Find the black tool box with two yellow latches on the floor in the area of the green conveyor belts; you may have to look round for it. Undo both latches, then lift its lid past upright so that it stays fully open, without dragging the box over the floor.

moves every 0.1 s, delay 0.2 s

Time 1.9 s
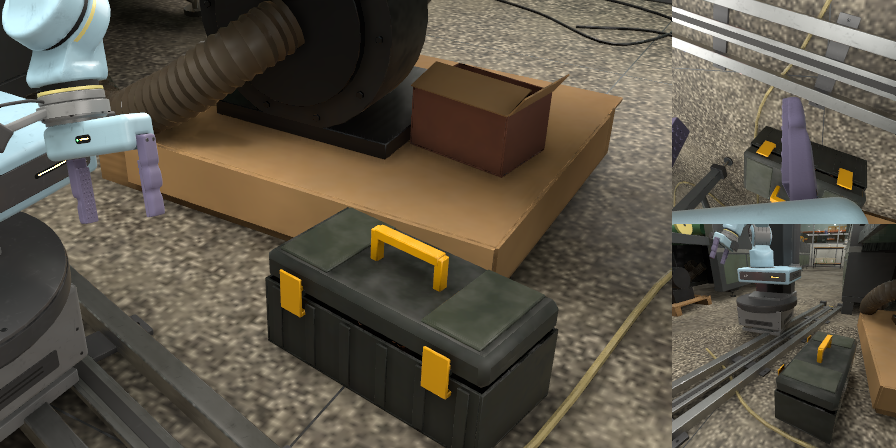C532 R446616438516590459411531534072e425496492

hold
R500502500
R500508500e500508500
R500516500e499517500
R500523500e501522499
R500525500e504524498
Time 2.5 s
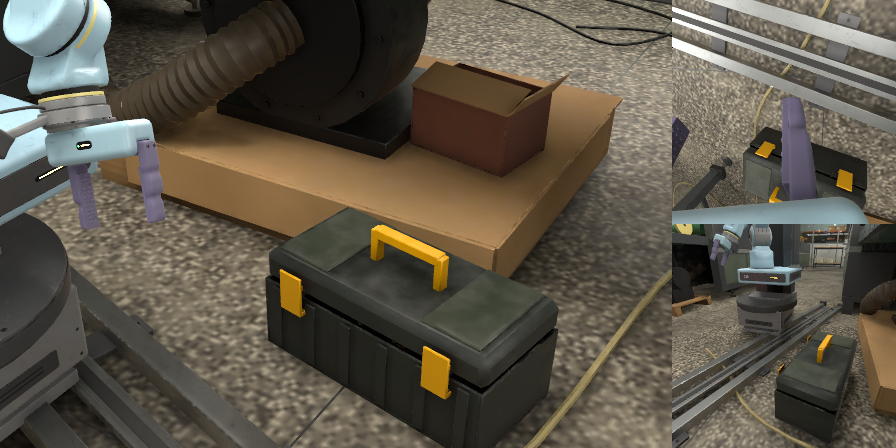C532 R446618439516590459411531534072e426498492

R500524500e504523498
R500520500e501520500
R500520500e500520500
R500519500e499520500
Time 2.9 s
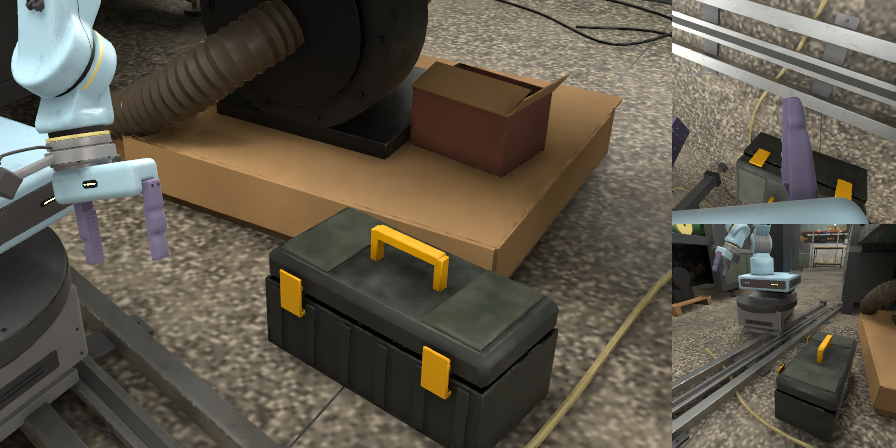C532 R446629438516590459411531534072e427508491

R500519500e499520500
R500518500e499519501
R500515500e495517502
R500508500e494510503
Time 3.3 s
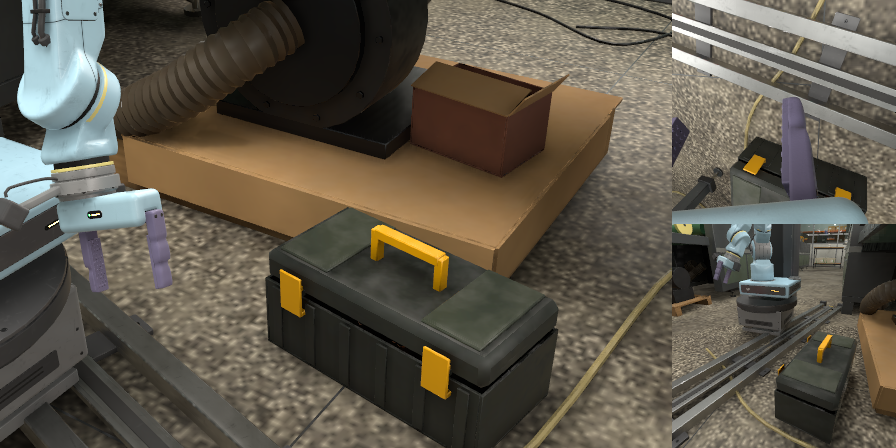C532 R446637438516590459411531534072e427516491

hold
hold
hold
hold
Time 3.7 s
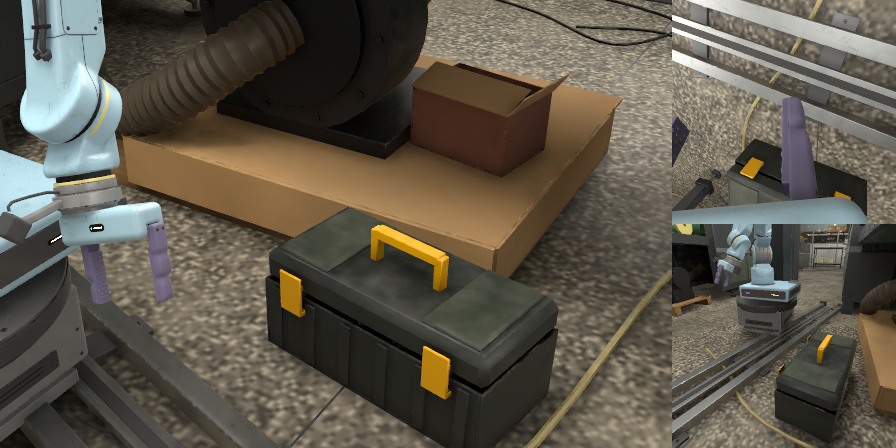C532 R446640438516590459411531534072e425521492

R506502502499496500500
R513504504498491499500
R521507506496484498500
R528510507494478498500
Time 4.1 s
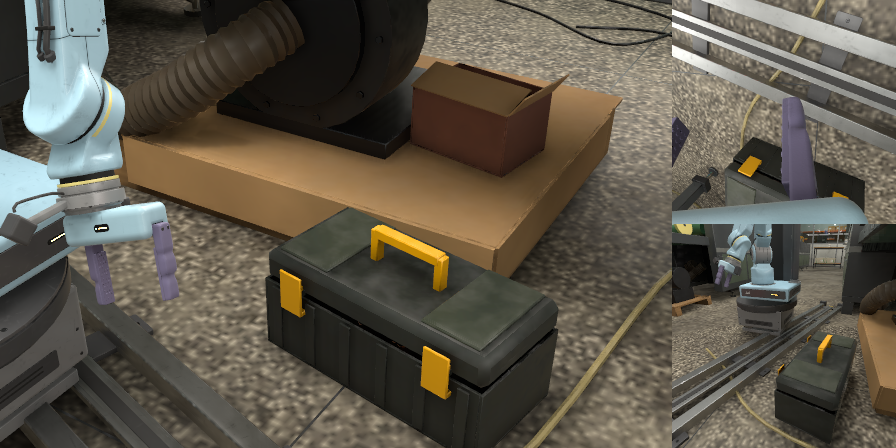C532 R448641439518589459410532530072e426521492

R533512509494475498500
R535512510494473497496
R535512510494473497500
R536513512493472497496
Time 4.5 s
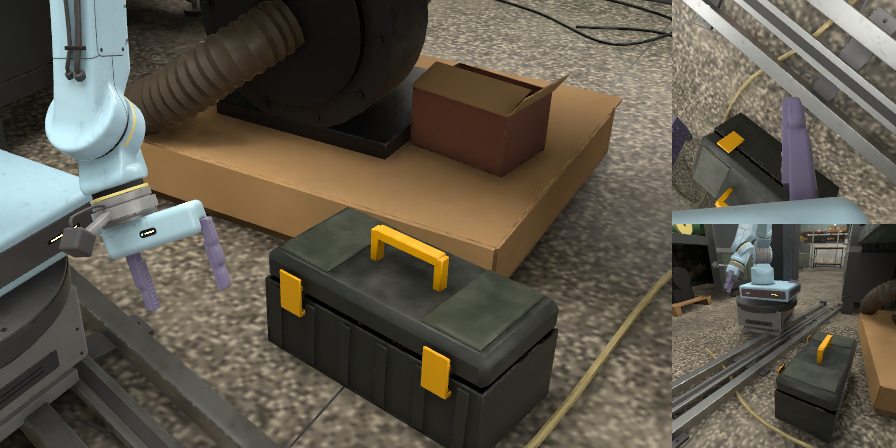C532 R460645443534585460407536496072e432526493

R535513512493473497500
R535512511494473497500e518517493
R534513511494473497500e517517491
R535514512493473497497
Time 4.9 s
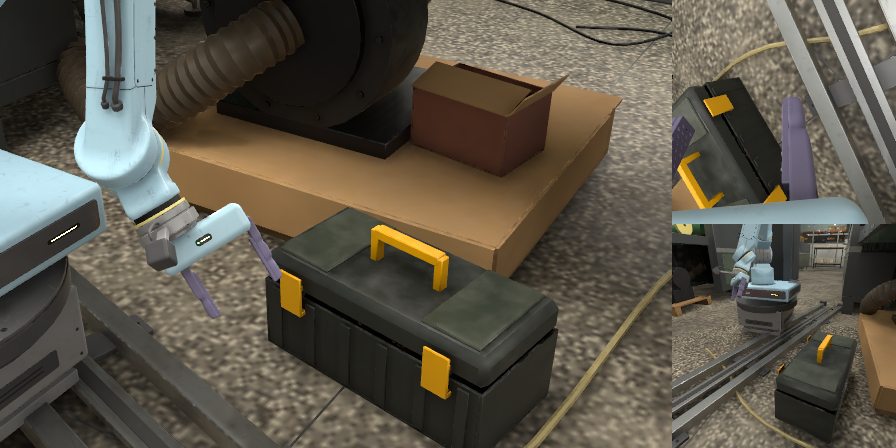C532 R476651448553579470419537455068e441534493

R535514513494473497500
R534513513494472497500
R534514512493472497500
R534515513493473497500
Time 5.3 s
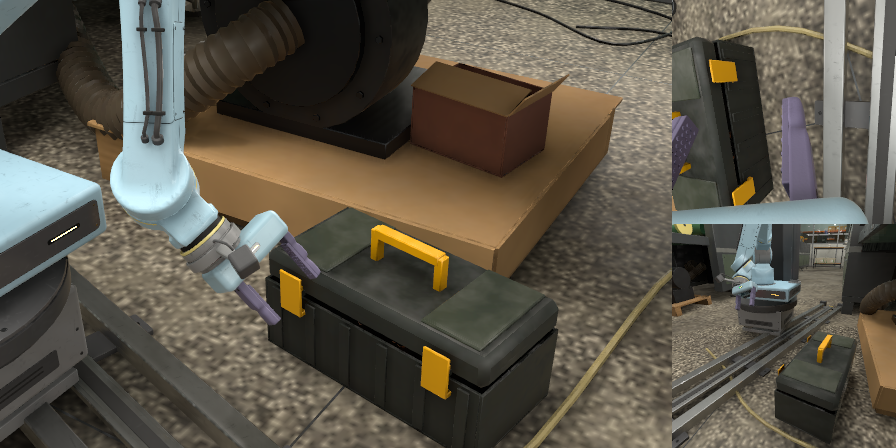C532 R491657453565575487446533422065e449542490

R532515513494473497500
R532515513494473497497
R532515513494473497500
R532516514494473498497
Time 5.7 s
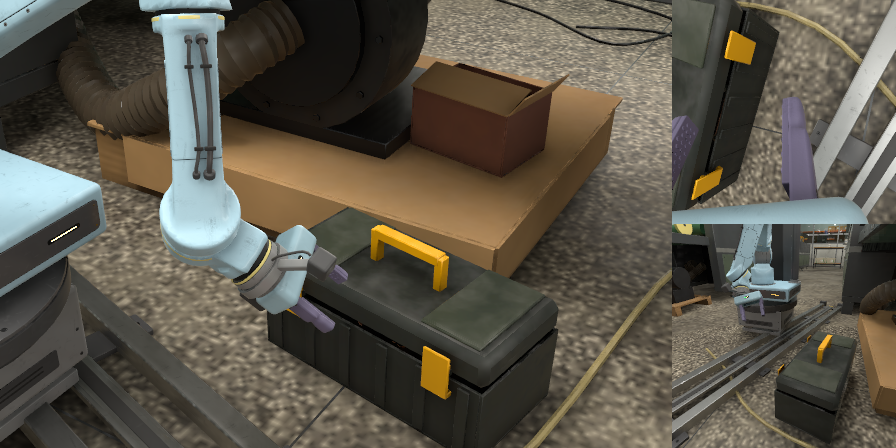C532 R506663460570571508485525404065e456552488

R532518514493473498500
R531518513493473497500
R531519513494473497500
R530521514494474497500
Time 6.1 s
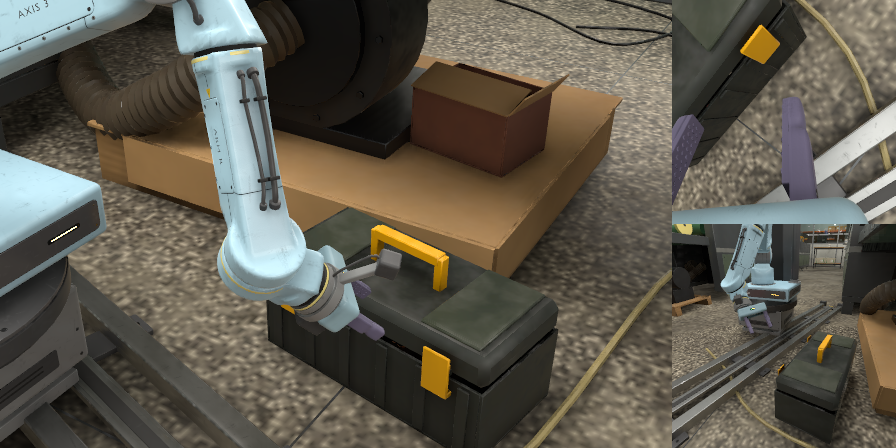C532 R521671466564571529527515405060e462564486

R529523515494474497500
R527522514494476498497
R521519511495481499500
R514515509497487499500
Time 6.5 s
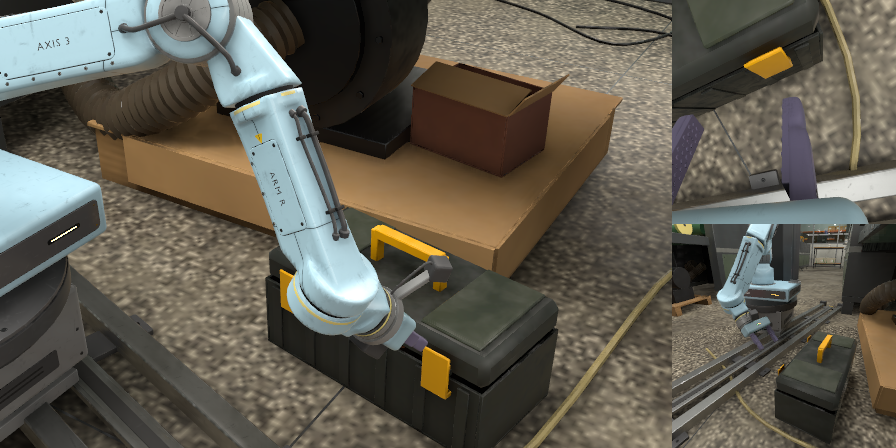C532 R534680472552572546563504422060e468579485

R507508505499494499500
hold
hold
hold
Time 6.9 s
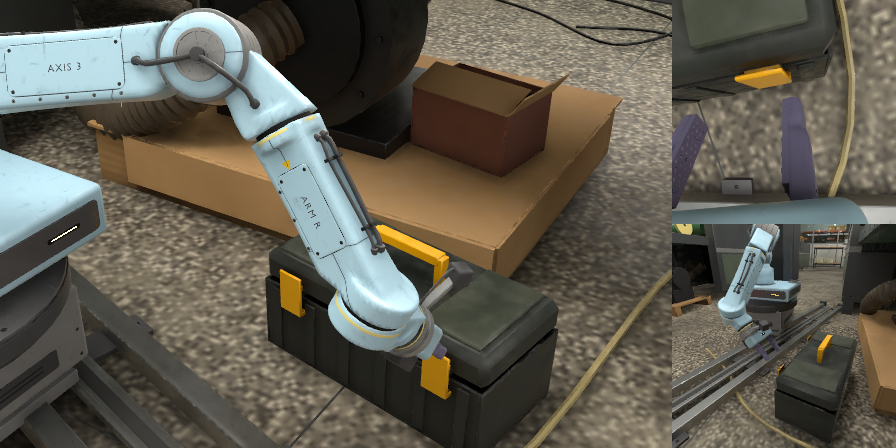C532 R539686476545573551575500434057e470591484

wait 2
R503504502
R505508504
R508513507500499500500
R512516509
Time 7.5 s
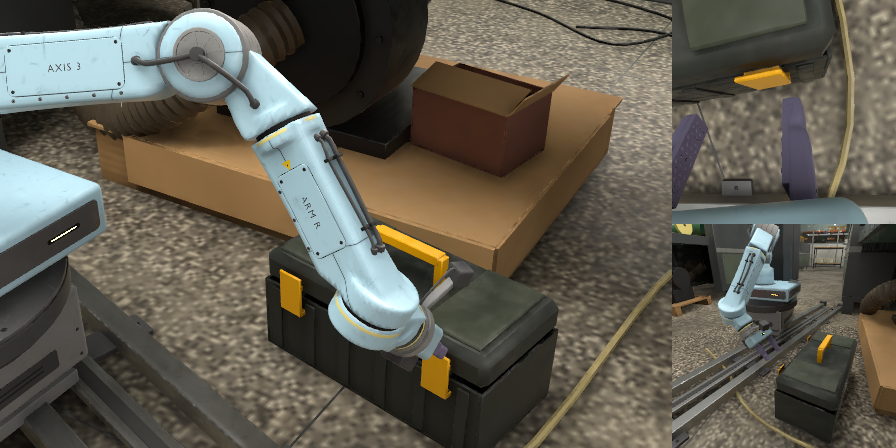C532 R540686476545573551575500433057e470591484

R511519510
R508518510500500500497
R505515508
R502511506
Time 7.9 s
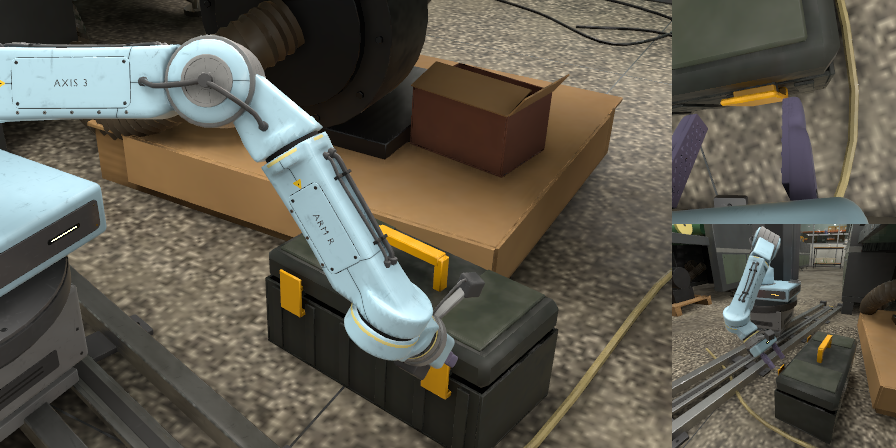C532 R544693480545573552575500434057e471599485

R501507504
R500505502
hold
hold
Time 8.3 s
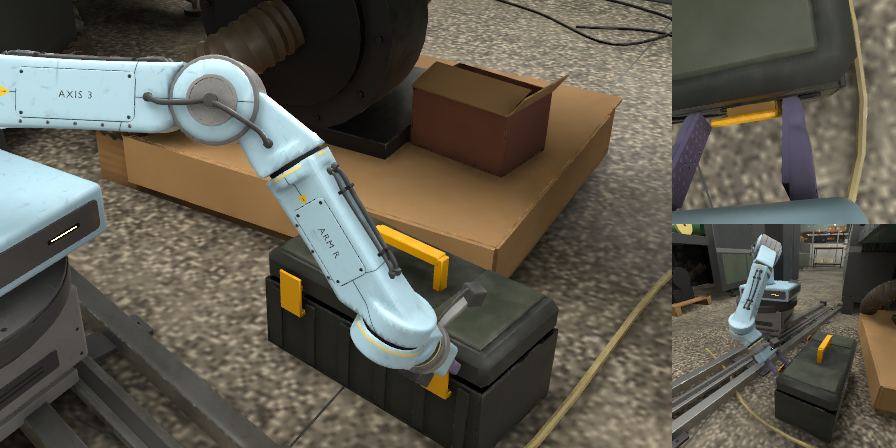C532 R545698483545573552575501434054e472604486

R500500500500500500485
hold
hold
hold
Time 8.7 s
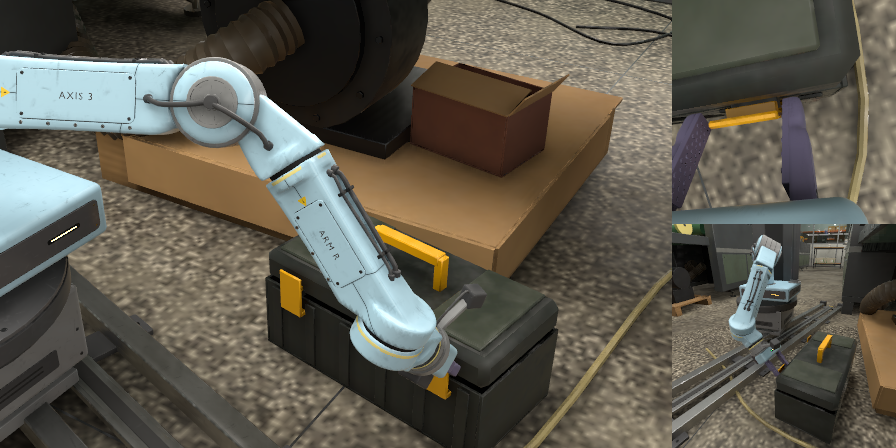C532 R545699483545573552575501434052e472605486

hold
hold
R501499499499500499490
hold
hold
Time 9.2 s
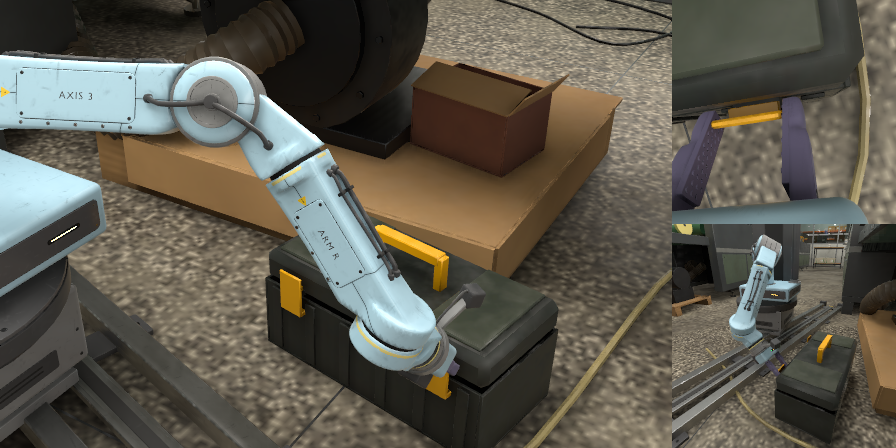C532 R545699483544573552576501434044e472605486

R501500499500500500500
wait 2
R500500497
R497501494
R494503490
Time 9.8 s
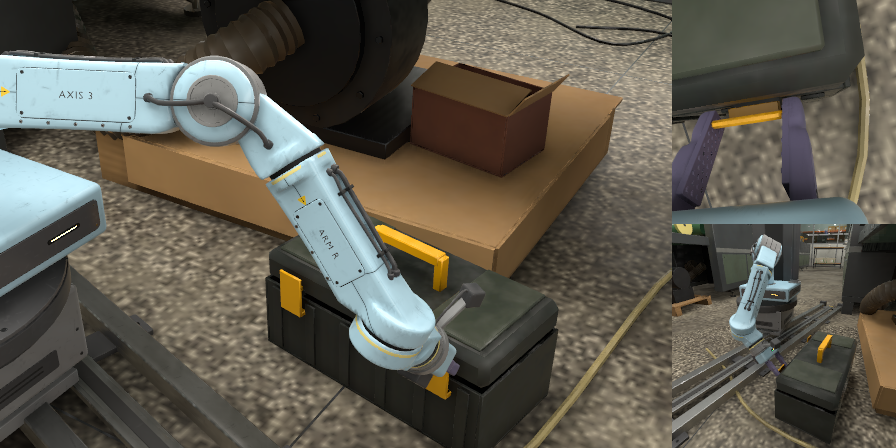C532 R545699483545573552576500435044e472605486

R490506486
R486513482
R484520480
R486526482
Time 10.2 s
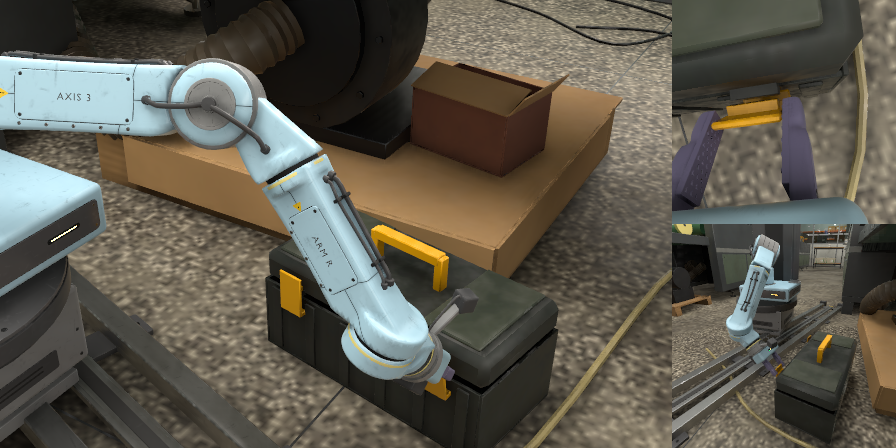C532 R542700480546572553576499436044e471605484

R490528487
R494530493
R497530497
R499524501500501503505
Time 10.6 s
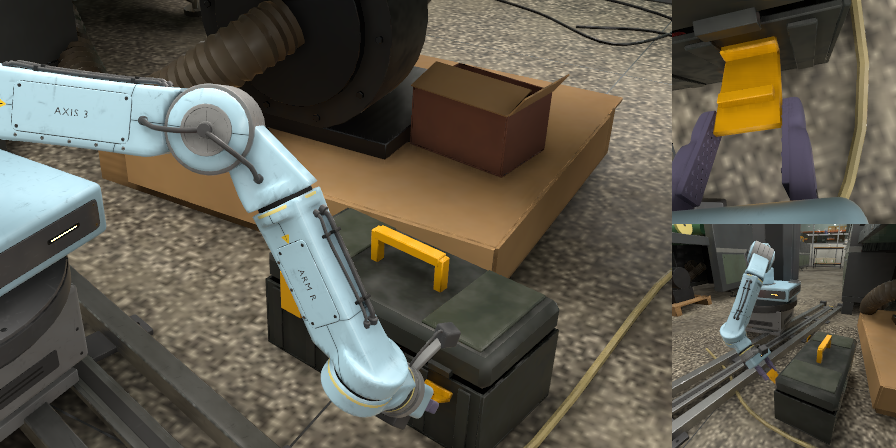C532 R538709474546572552576499435044e471610479

R500517503500500502512
R500511502499500501500
hold
R499501501
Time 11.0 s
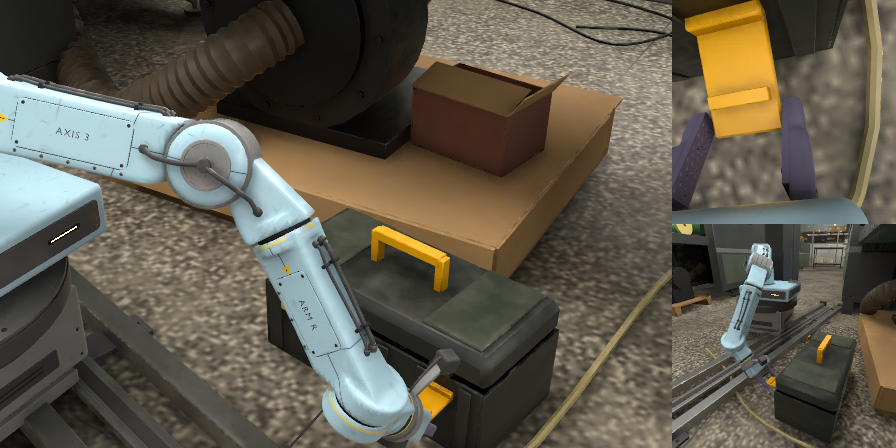C532 R538718474545572552575500434055e470619477

hold
hold
R499495500
R499487500500500501503
R496474502e504474511
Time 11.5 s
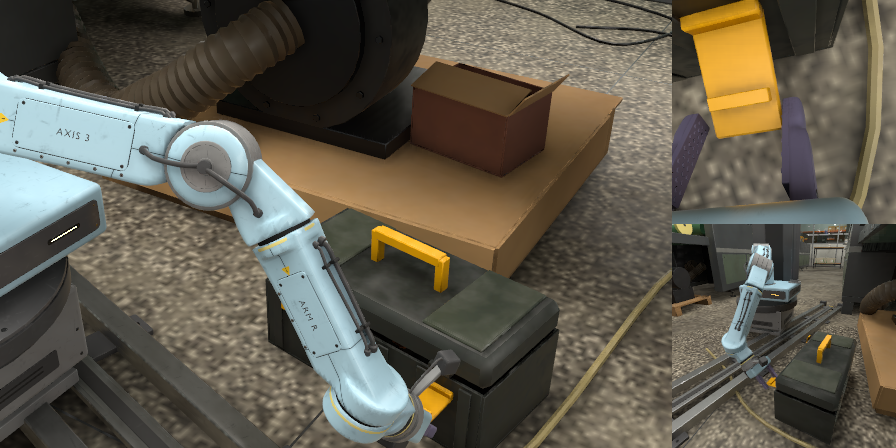C532 R538718474545573551575500434056e470620478

R493464507e504461515
R484458519
R475457529499499501500
R467462536
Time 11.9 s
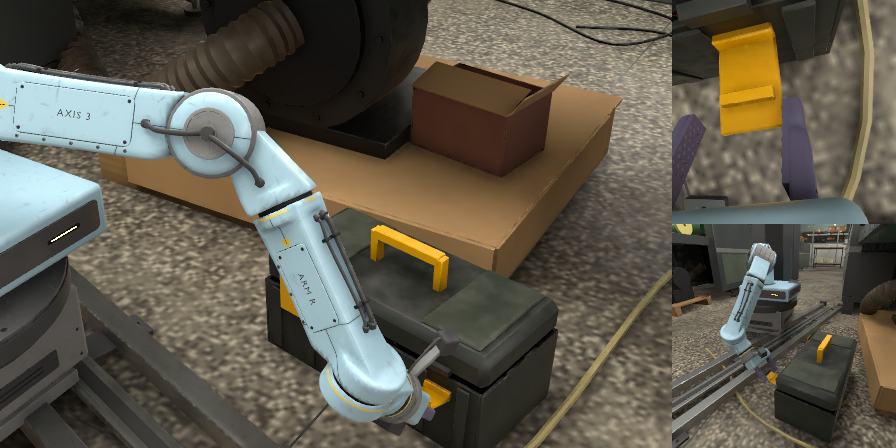C532 R536708474545573551575500434059e471609481

R463468538499499501500
R460476541
R458482543499500502500
R458489543
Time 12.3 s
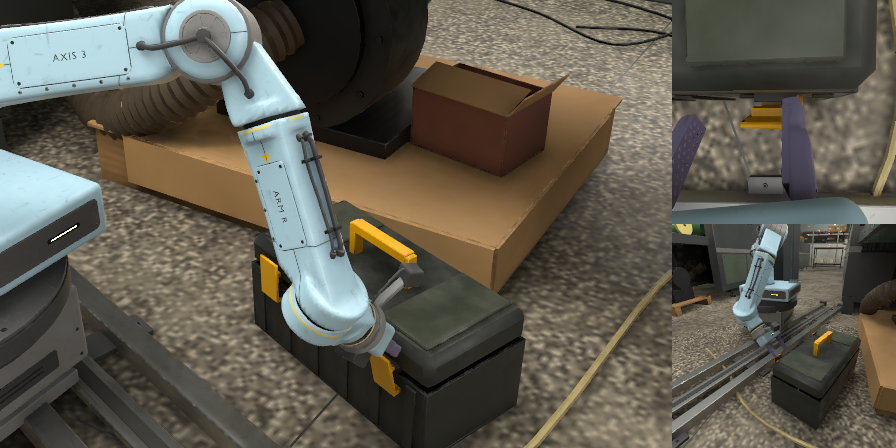C532 R523692488544575550575499434059e470586494

R458491543499500501500e488480535
R458494542499500501500e487483537
R462495539499499501500
R469497532
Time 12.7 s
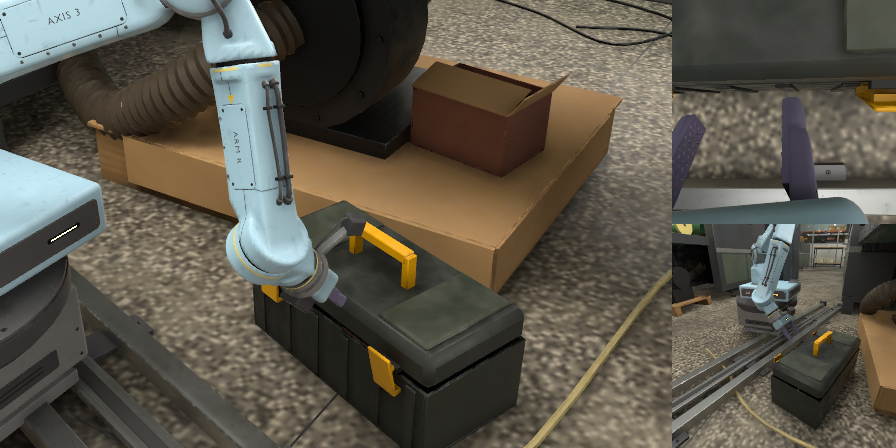C532 R504686507543576549575500434059e464573509

R476498524500500501500
R487500512
R496500504
hold
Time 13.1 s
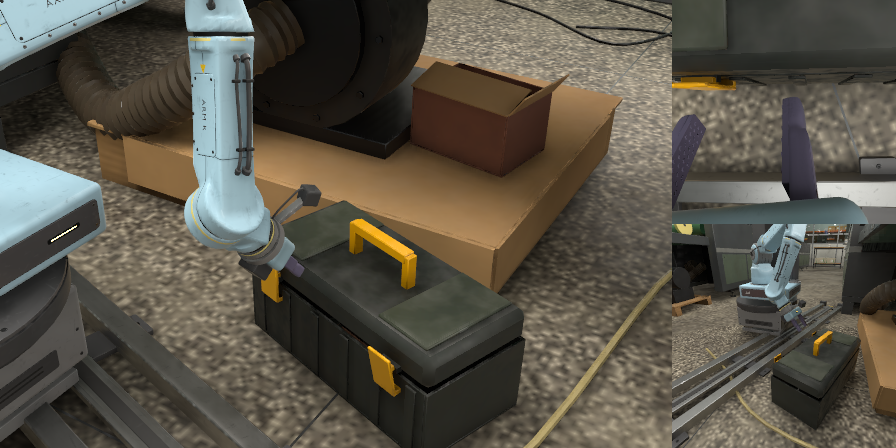C532 R490685520542577548575500434059e459568521

hold
R496500505500502500500
R490500511500505500500
R483500517500508500500
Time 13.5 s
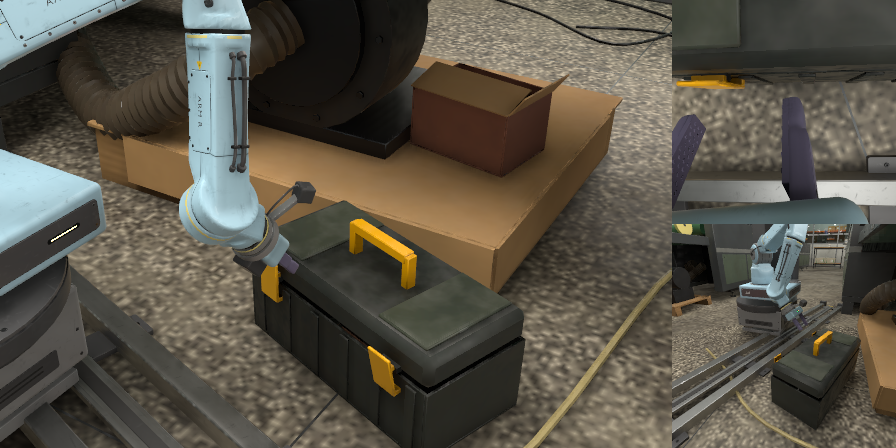C532 R489685521542577548575500434059e459568521

R478500520499510500500
R481500518499508500500
R487500513500506500500
R493500507
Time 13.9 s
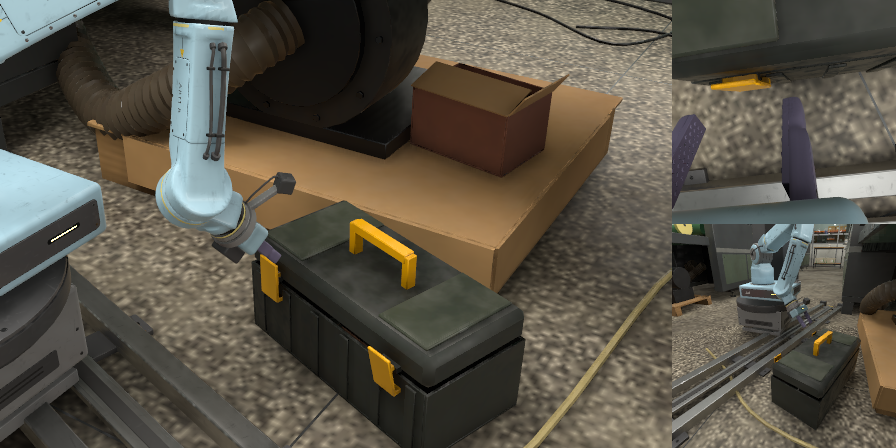C532 R481685529547577542566500425059e456567529

hold
hold
hold
R504497499502505501497
R507494498505510502500
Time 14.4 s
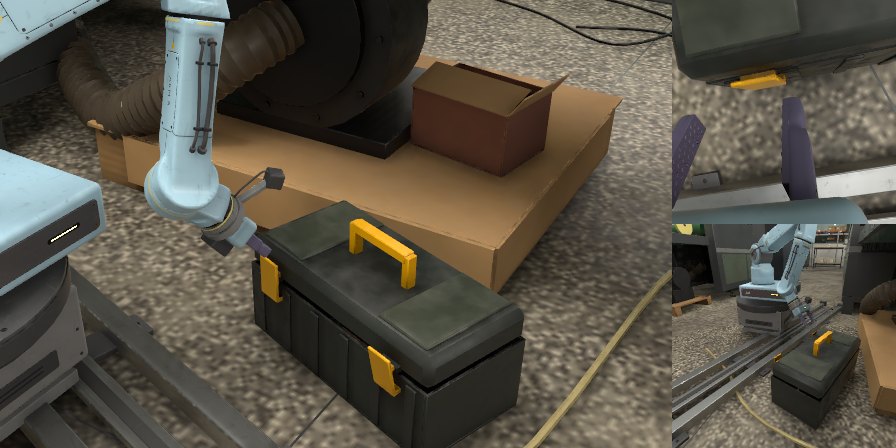C532 R478684532549577540564500423059e454567533

R511490497508515503500
R514488496510519505497
R516489496512522505500
R517490497512523505500
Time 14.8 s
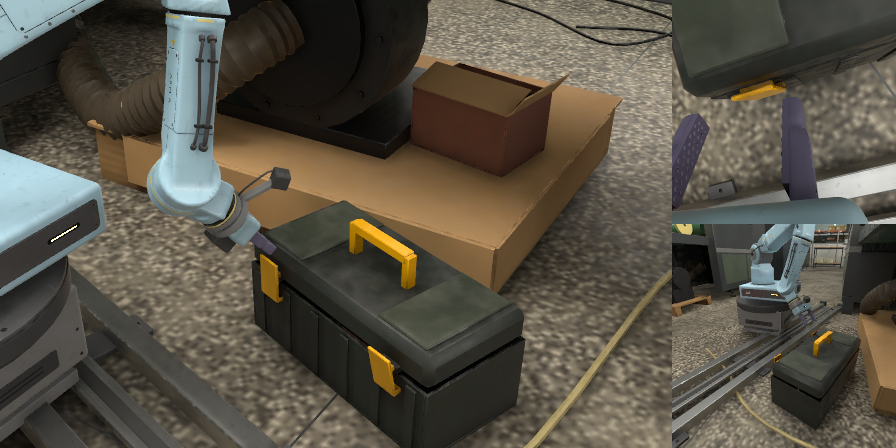C532 R481682531552576539552508415056e454564529

R518490497512523505500
R519491497512522505496
R520493497512523505500
R520495499512523505500
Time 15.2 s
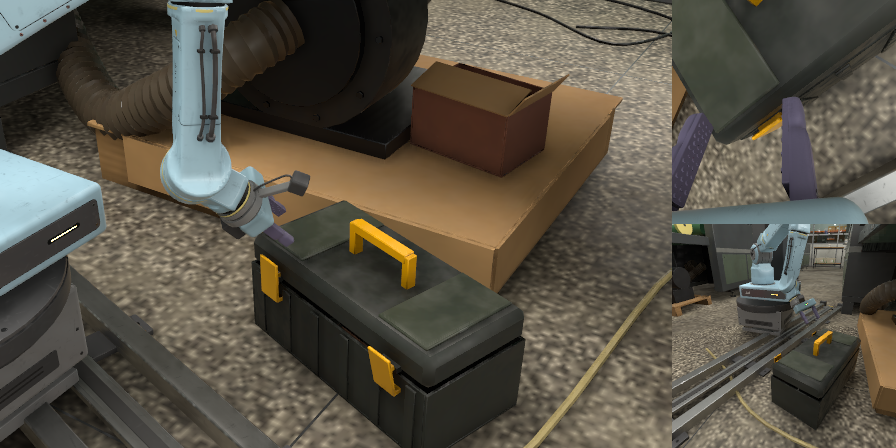C532 R489677530558574533520527406053e454559522

R521496499512523505500
R521497499512523505496
R522498500512523505500
R522499501512522505500
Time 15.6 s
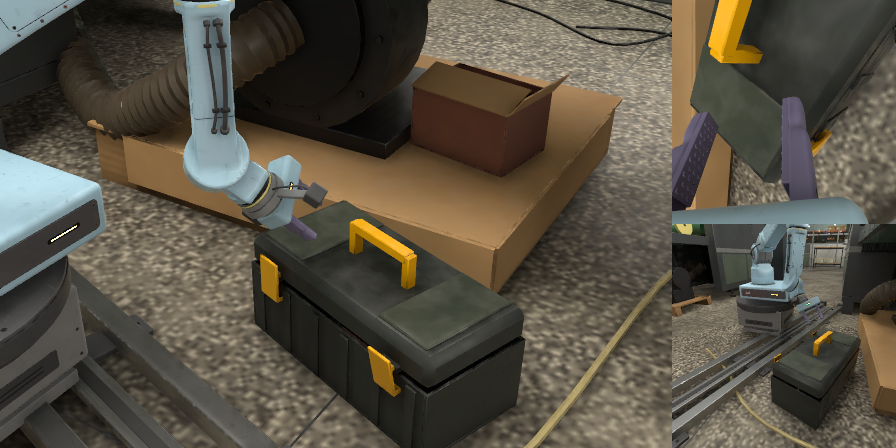C532 R498675529563574526484545412049e455557517

R522501501511521505500
R521502501510520504497
R517502502509517503500
R513502501506512503500
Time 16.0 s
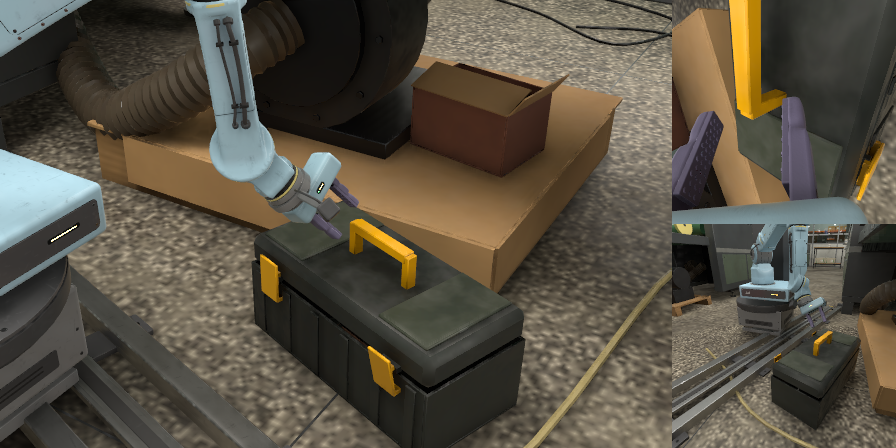C532 R508674529564575517452556433045e456557515

R507501500503506502500
R502500501501502500500
R500500500
hold
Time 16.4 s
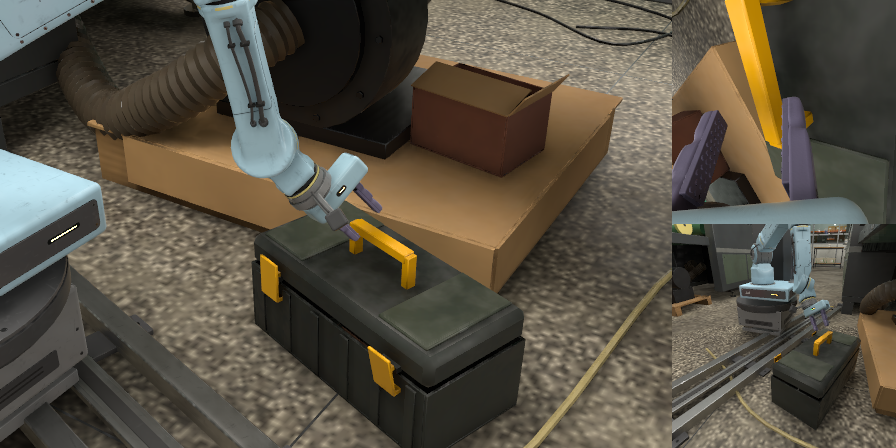C532 R513675530563576513438560449042e457559515

hold
hold
R504505501e503505497
R508510501
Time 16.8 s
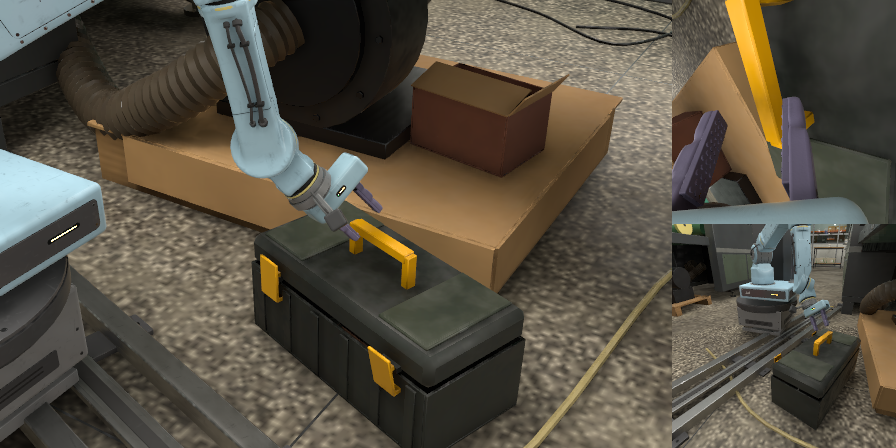C532 R513675530564576513438560449042e457559516

R513516501
R517519502500500500496
R517517503
R514511504500500500497
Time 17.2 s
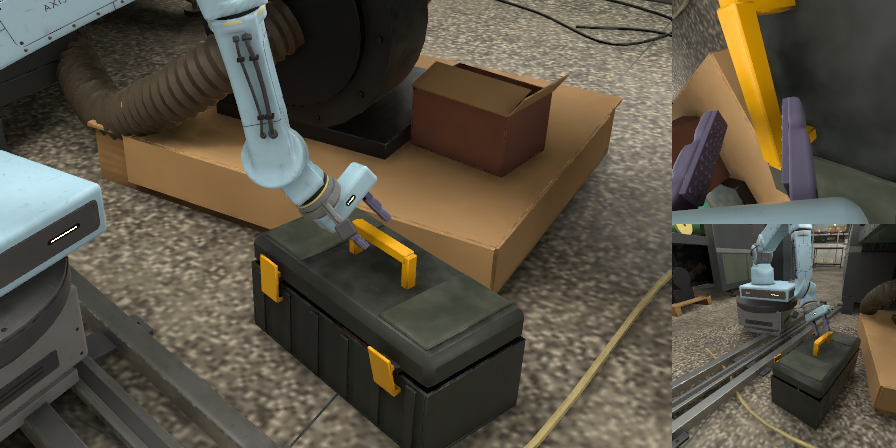C532 R518681530564576513438560449042e459564515

R509506503
R505504502
R503502501
hold
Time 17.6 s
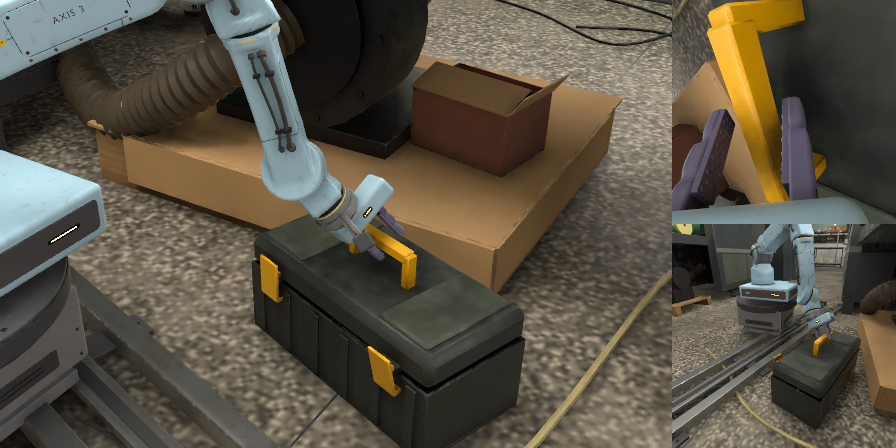C532 R523685531564576512438560449036e462570516

hold
R500499500500500500476
hold
R500500500
hold
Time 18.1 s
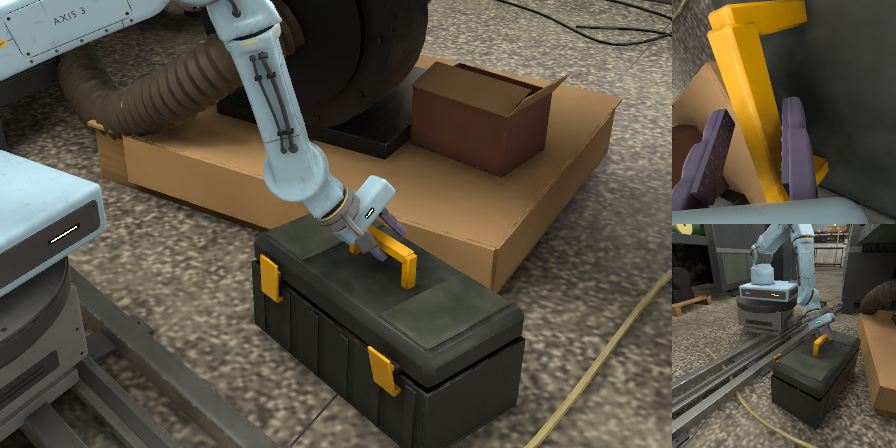C532 R524685532564576513438560449036e462571516

hold
hold
hold
hold
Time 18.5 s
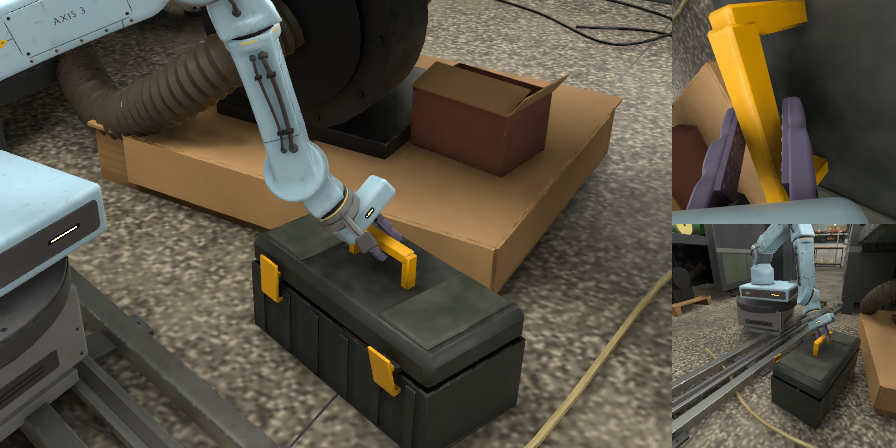C532 R524685532563576513438560449025e462571516

R500498500
R500495500
R500490500
R499486500
R501481500
R502480500
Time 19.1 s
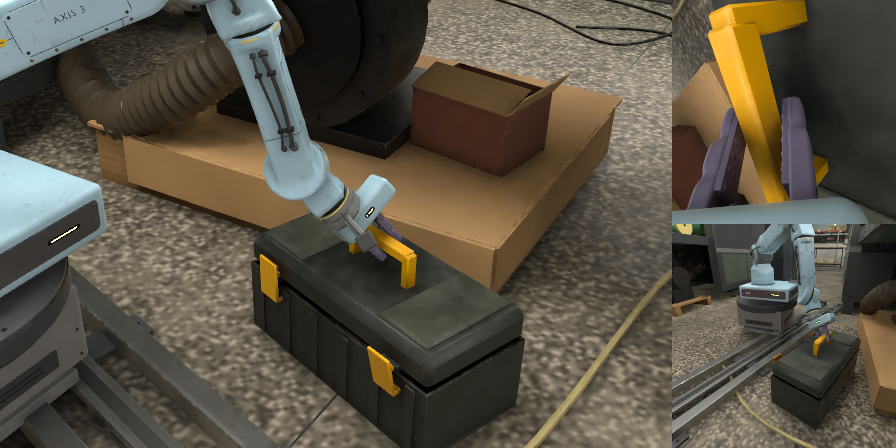C532 R523685532563577512438559449025e461571517

R500479499
R498483500
hold
hold
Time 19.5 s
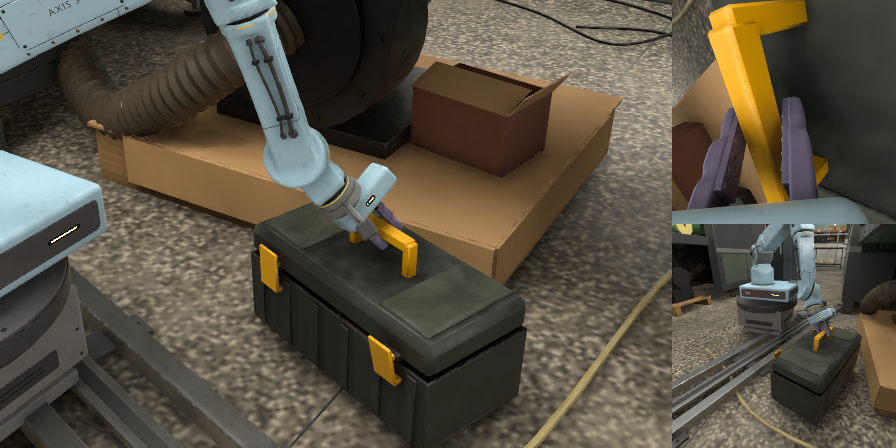C532 R524679531563576512438559449025e460566516

hold
R499494499
hold
R499494500501500499500
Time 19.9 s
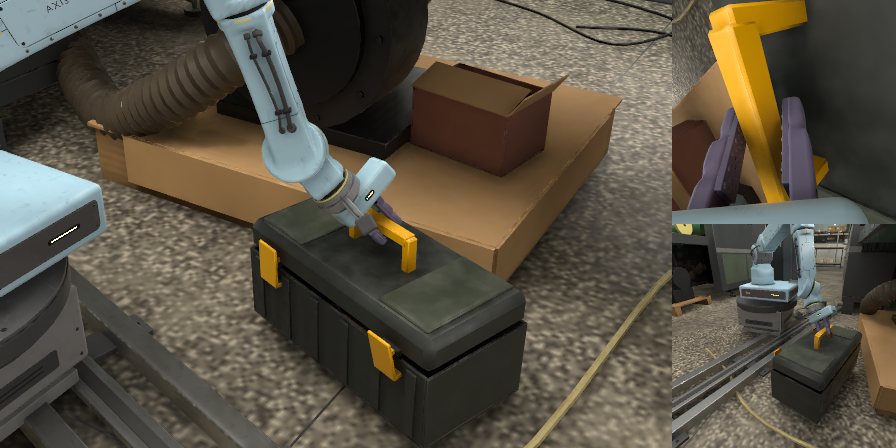C532 R524678532563576512438560449025e459565516

R501495499501499499500
R503495498501498499500
R506495496500496500500
R510495495500495499500
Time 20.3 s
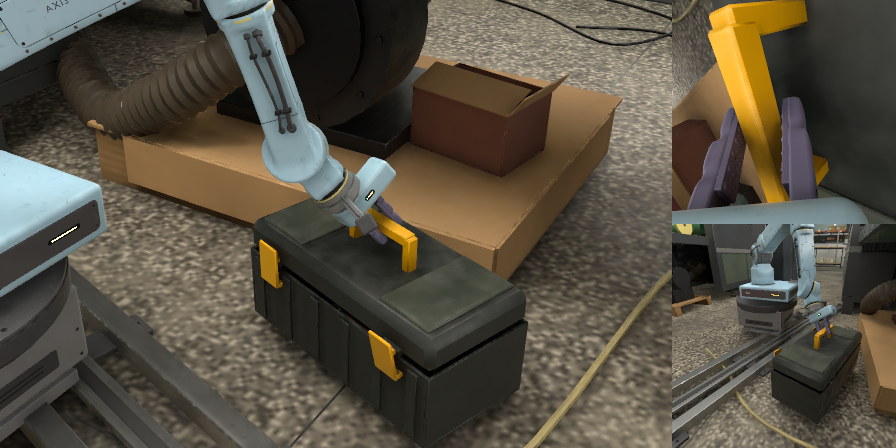C532 R524678532563576513439560449025e459565515

R513495493500494499500
R514496493500493499500
R512498495500494499500
R508502496501497499500
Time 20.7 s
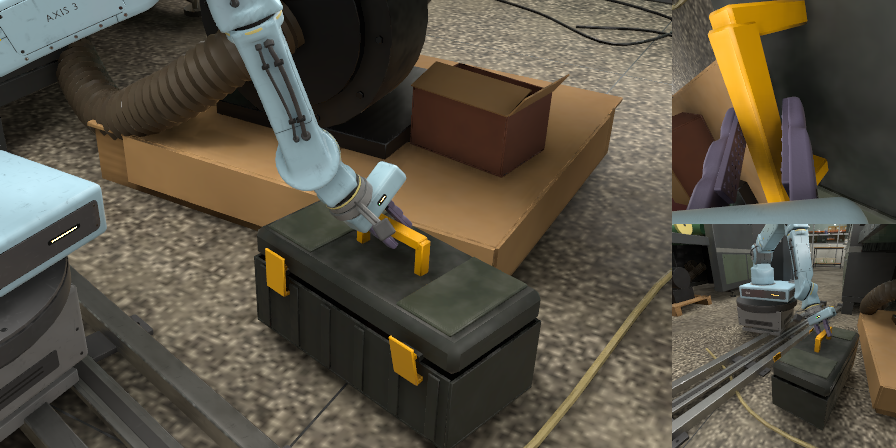C532 R528678529562576518443560444025e462567508

R503504498501499499500
R500504499
R498504500
R499503500e504508496
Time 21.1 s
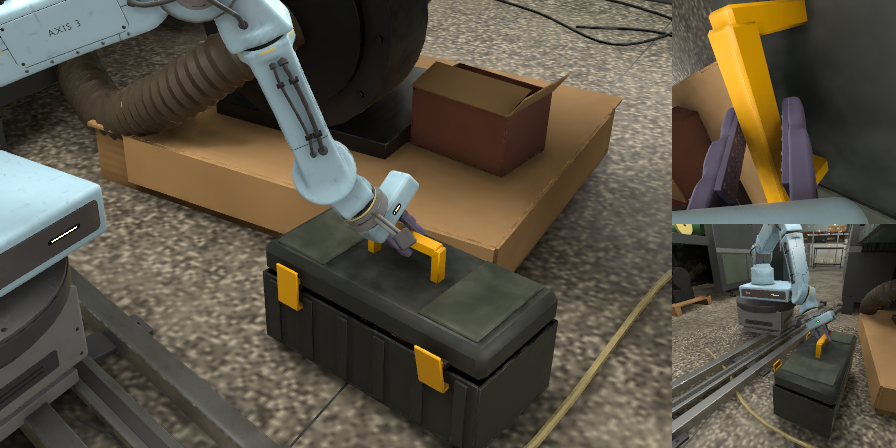C532 R533681528561576523448561440025e465571502

R499502500
R498501499
R498500499
hold
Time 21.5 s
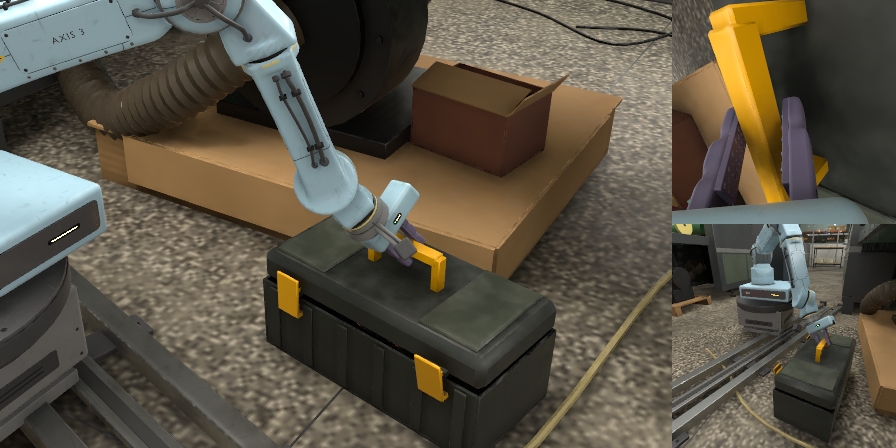C532 R533685528561576522447560440025e466574502

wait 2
R497500499
R499506499500500500517
hold
R498505499
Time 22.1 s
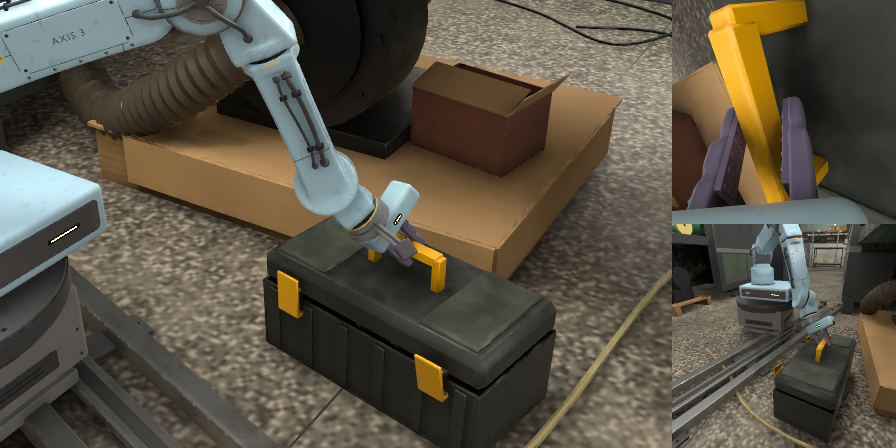C532 R533685528561576522447560440025e466575502

hold
R498501500
R496499499
R493496497
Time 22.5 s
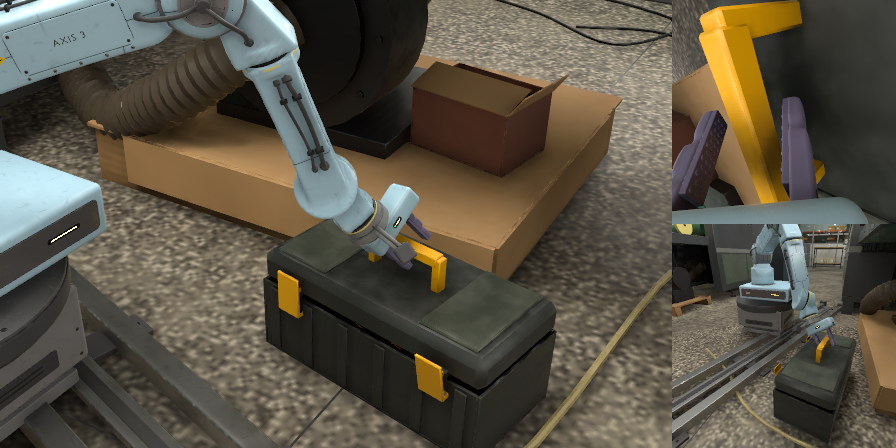C532 R533686528561576522447560440042e466576502

R488490494
R483484491500499500503
R480478488499497499500
R480474484498495498504
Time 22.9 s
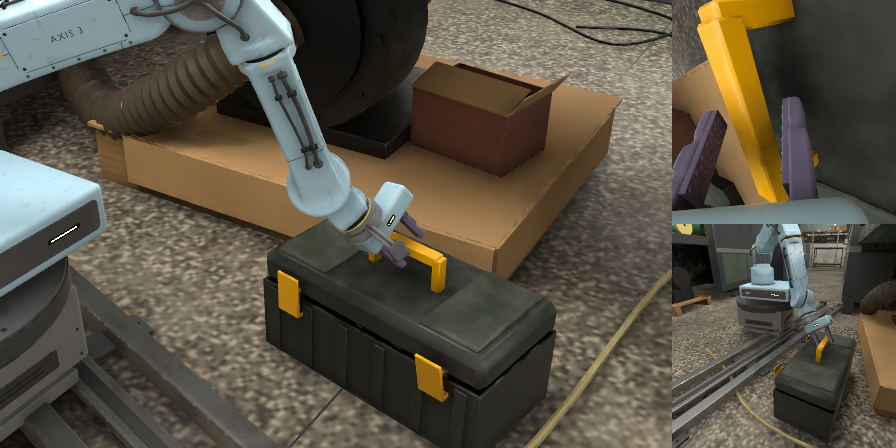C532 R530684526561576522447560440042e465572501

R489480477494488496500
R499490468490480493500
R505496465489477492500e500501457
R507498466489477492504
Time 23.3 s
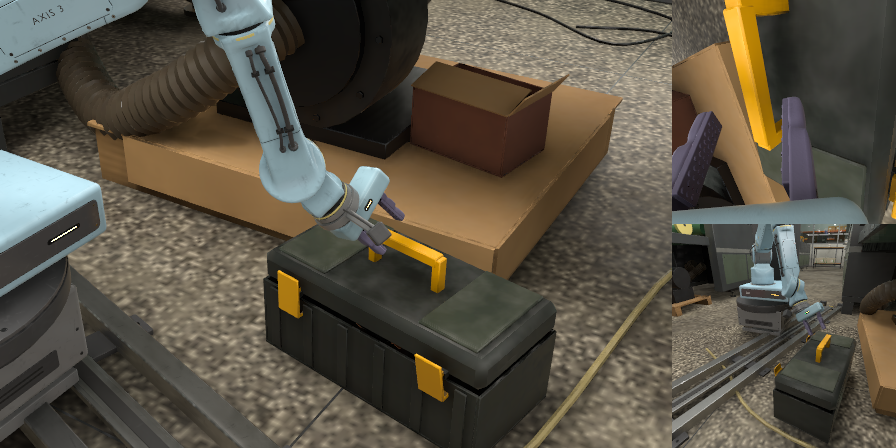C532 R522674519562575525456559432046e461562494

R507500466489477492500
R508502468489477492500
R509503469489477492500
R510506470489476492504
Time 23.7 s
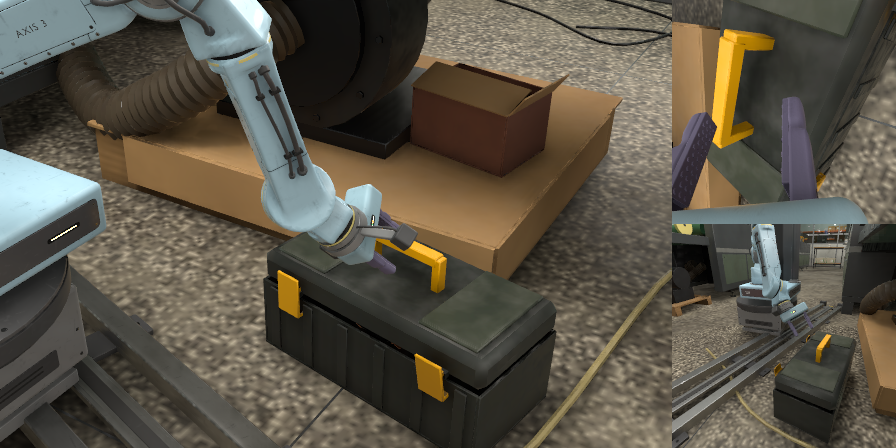C532 R525673504561572534491548413050e461563477

R511509472490476492500
R511511473490477492500
R511512473489477492500
R512513474489477492503
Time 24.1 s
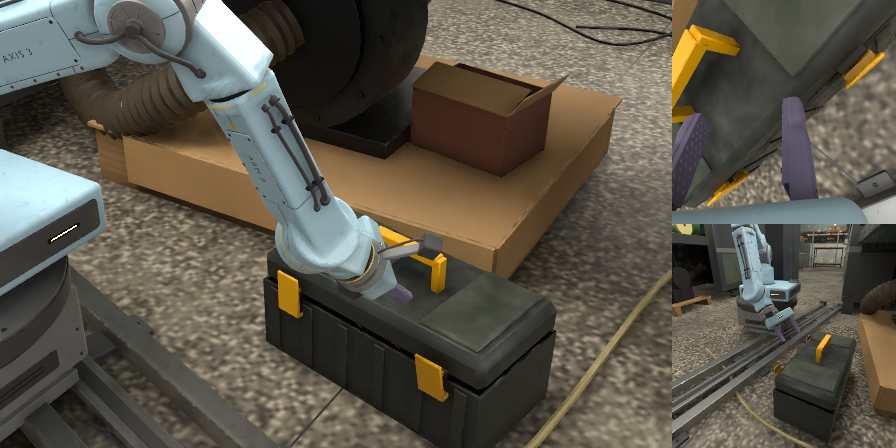C532 R530676491556571543528532410054e460569462

R512515475489478492500
R511515477490479492500
R509511482492483494500
R507509487494488496500
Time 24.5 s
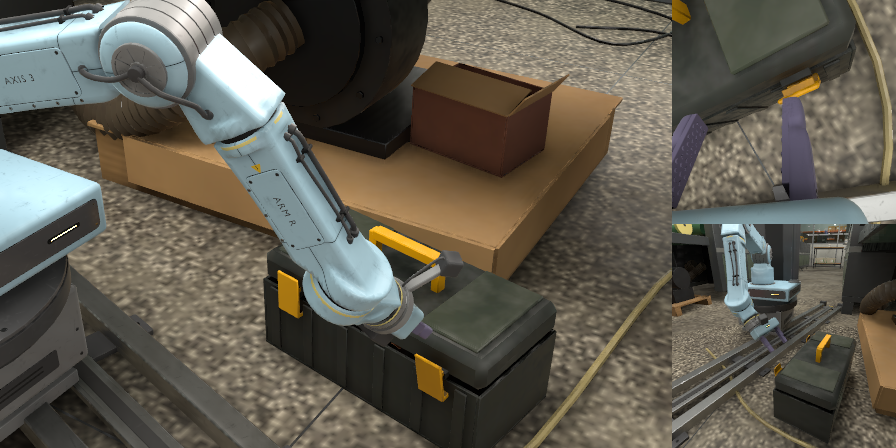C532 R535682479549572549561512422057e463579459

R504505494497494498500
hold
hold
hold
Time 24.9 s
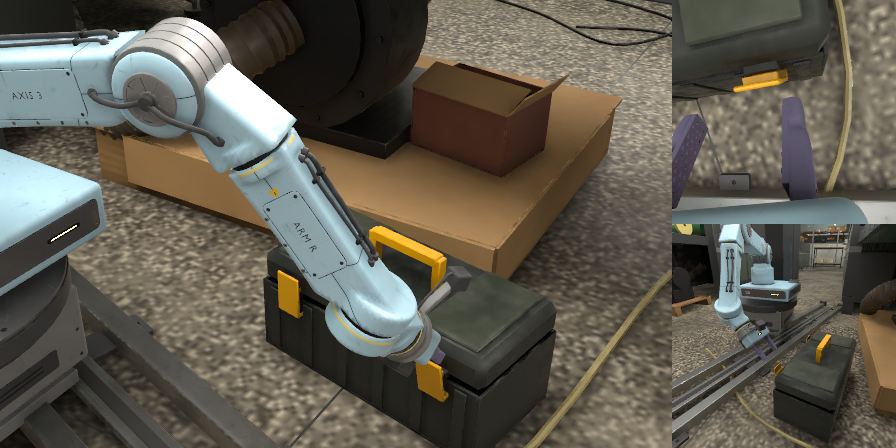C532 R538686473545573551575500434057e464586458

R502505503
R505512506
R507520509
R509524511500500499497
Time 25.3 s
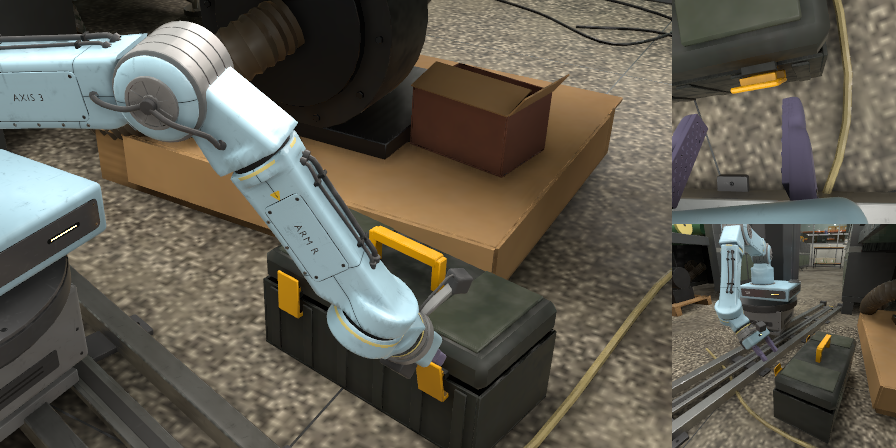C532 R539687474545573551575500434057e465587459

R507523510
R503518508
R501511506
R500507504
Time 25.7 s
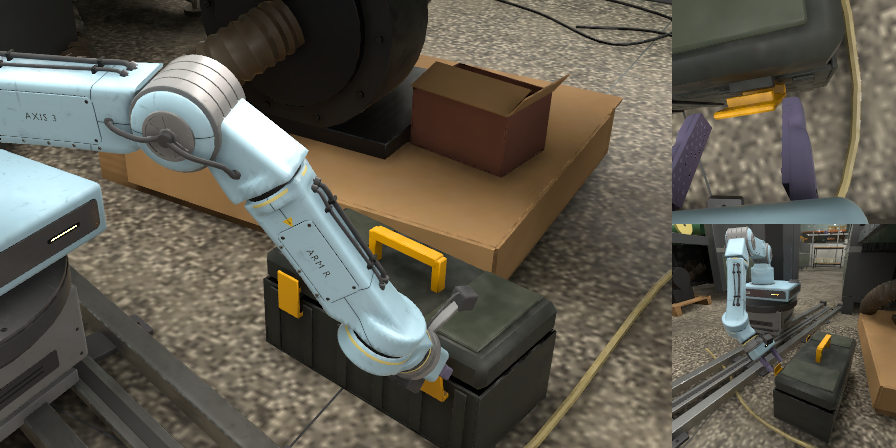C532 R542697478545573551575500434054e467597461

hold
hold
hold
R500500500500500500485
hold
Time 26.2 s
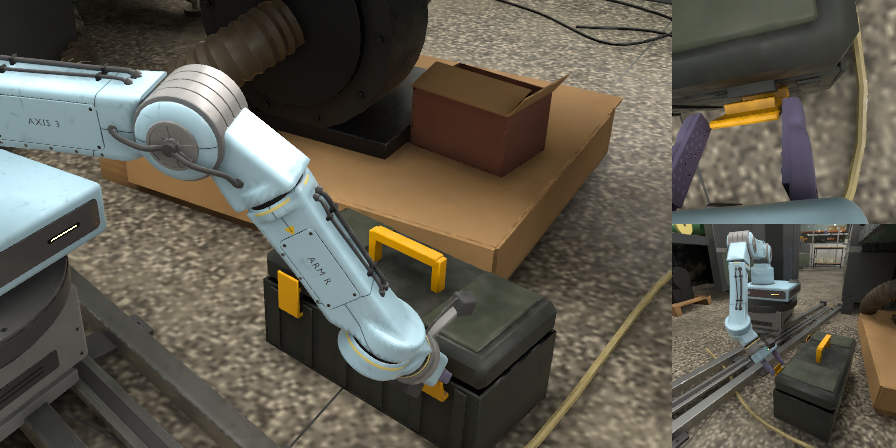C532 R542699479545573551575500434054e467600462

hold
hold
hold
hold
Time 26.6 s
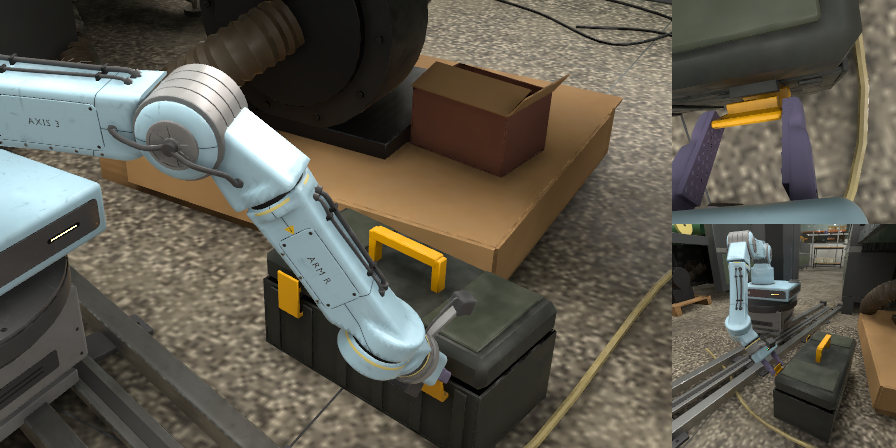C532 R542699480545573552575500434044e467600462

R501500499500500500490
hold
hold
hold
hold
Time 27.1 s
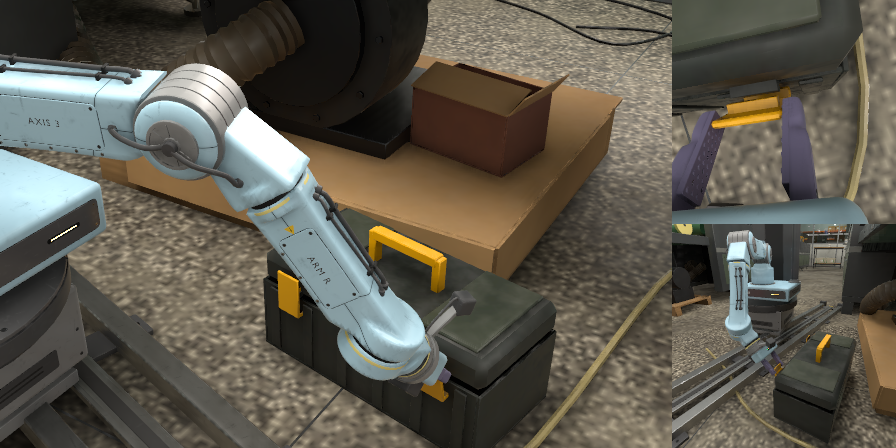C532 R542699480545573552575500434043e467600462

hold
R498502495
R494505492
R489512486
R487518484
R487525485
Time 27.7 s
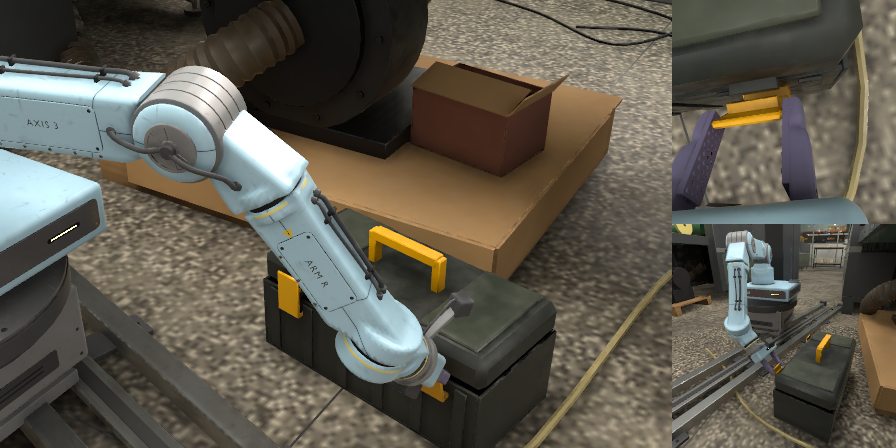C532 R541700479546572552576499435044e467600461

R490529488499502503500
R494531493
R497530498
R500524501499500502505
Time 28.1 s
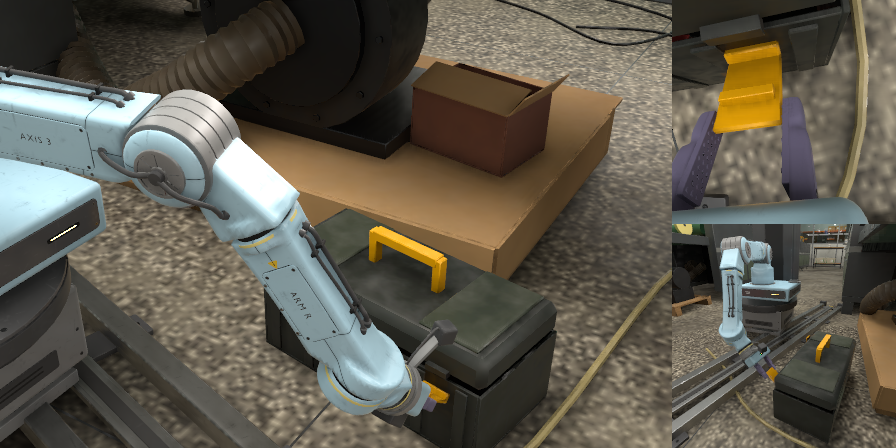C532 R537708473547572551576497435044e465606455

R501517503500500502519
R500510503
hold
hold
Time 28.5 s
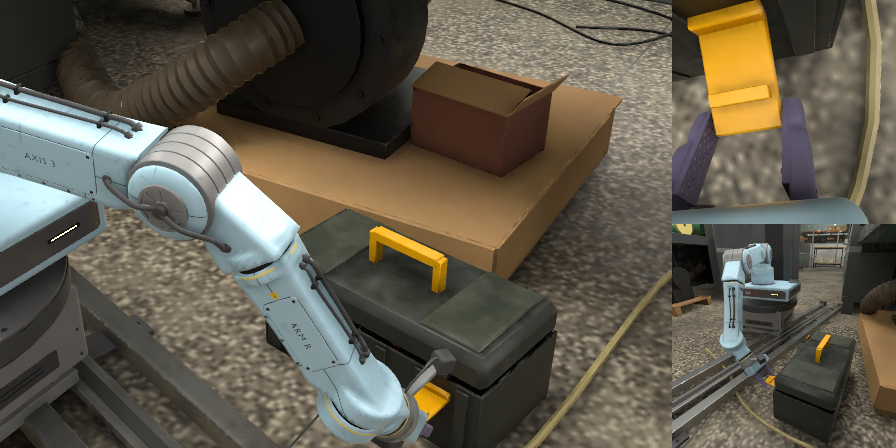C532 R536718472546573551575500434051e465615457

hold
hold
R501500499
R502498496
R498490489
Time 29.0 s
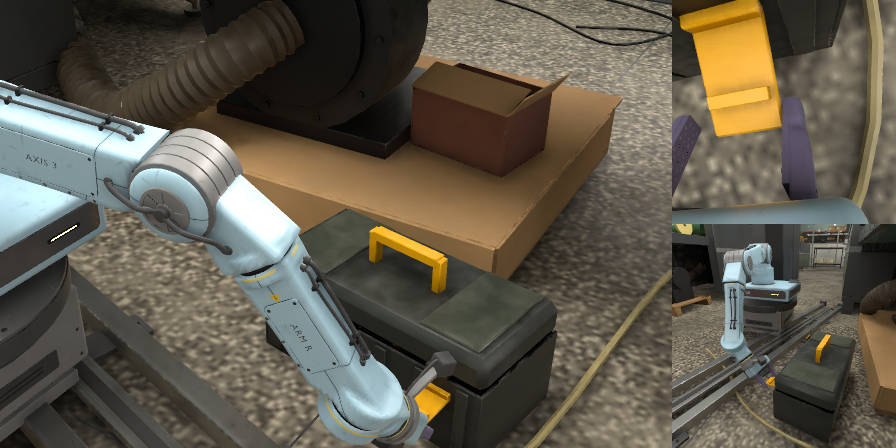C532 R537718473546573551575499434063e465616457

R491481484
R486473485
R481468492500500501500
R478464506e493452490
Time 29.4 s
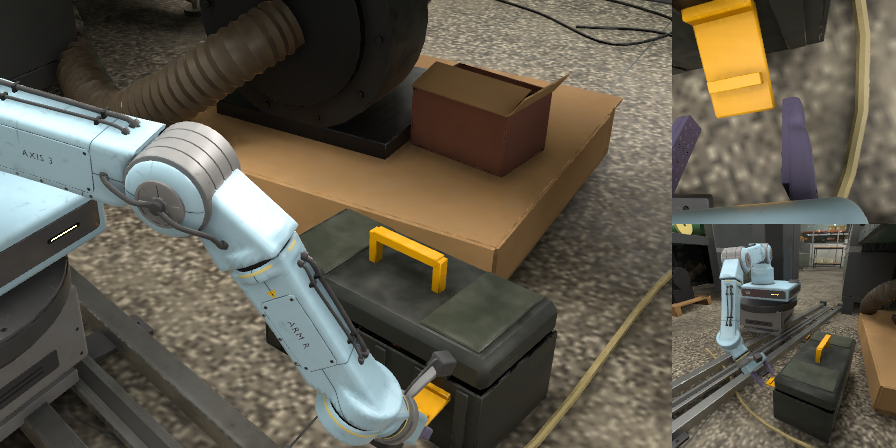C532 R535714468546573551575500434063e465611454

R477464523499499501497
R475468533499499501500
R473474537499500501500
R471480540
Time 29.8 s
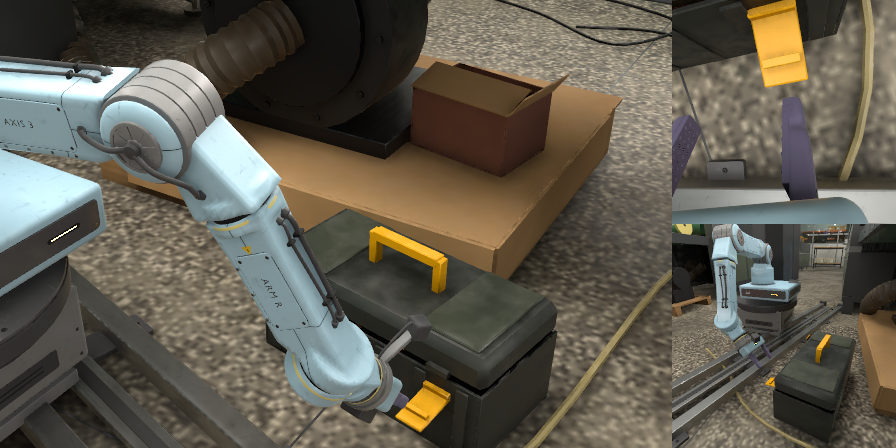C532 R526699471545574550575500434063e462591450

R470484542499500501500
R469488543499499502500e504474532
R469490542e510475554
R470492541499500501500e509479562
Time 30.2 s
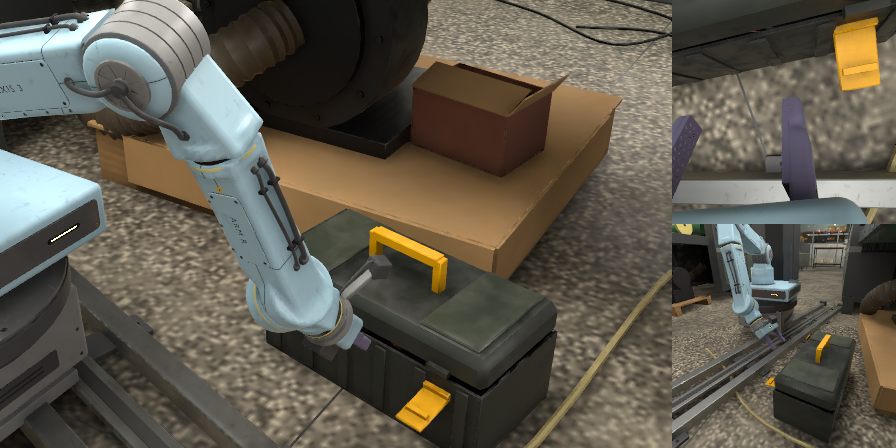C532 R513690488544575549575500433060e460577453

R470493541e506483565
R470495541e503487568
R472496538499500501500e499491565
R477497531e497494554
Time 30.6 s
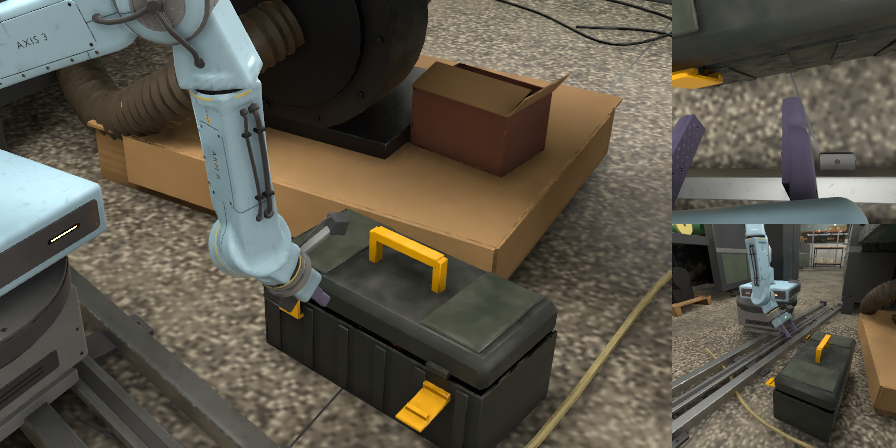C532 R499686506542576549575500434060e463567479

R485498521e496496537
R491499512
hold
hold
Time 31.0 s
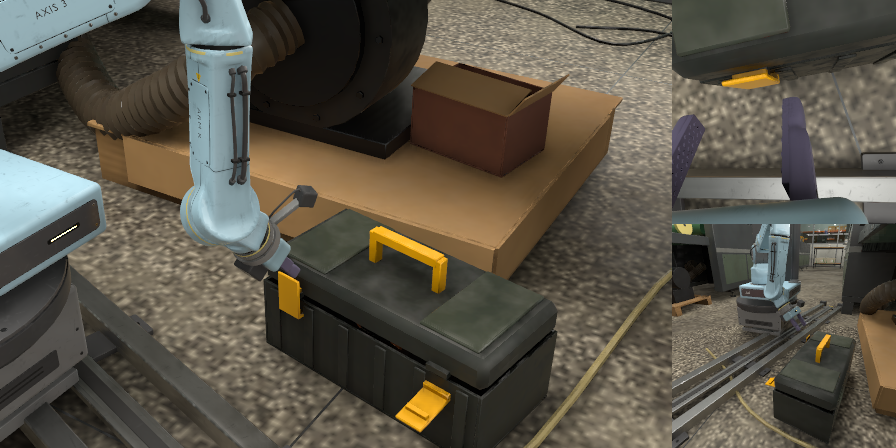C532 R489684520542577548575500434060e462564502

hold
R502504502e501504508
R504509504500500500497e503510513
R506515507e505517516
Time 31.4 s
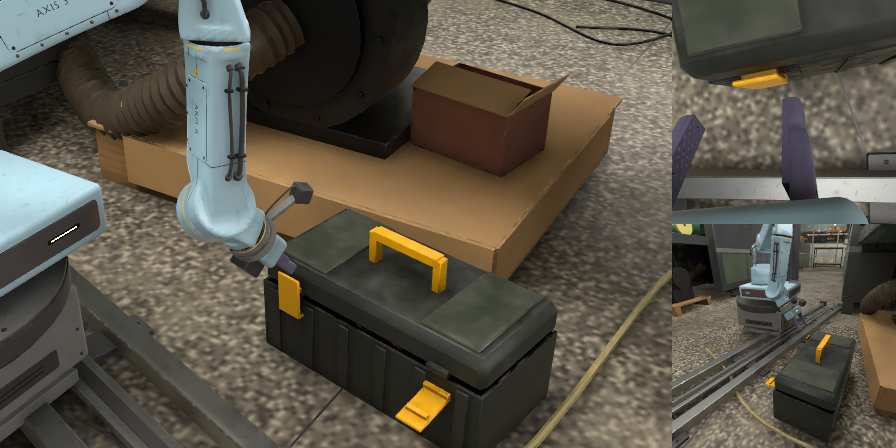C532 R488684521542577548575500434060e462564503

R508520509e505521521
R507521509e504523524
R506520509e502521524
R504516508e501518519
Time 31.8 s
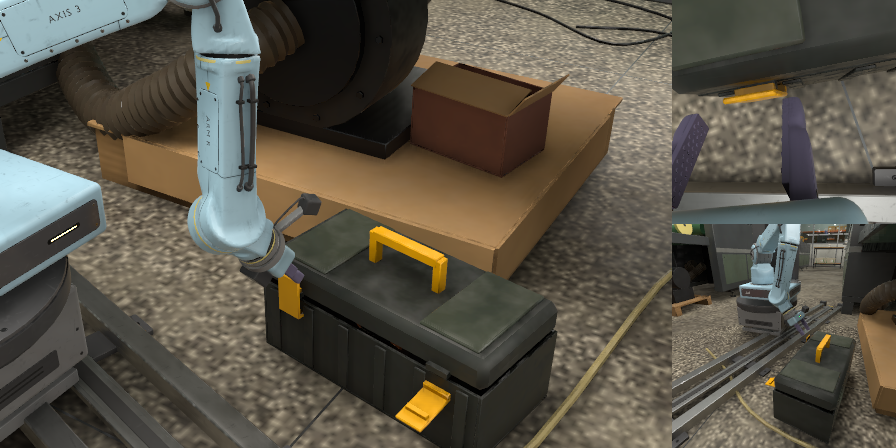C532 R491692524541577548575501434056e463571511

R501511506e500513514
R500507503499500500497
R500505502
hold
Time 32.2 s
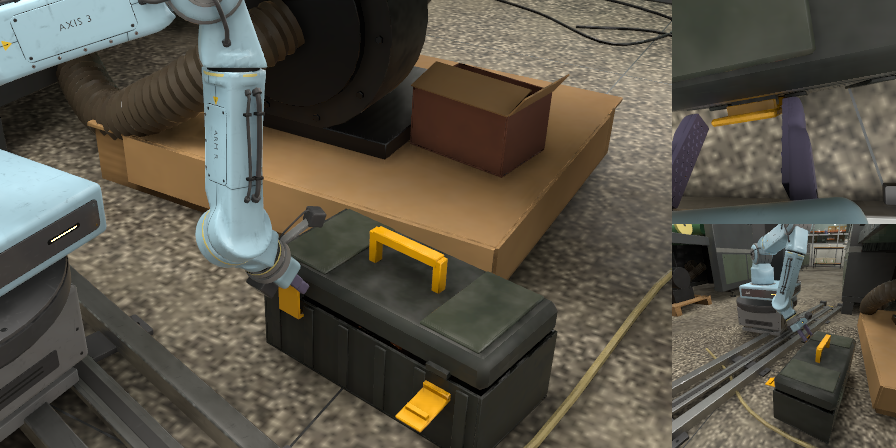C532 R492698527542577548575500434057e464579519

hold
R500500500500500500486
hold
hold
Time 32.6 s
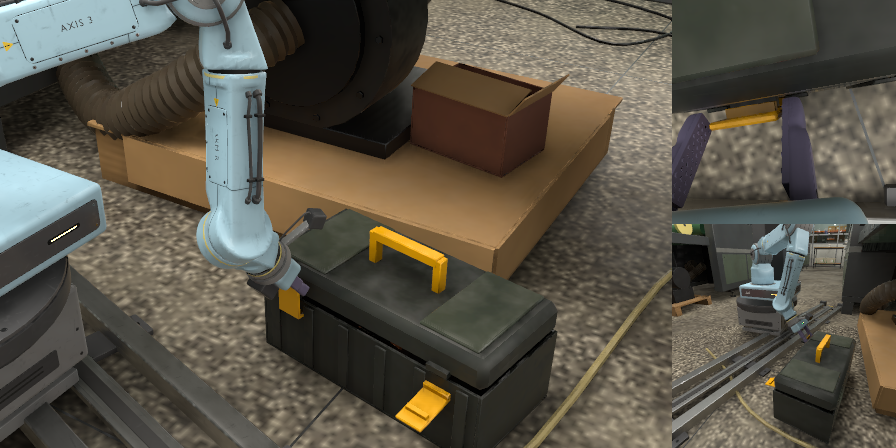C532 R493699527541578547575500434051e464580520

hold
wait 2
R501500499500500499490
hold
hold
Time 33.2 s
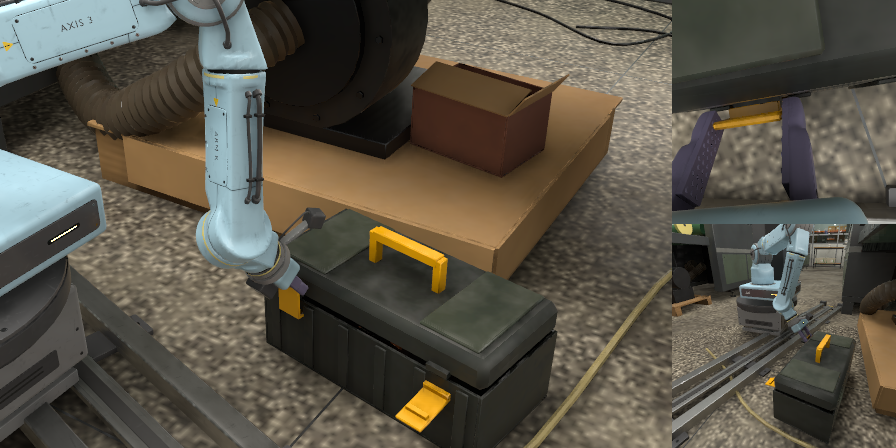C532 R492699528541578548576500435044e464580520

hold
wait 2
R500500496
R498501494
R494503490e501505501
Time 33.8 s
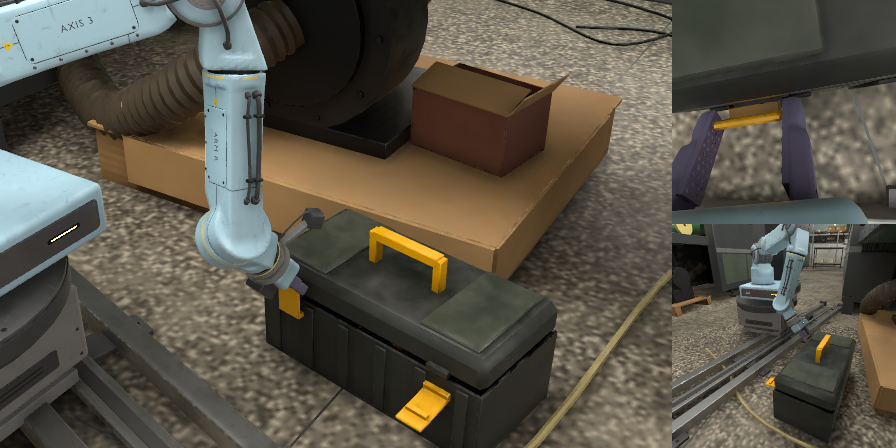C532 R492699528541577548576500435043e464580520

R490507487499501501500e500509508
R487513483
R484521481
R487528485e506527499
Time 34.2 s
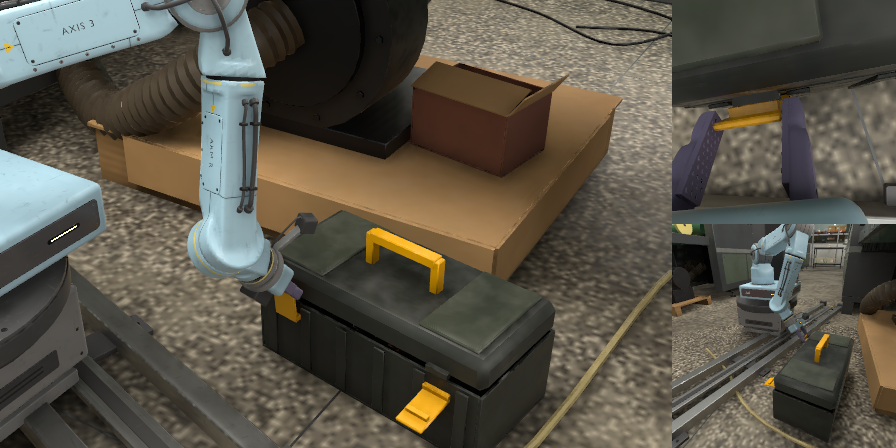C532 R490699525542575550577500436044e464582520

R491531490498502502505e503533510
R496532496e502533511
R499531500499501501490e501532508
R502524502e500524506
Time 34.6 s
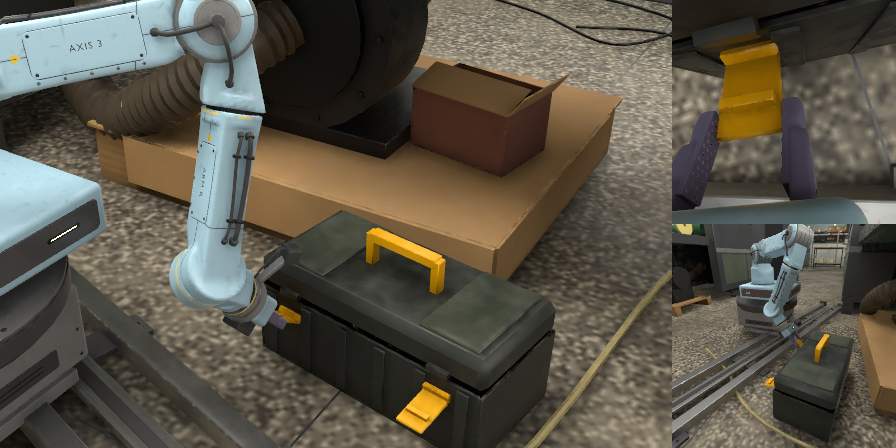C532 R484709518541577549576501435044e467592519

R503516503498501500516e500513503
R502509502e499507504
Re498504507
R500501500499501500500
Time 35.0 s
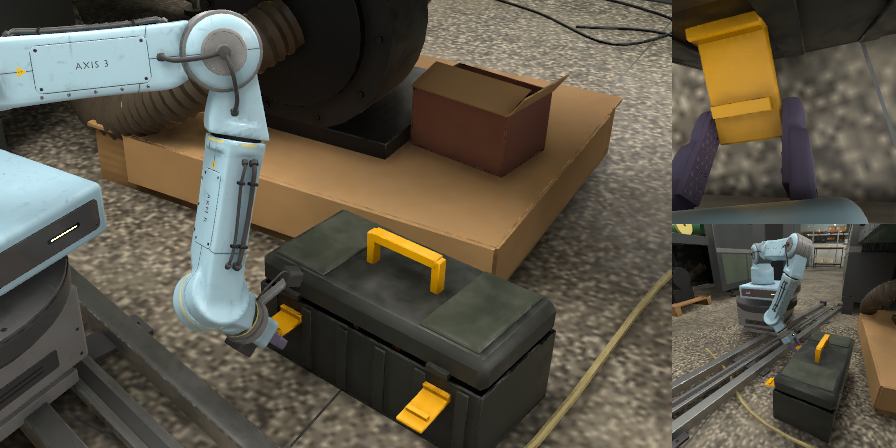C532 R485718518541577549576501435048e467602520

hold
hold
R502497499500499500500
R505494498
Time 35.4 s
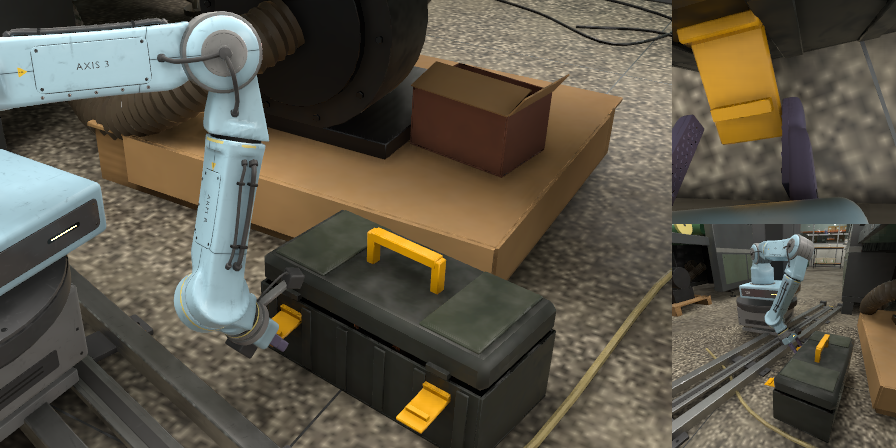C532 R485719519541577548575500434060e467603521

R507485500
R506476505500499500495
R508472511
R509475514500500500489
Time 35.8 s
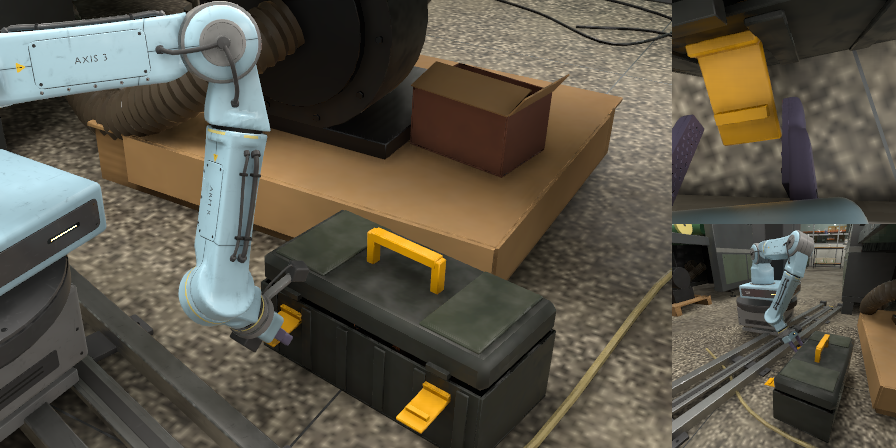C532 R487714519541577548576500435060e467599521

R509485515
R507494516500500500497
R504499512
R502501507
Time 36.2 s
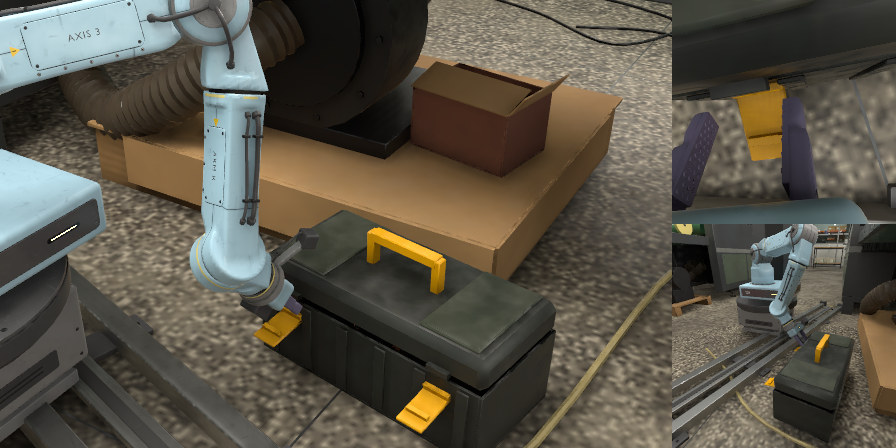C532 R490705525541577549576500436047e464589525

hold
hold
R500500500500500500484
hold
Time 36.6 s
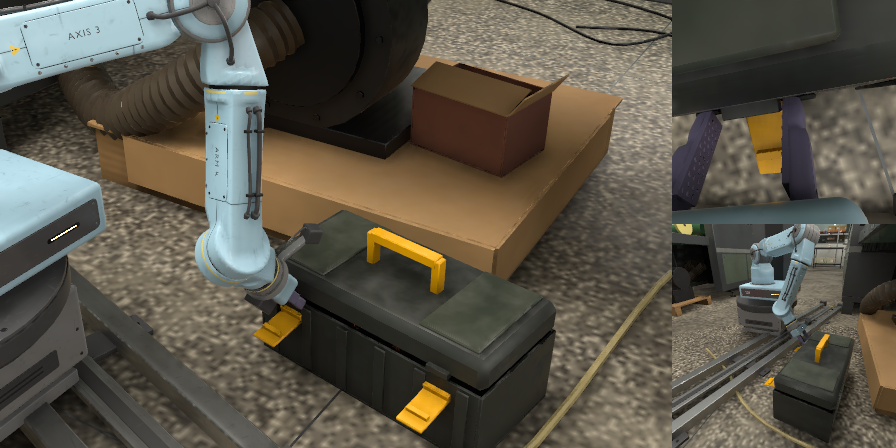C532 R491705528541577549576500436046e463589528

hold
hold
hold
hold
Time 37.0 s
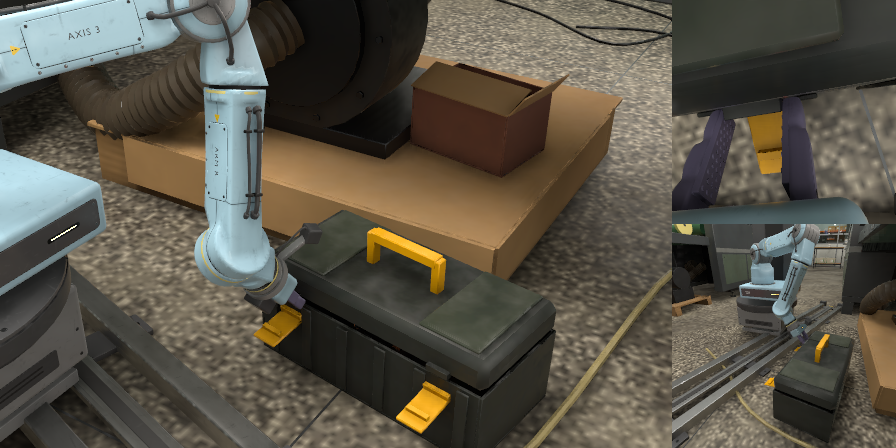C532 R491705528541577549576500436036e463589528

R501494500500500500490
R501487501
R503478502
R505470504500500499500
R507462507500500500500
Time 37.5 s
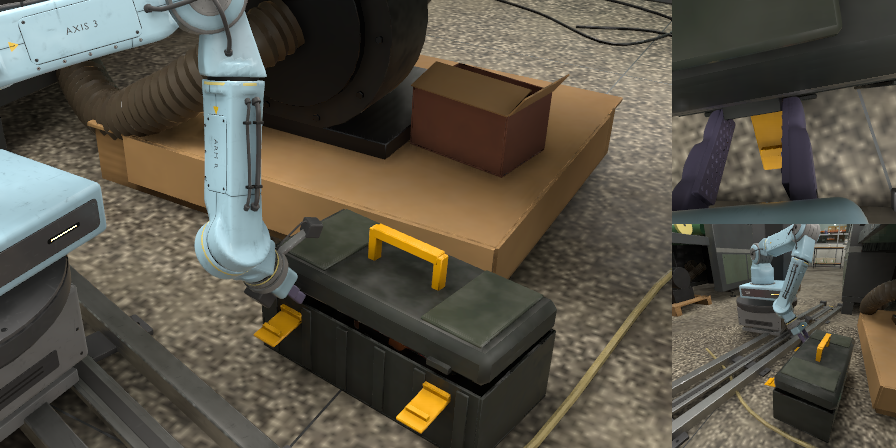C532 R491702528540578548576500435036e462586528

R510458511500500501500
R514458515499500501500
R516461517499500502500
R519463520498500502500
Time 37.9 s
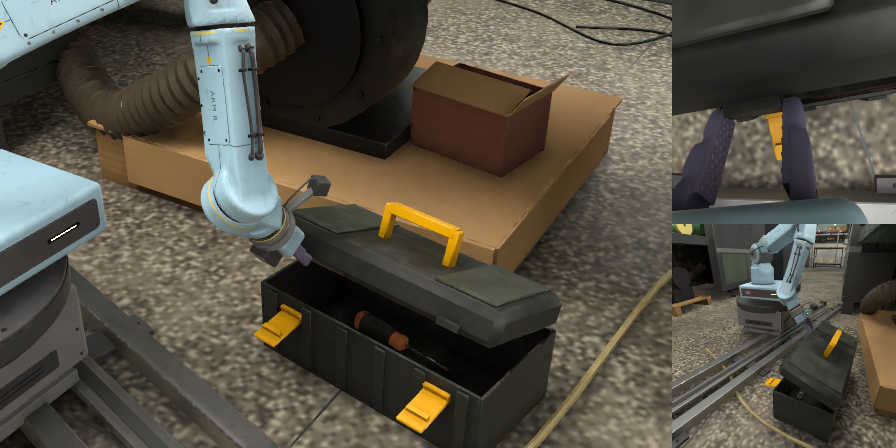C532 R494685531539580546576500435036e457571530

R521466522497500503500
R523469525496500504500
R525472527496499504500
R525477527496500504500
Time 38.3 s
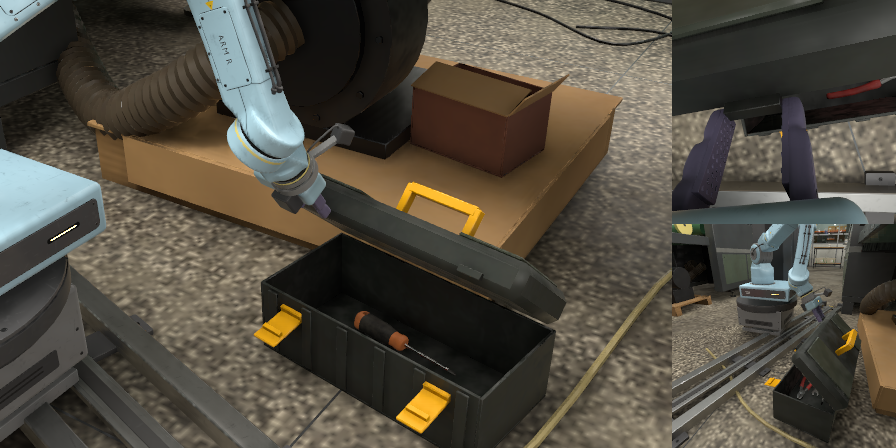C532 R502670540536583542576500435036e449556532

R525481527495500504500
R524485526495500504500e494509519
R522489523495500504500
R518493519496500503500
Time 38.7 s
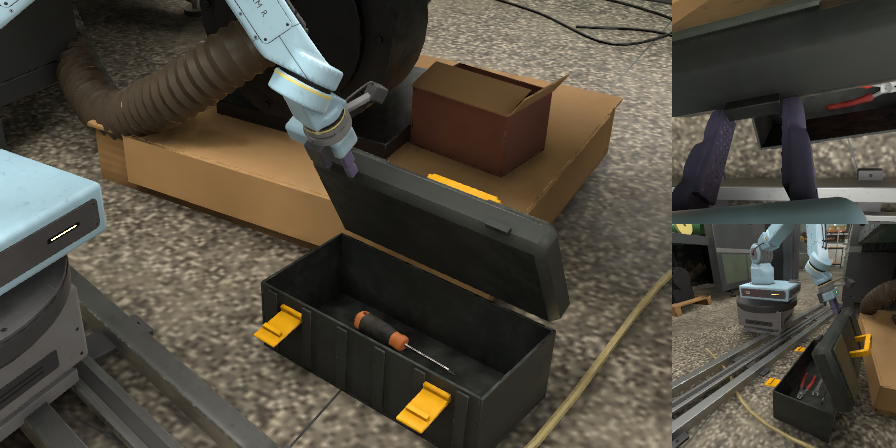C532 R511660552530588536576500435036e444552535

R513496513498500502500
R508498507
R505500503501500499500
R503500501
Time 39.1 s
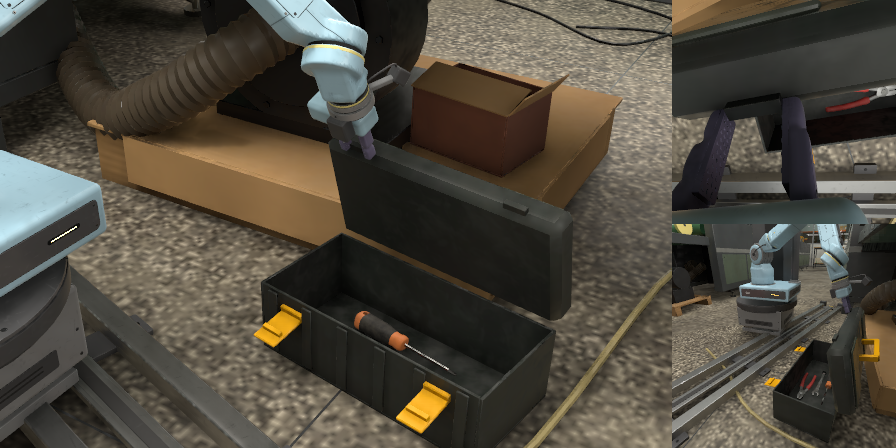C532 R517657559525592530576500435036e442557543

hold
R500499500500500500500
hold
hold
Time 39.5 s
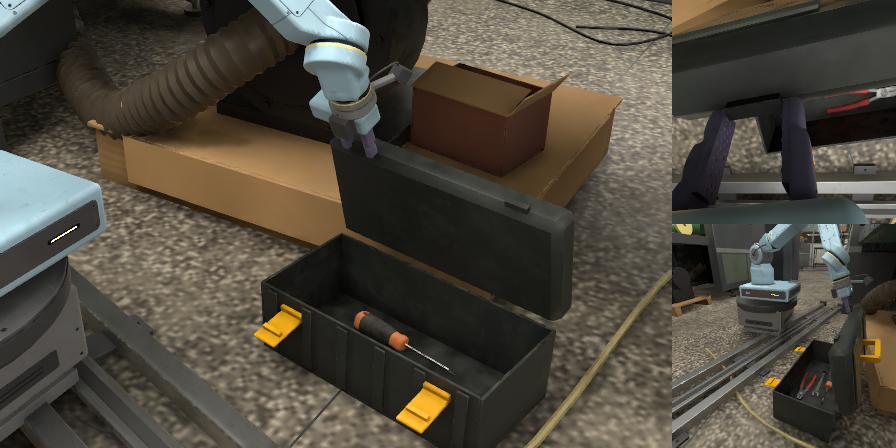C532 R518657560525592530576500435036e442558544

hold
R500499499500500500512
R500500500
hold
hold
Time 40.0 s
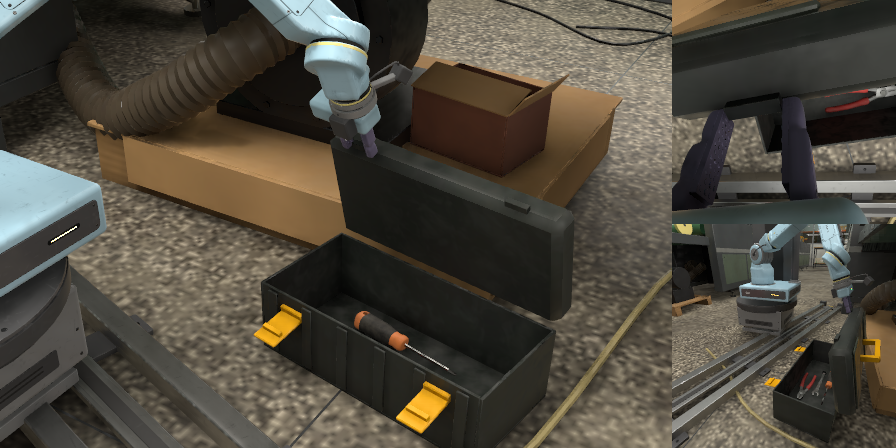C532 R518656559525592530576500435041e442558544

hold
R500499499
R501496497501500499500
R496497490504500497500
R488501483507500495500
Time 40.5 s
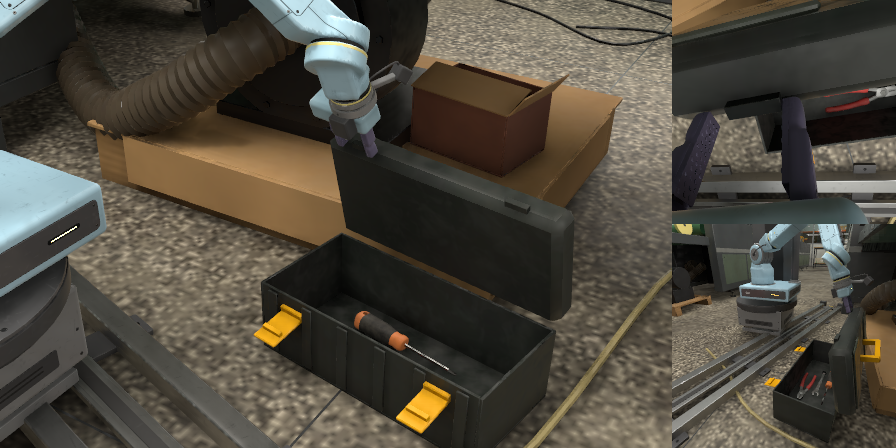C532 R518656559525592530576500435048e442558544

R489510485508500493500
R496521494509499492500
R504522504507499494500
R511512512505500495500
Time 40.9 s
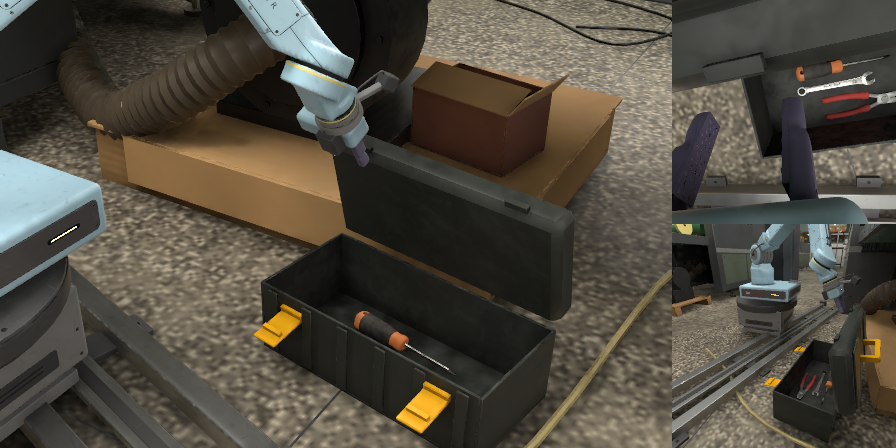C532 R514659554533586539576500435048e444552534

R515503519505500496500
R517499520505500496500
R517498519505500496500
R517499519505500496500
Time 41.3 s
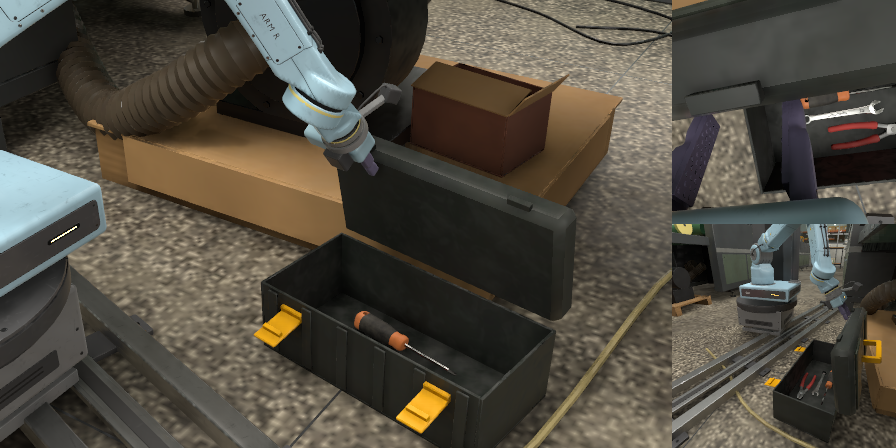C532 R519663560539580546576500435048e449558532

R515500517504500496500
R511500513503500497500
R508501509502500497500
R507501508502500498500e501507505
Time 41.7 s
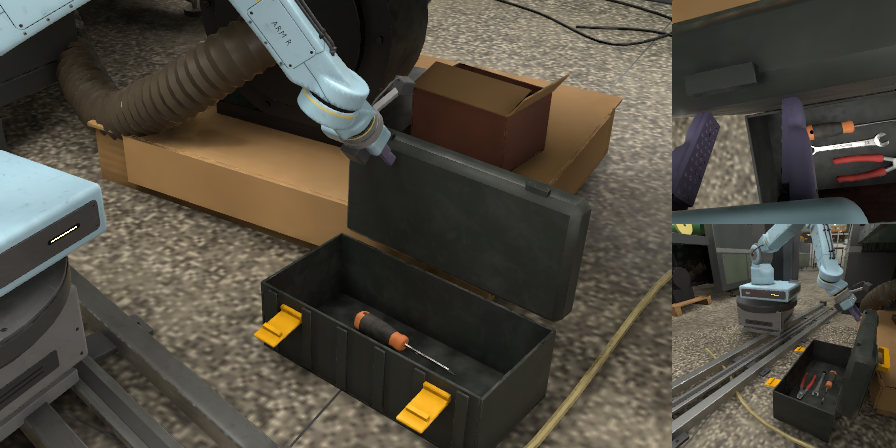C532 R526663567543574551576500435048e452563533

R507502508502500498500
R506501506502500498500
R503500504
R501500502
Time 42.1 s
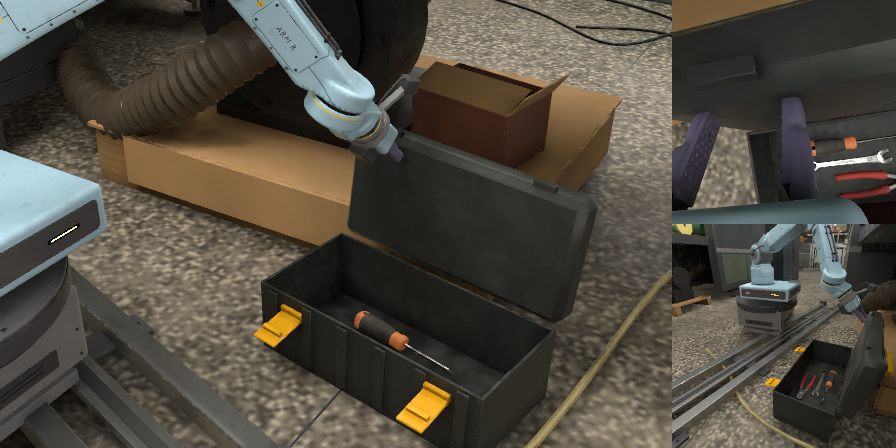C532 R529664571546571553576500435048e452566535

hold
hold
R497500498
R493499492500500500509
R484497482
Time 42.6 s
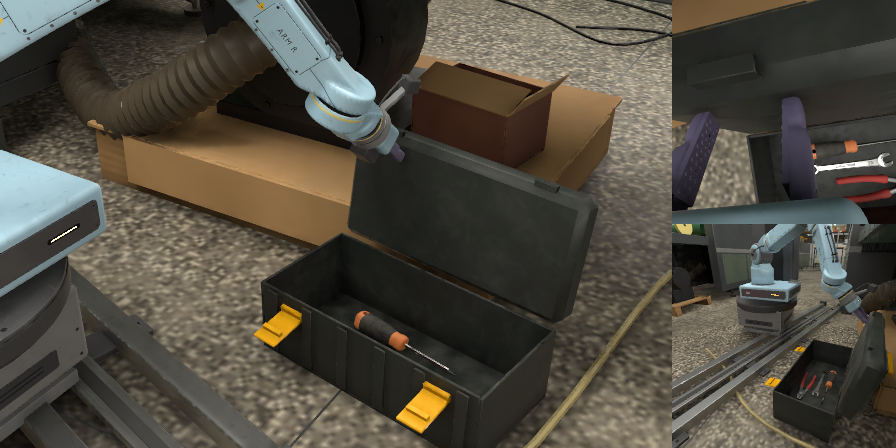C532 R529664571546571554576500435048e453567535

R476494474500500500517
R468489468499500501500
R464485467499500502505
R462480468498500502500
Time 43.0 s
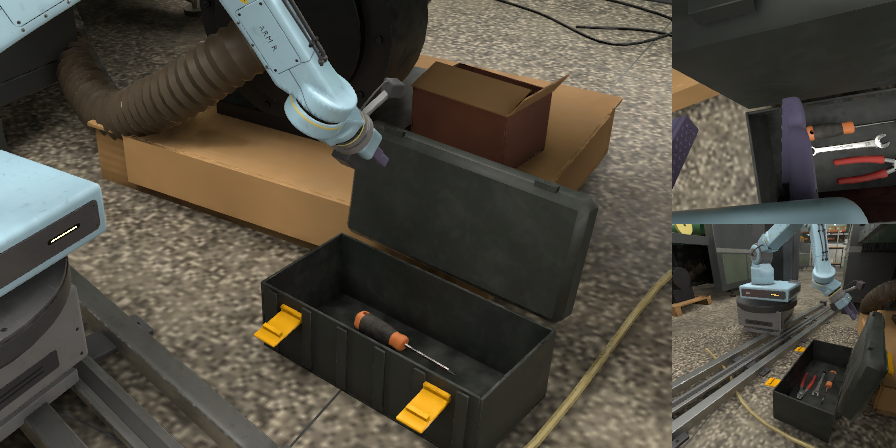C532 R521662562546571554576500435066e451561533

R462479470498500502500
R470483478498500502500
R481489486
R490494494
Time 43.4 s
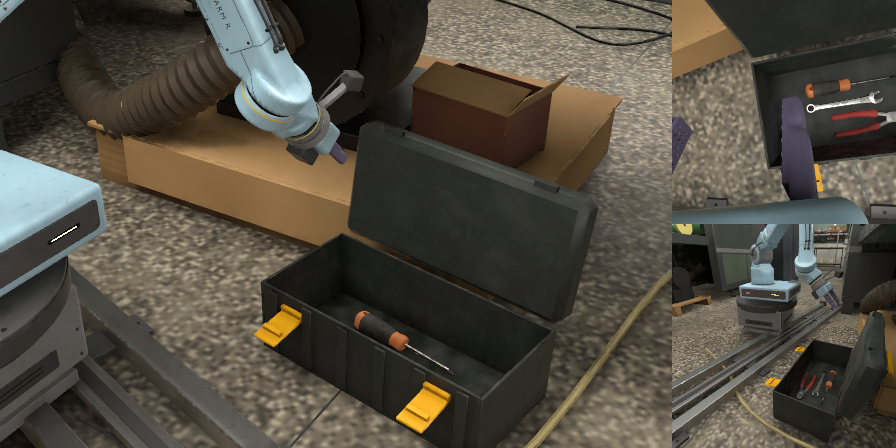C532 R505653549544573552576500435070e444546527

hold
hold
hold
hold
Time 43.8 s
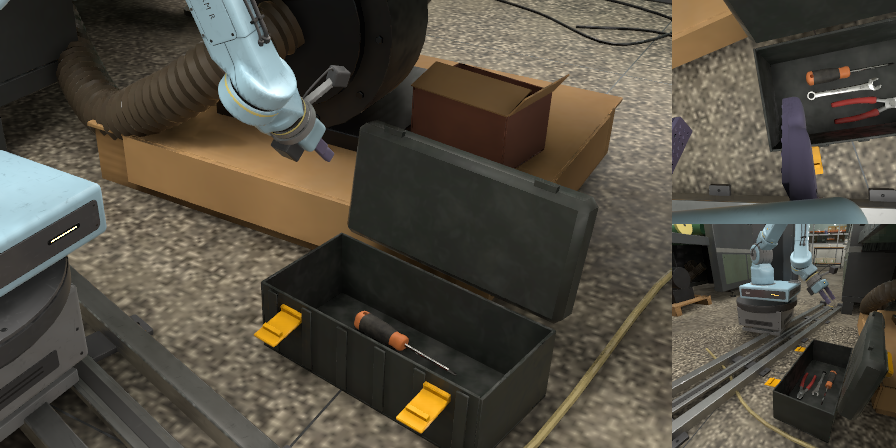C532 R502651546543574551576500435070e441542525

hold
hold
hold
hold
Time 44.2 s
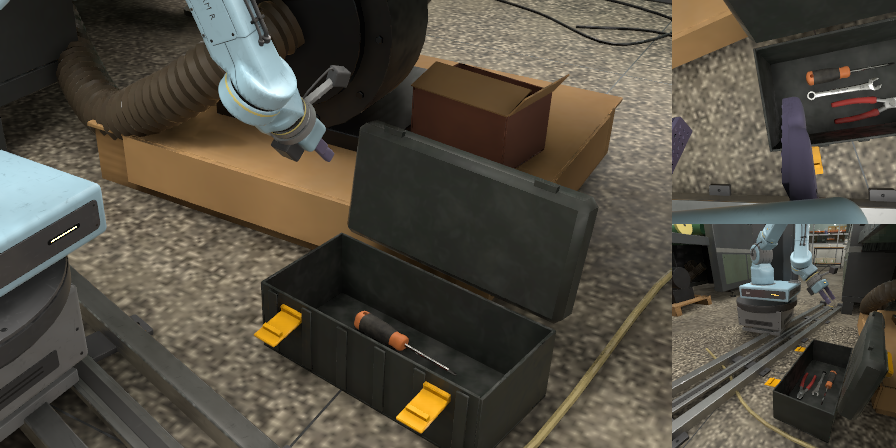C532 R502651546543574551576500435070e441542525

hold
hold
hold
hold
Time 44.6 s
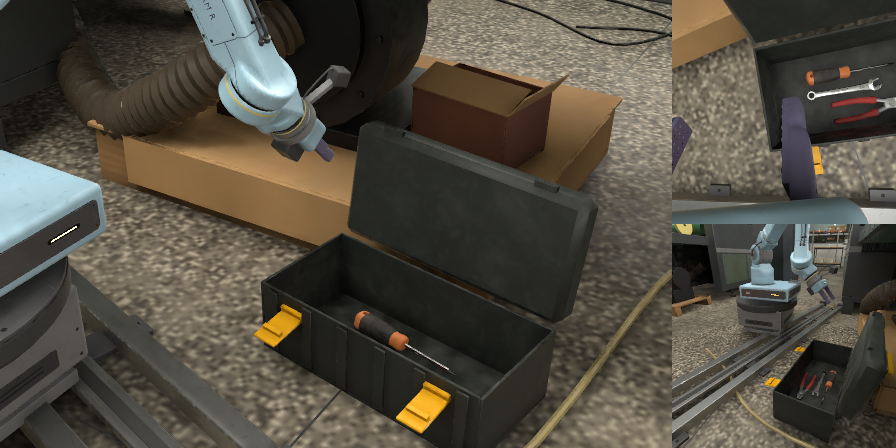C532 R502651546543574551576500435070e441542525

done
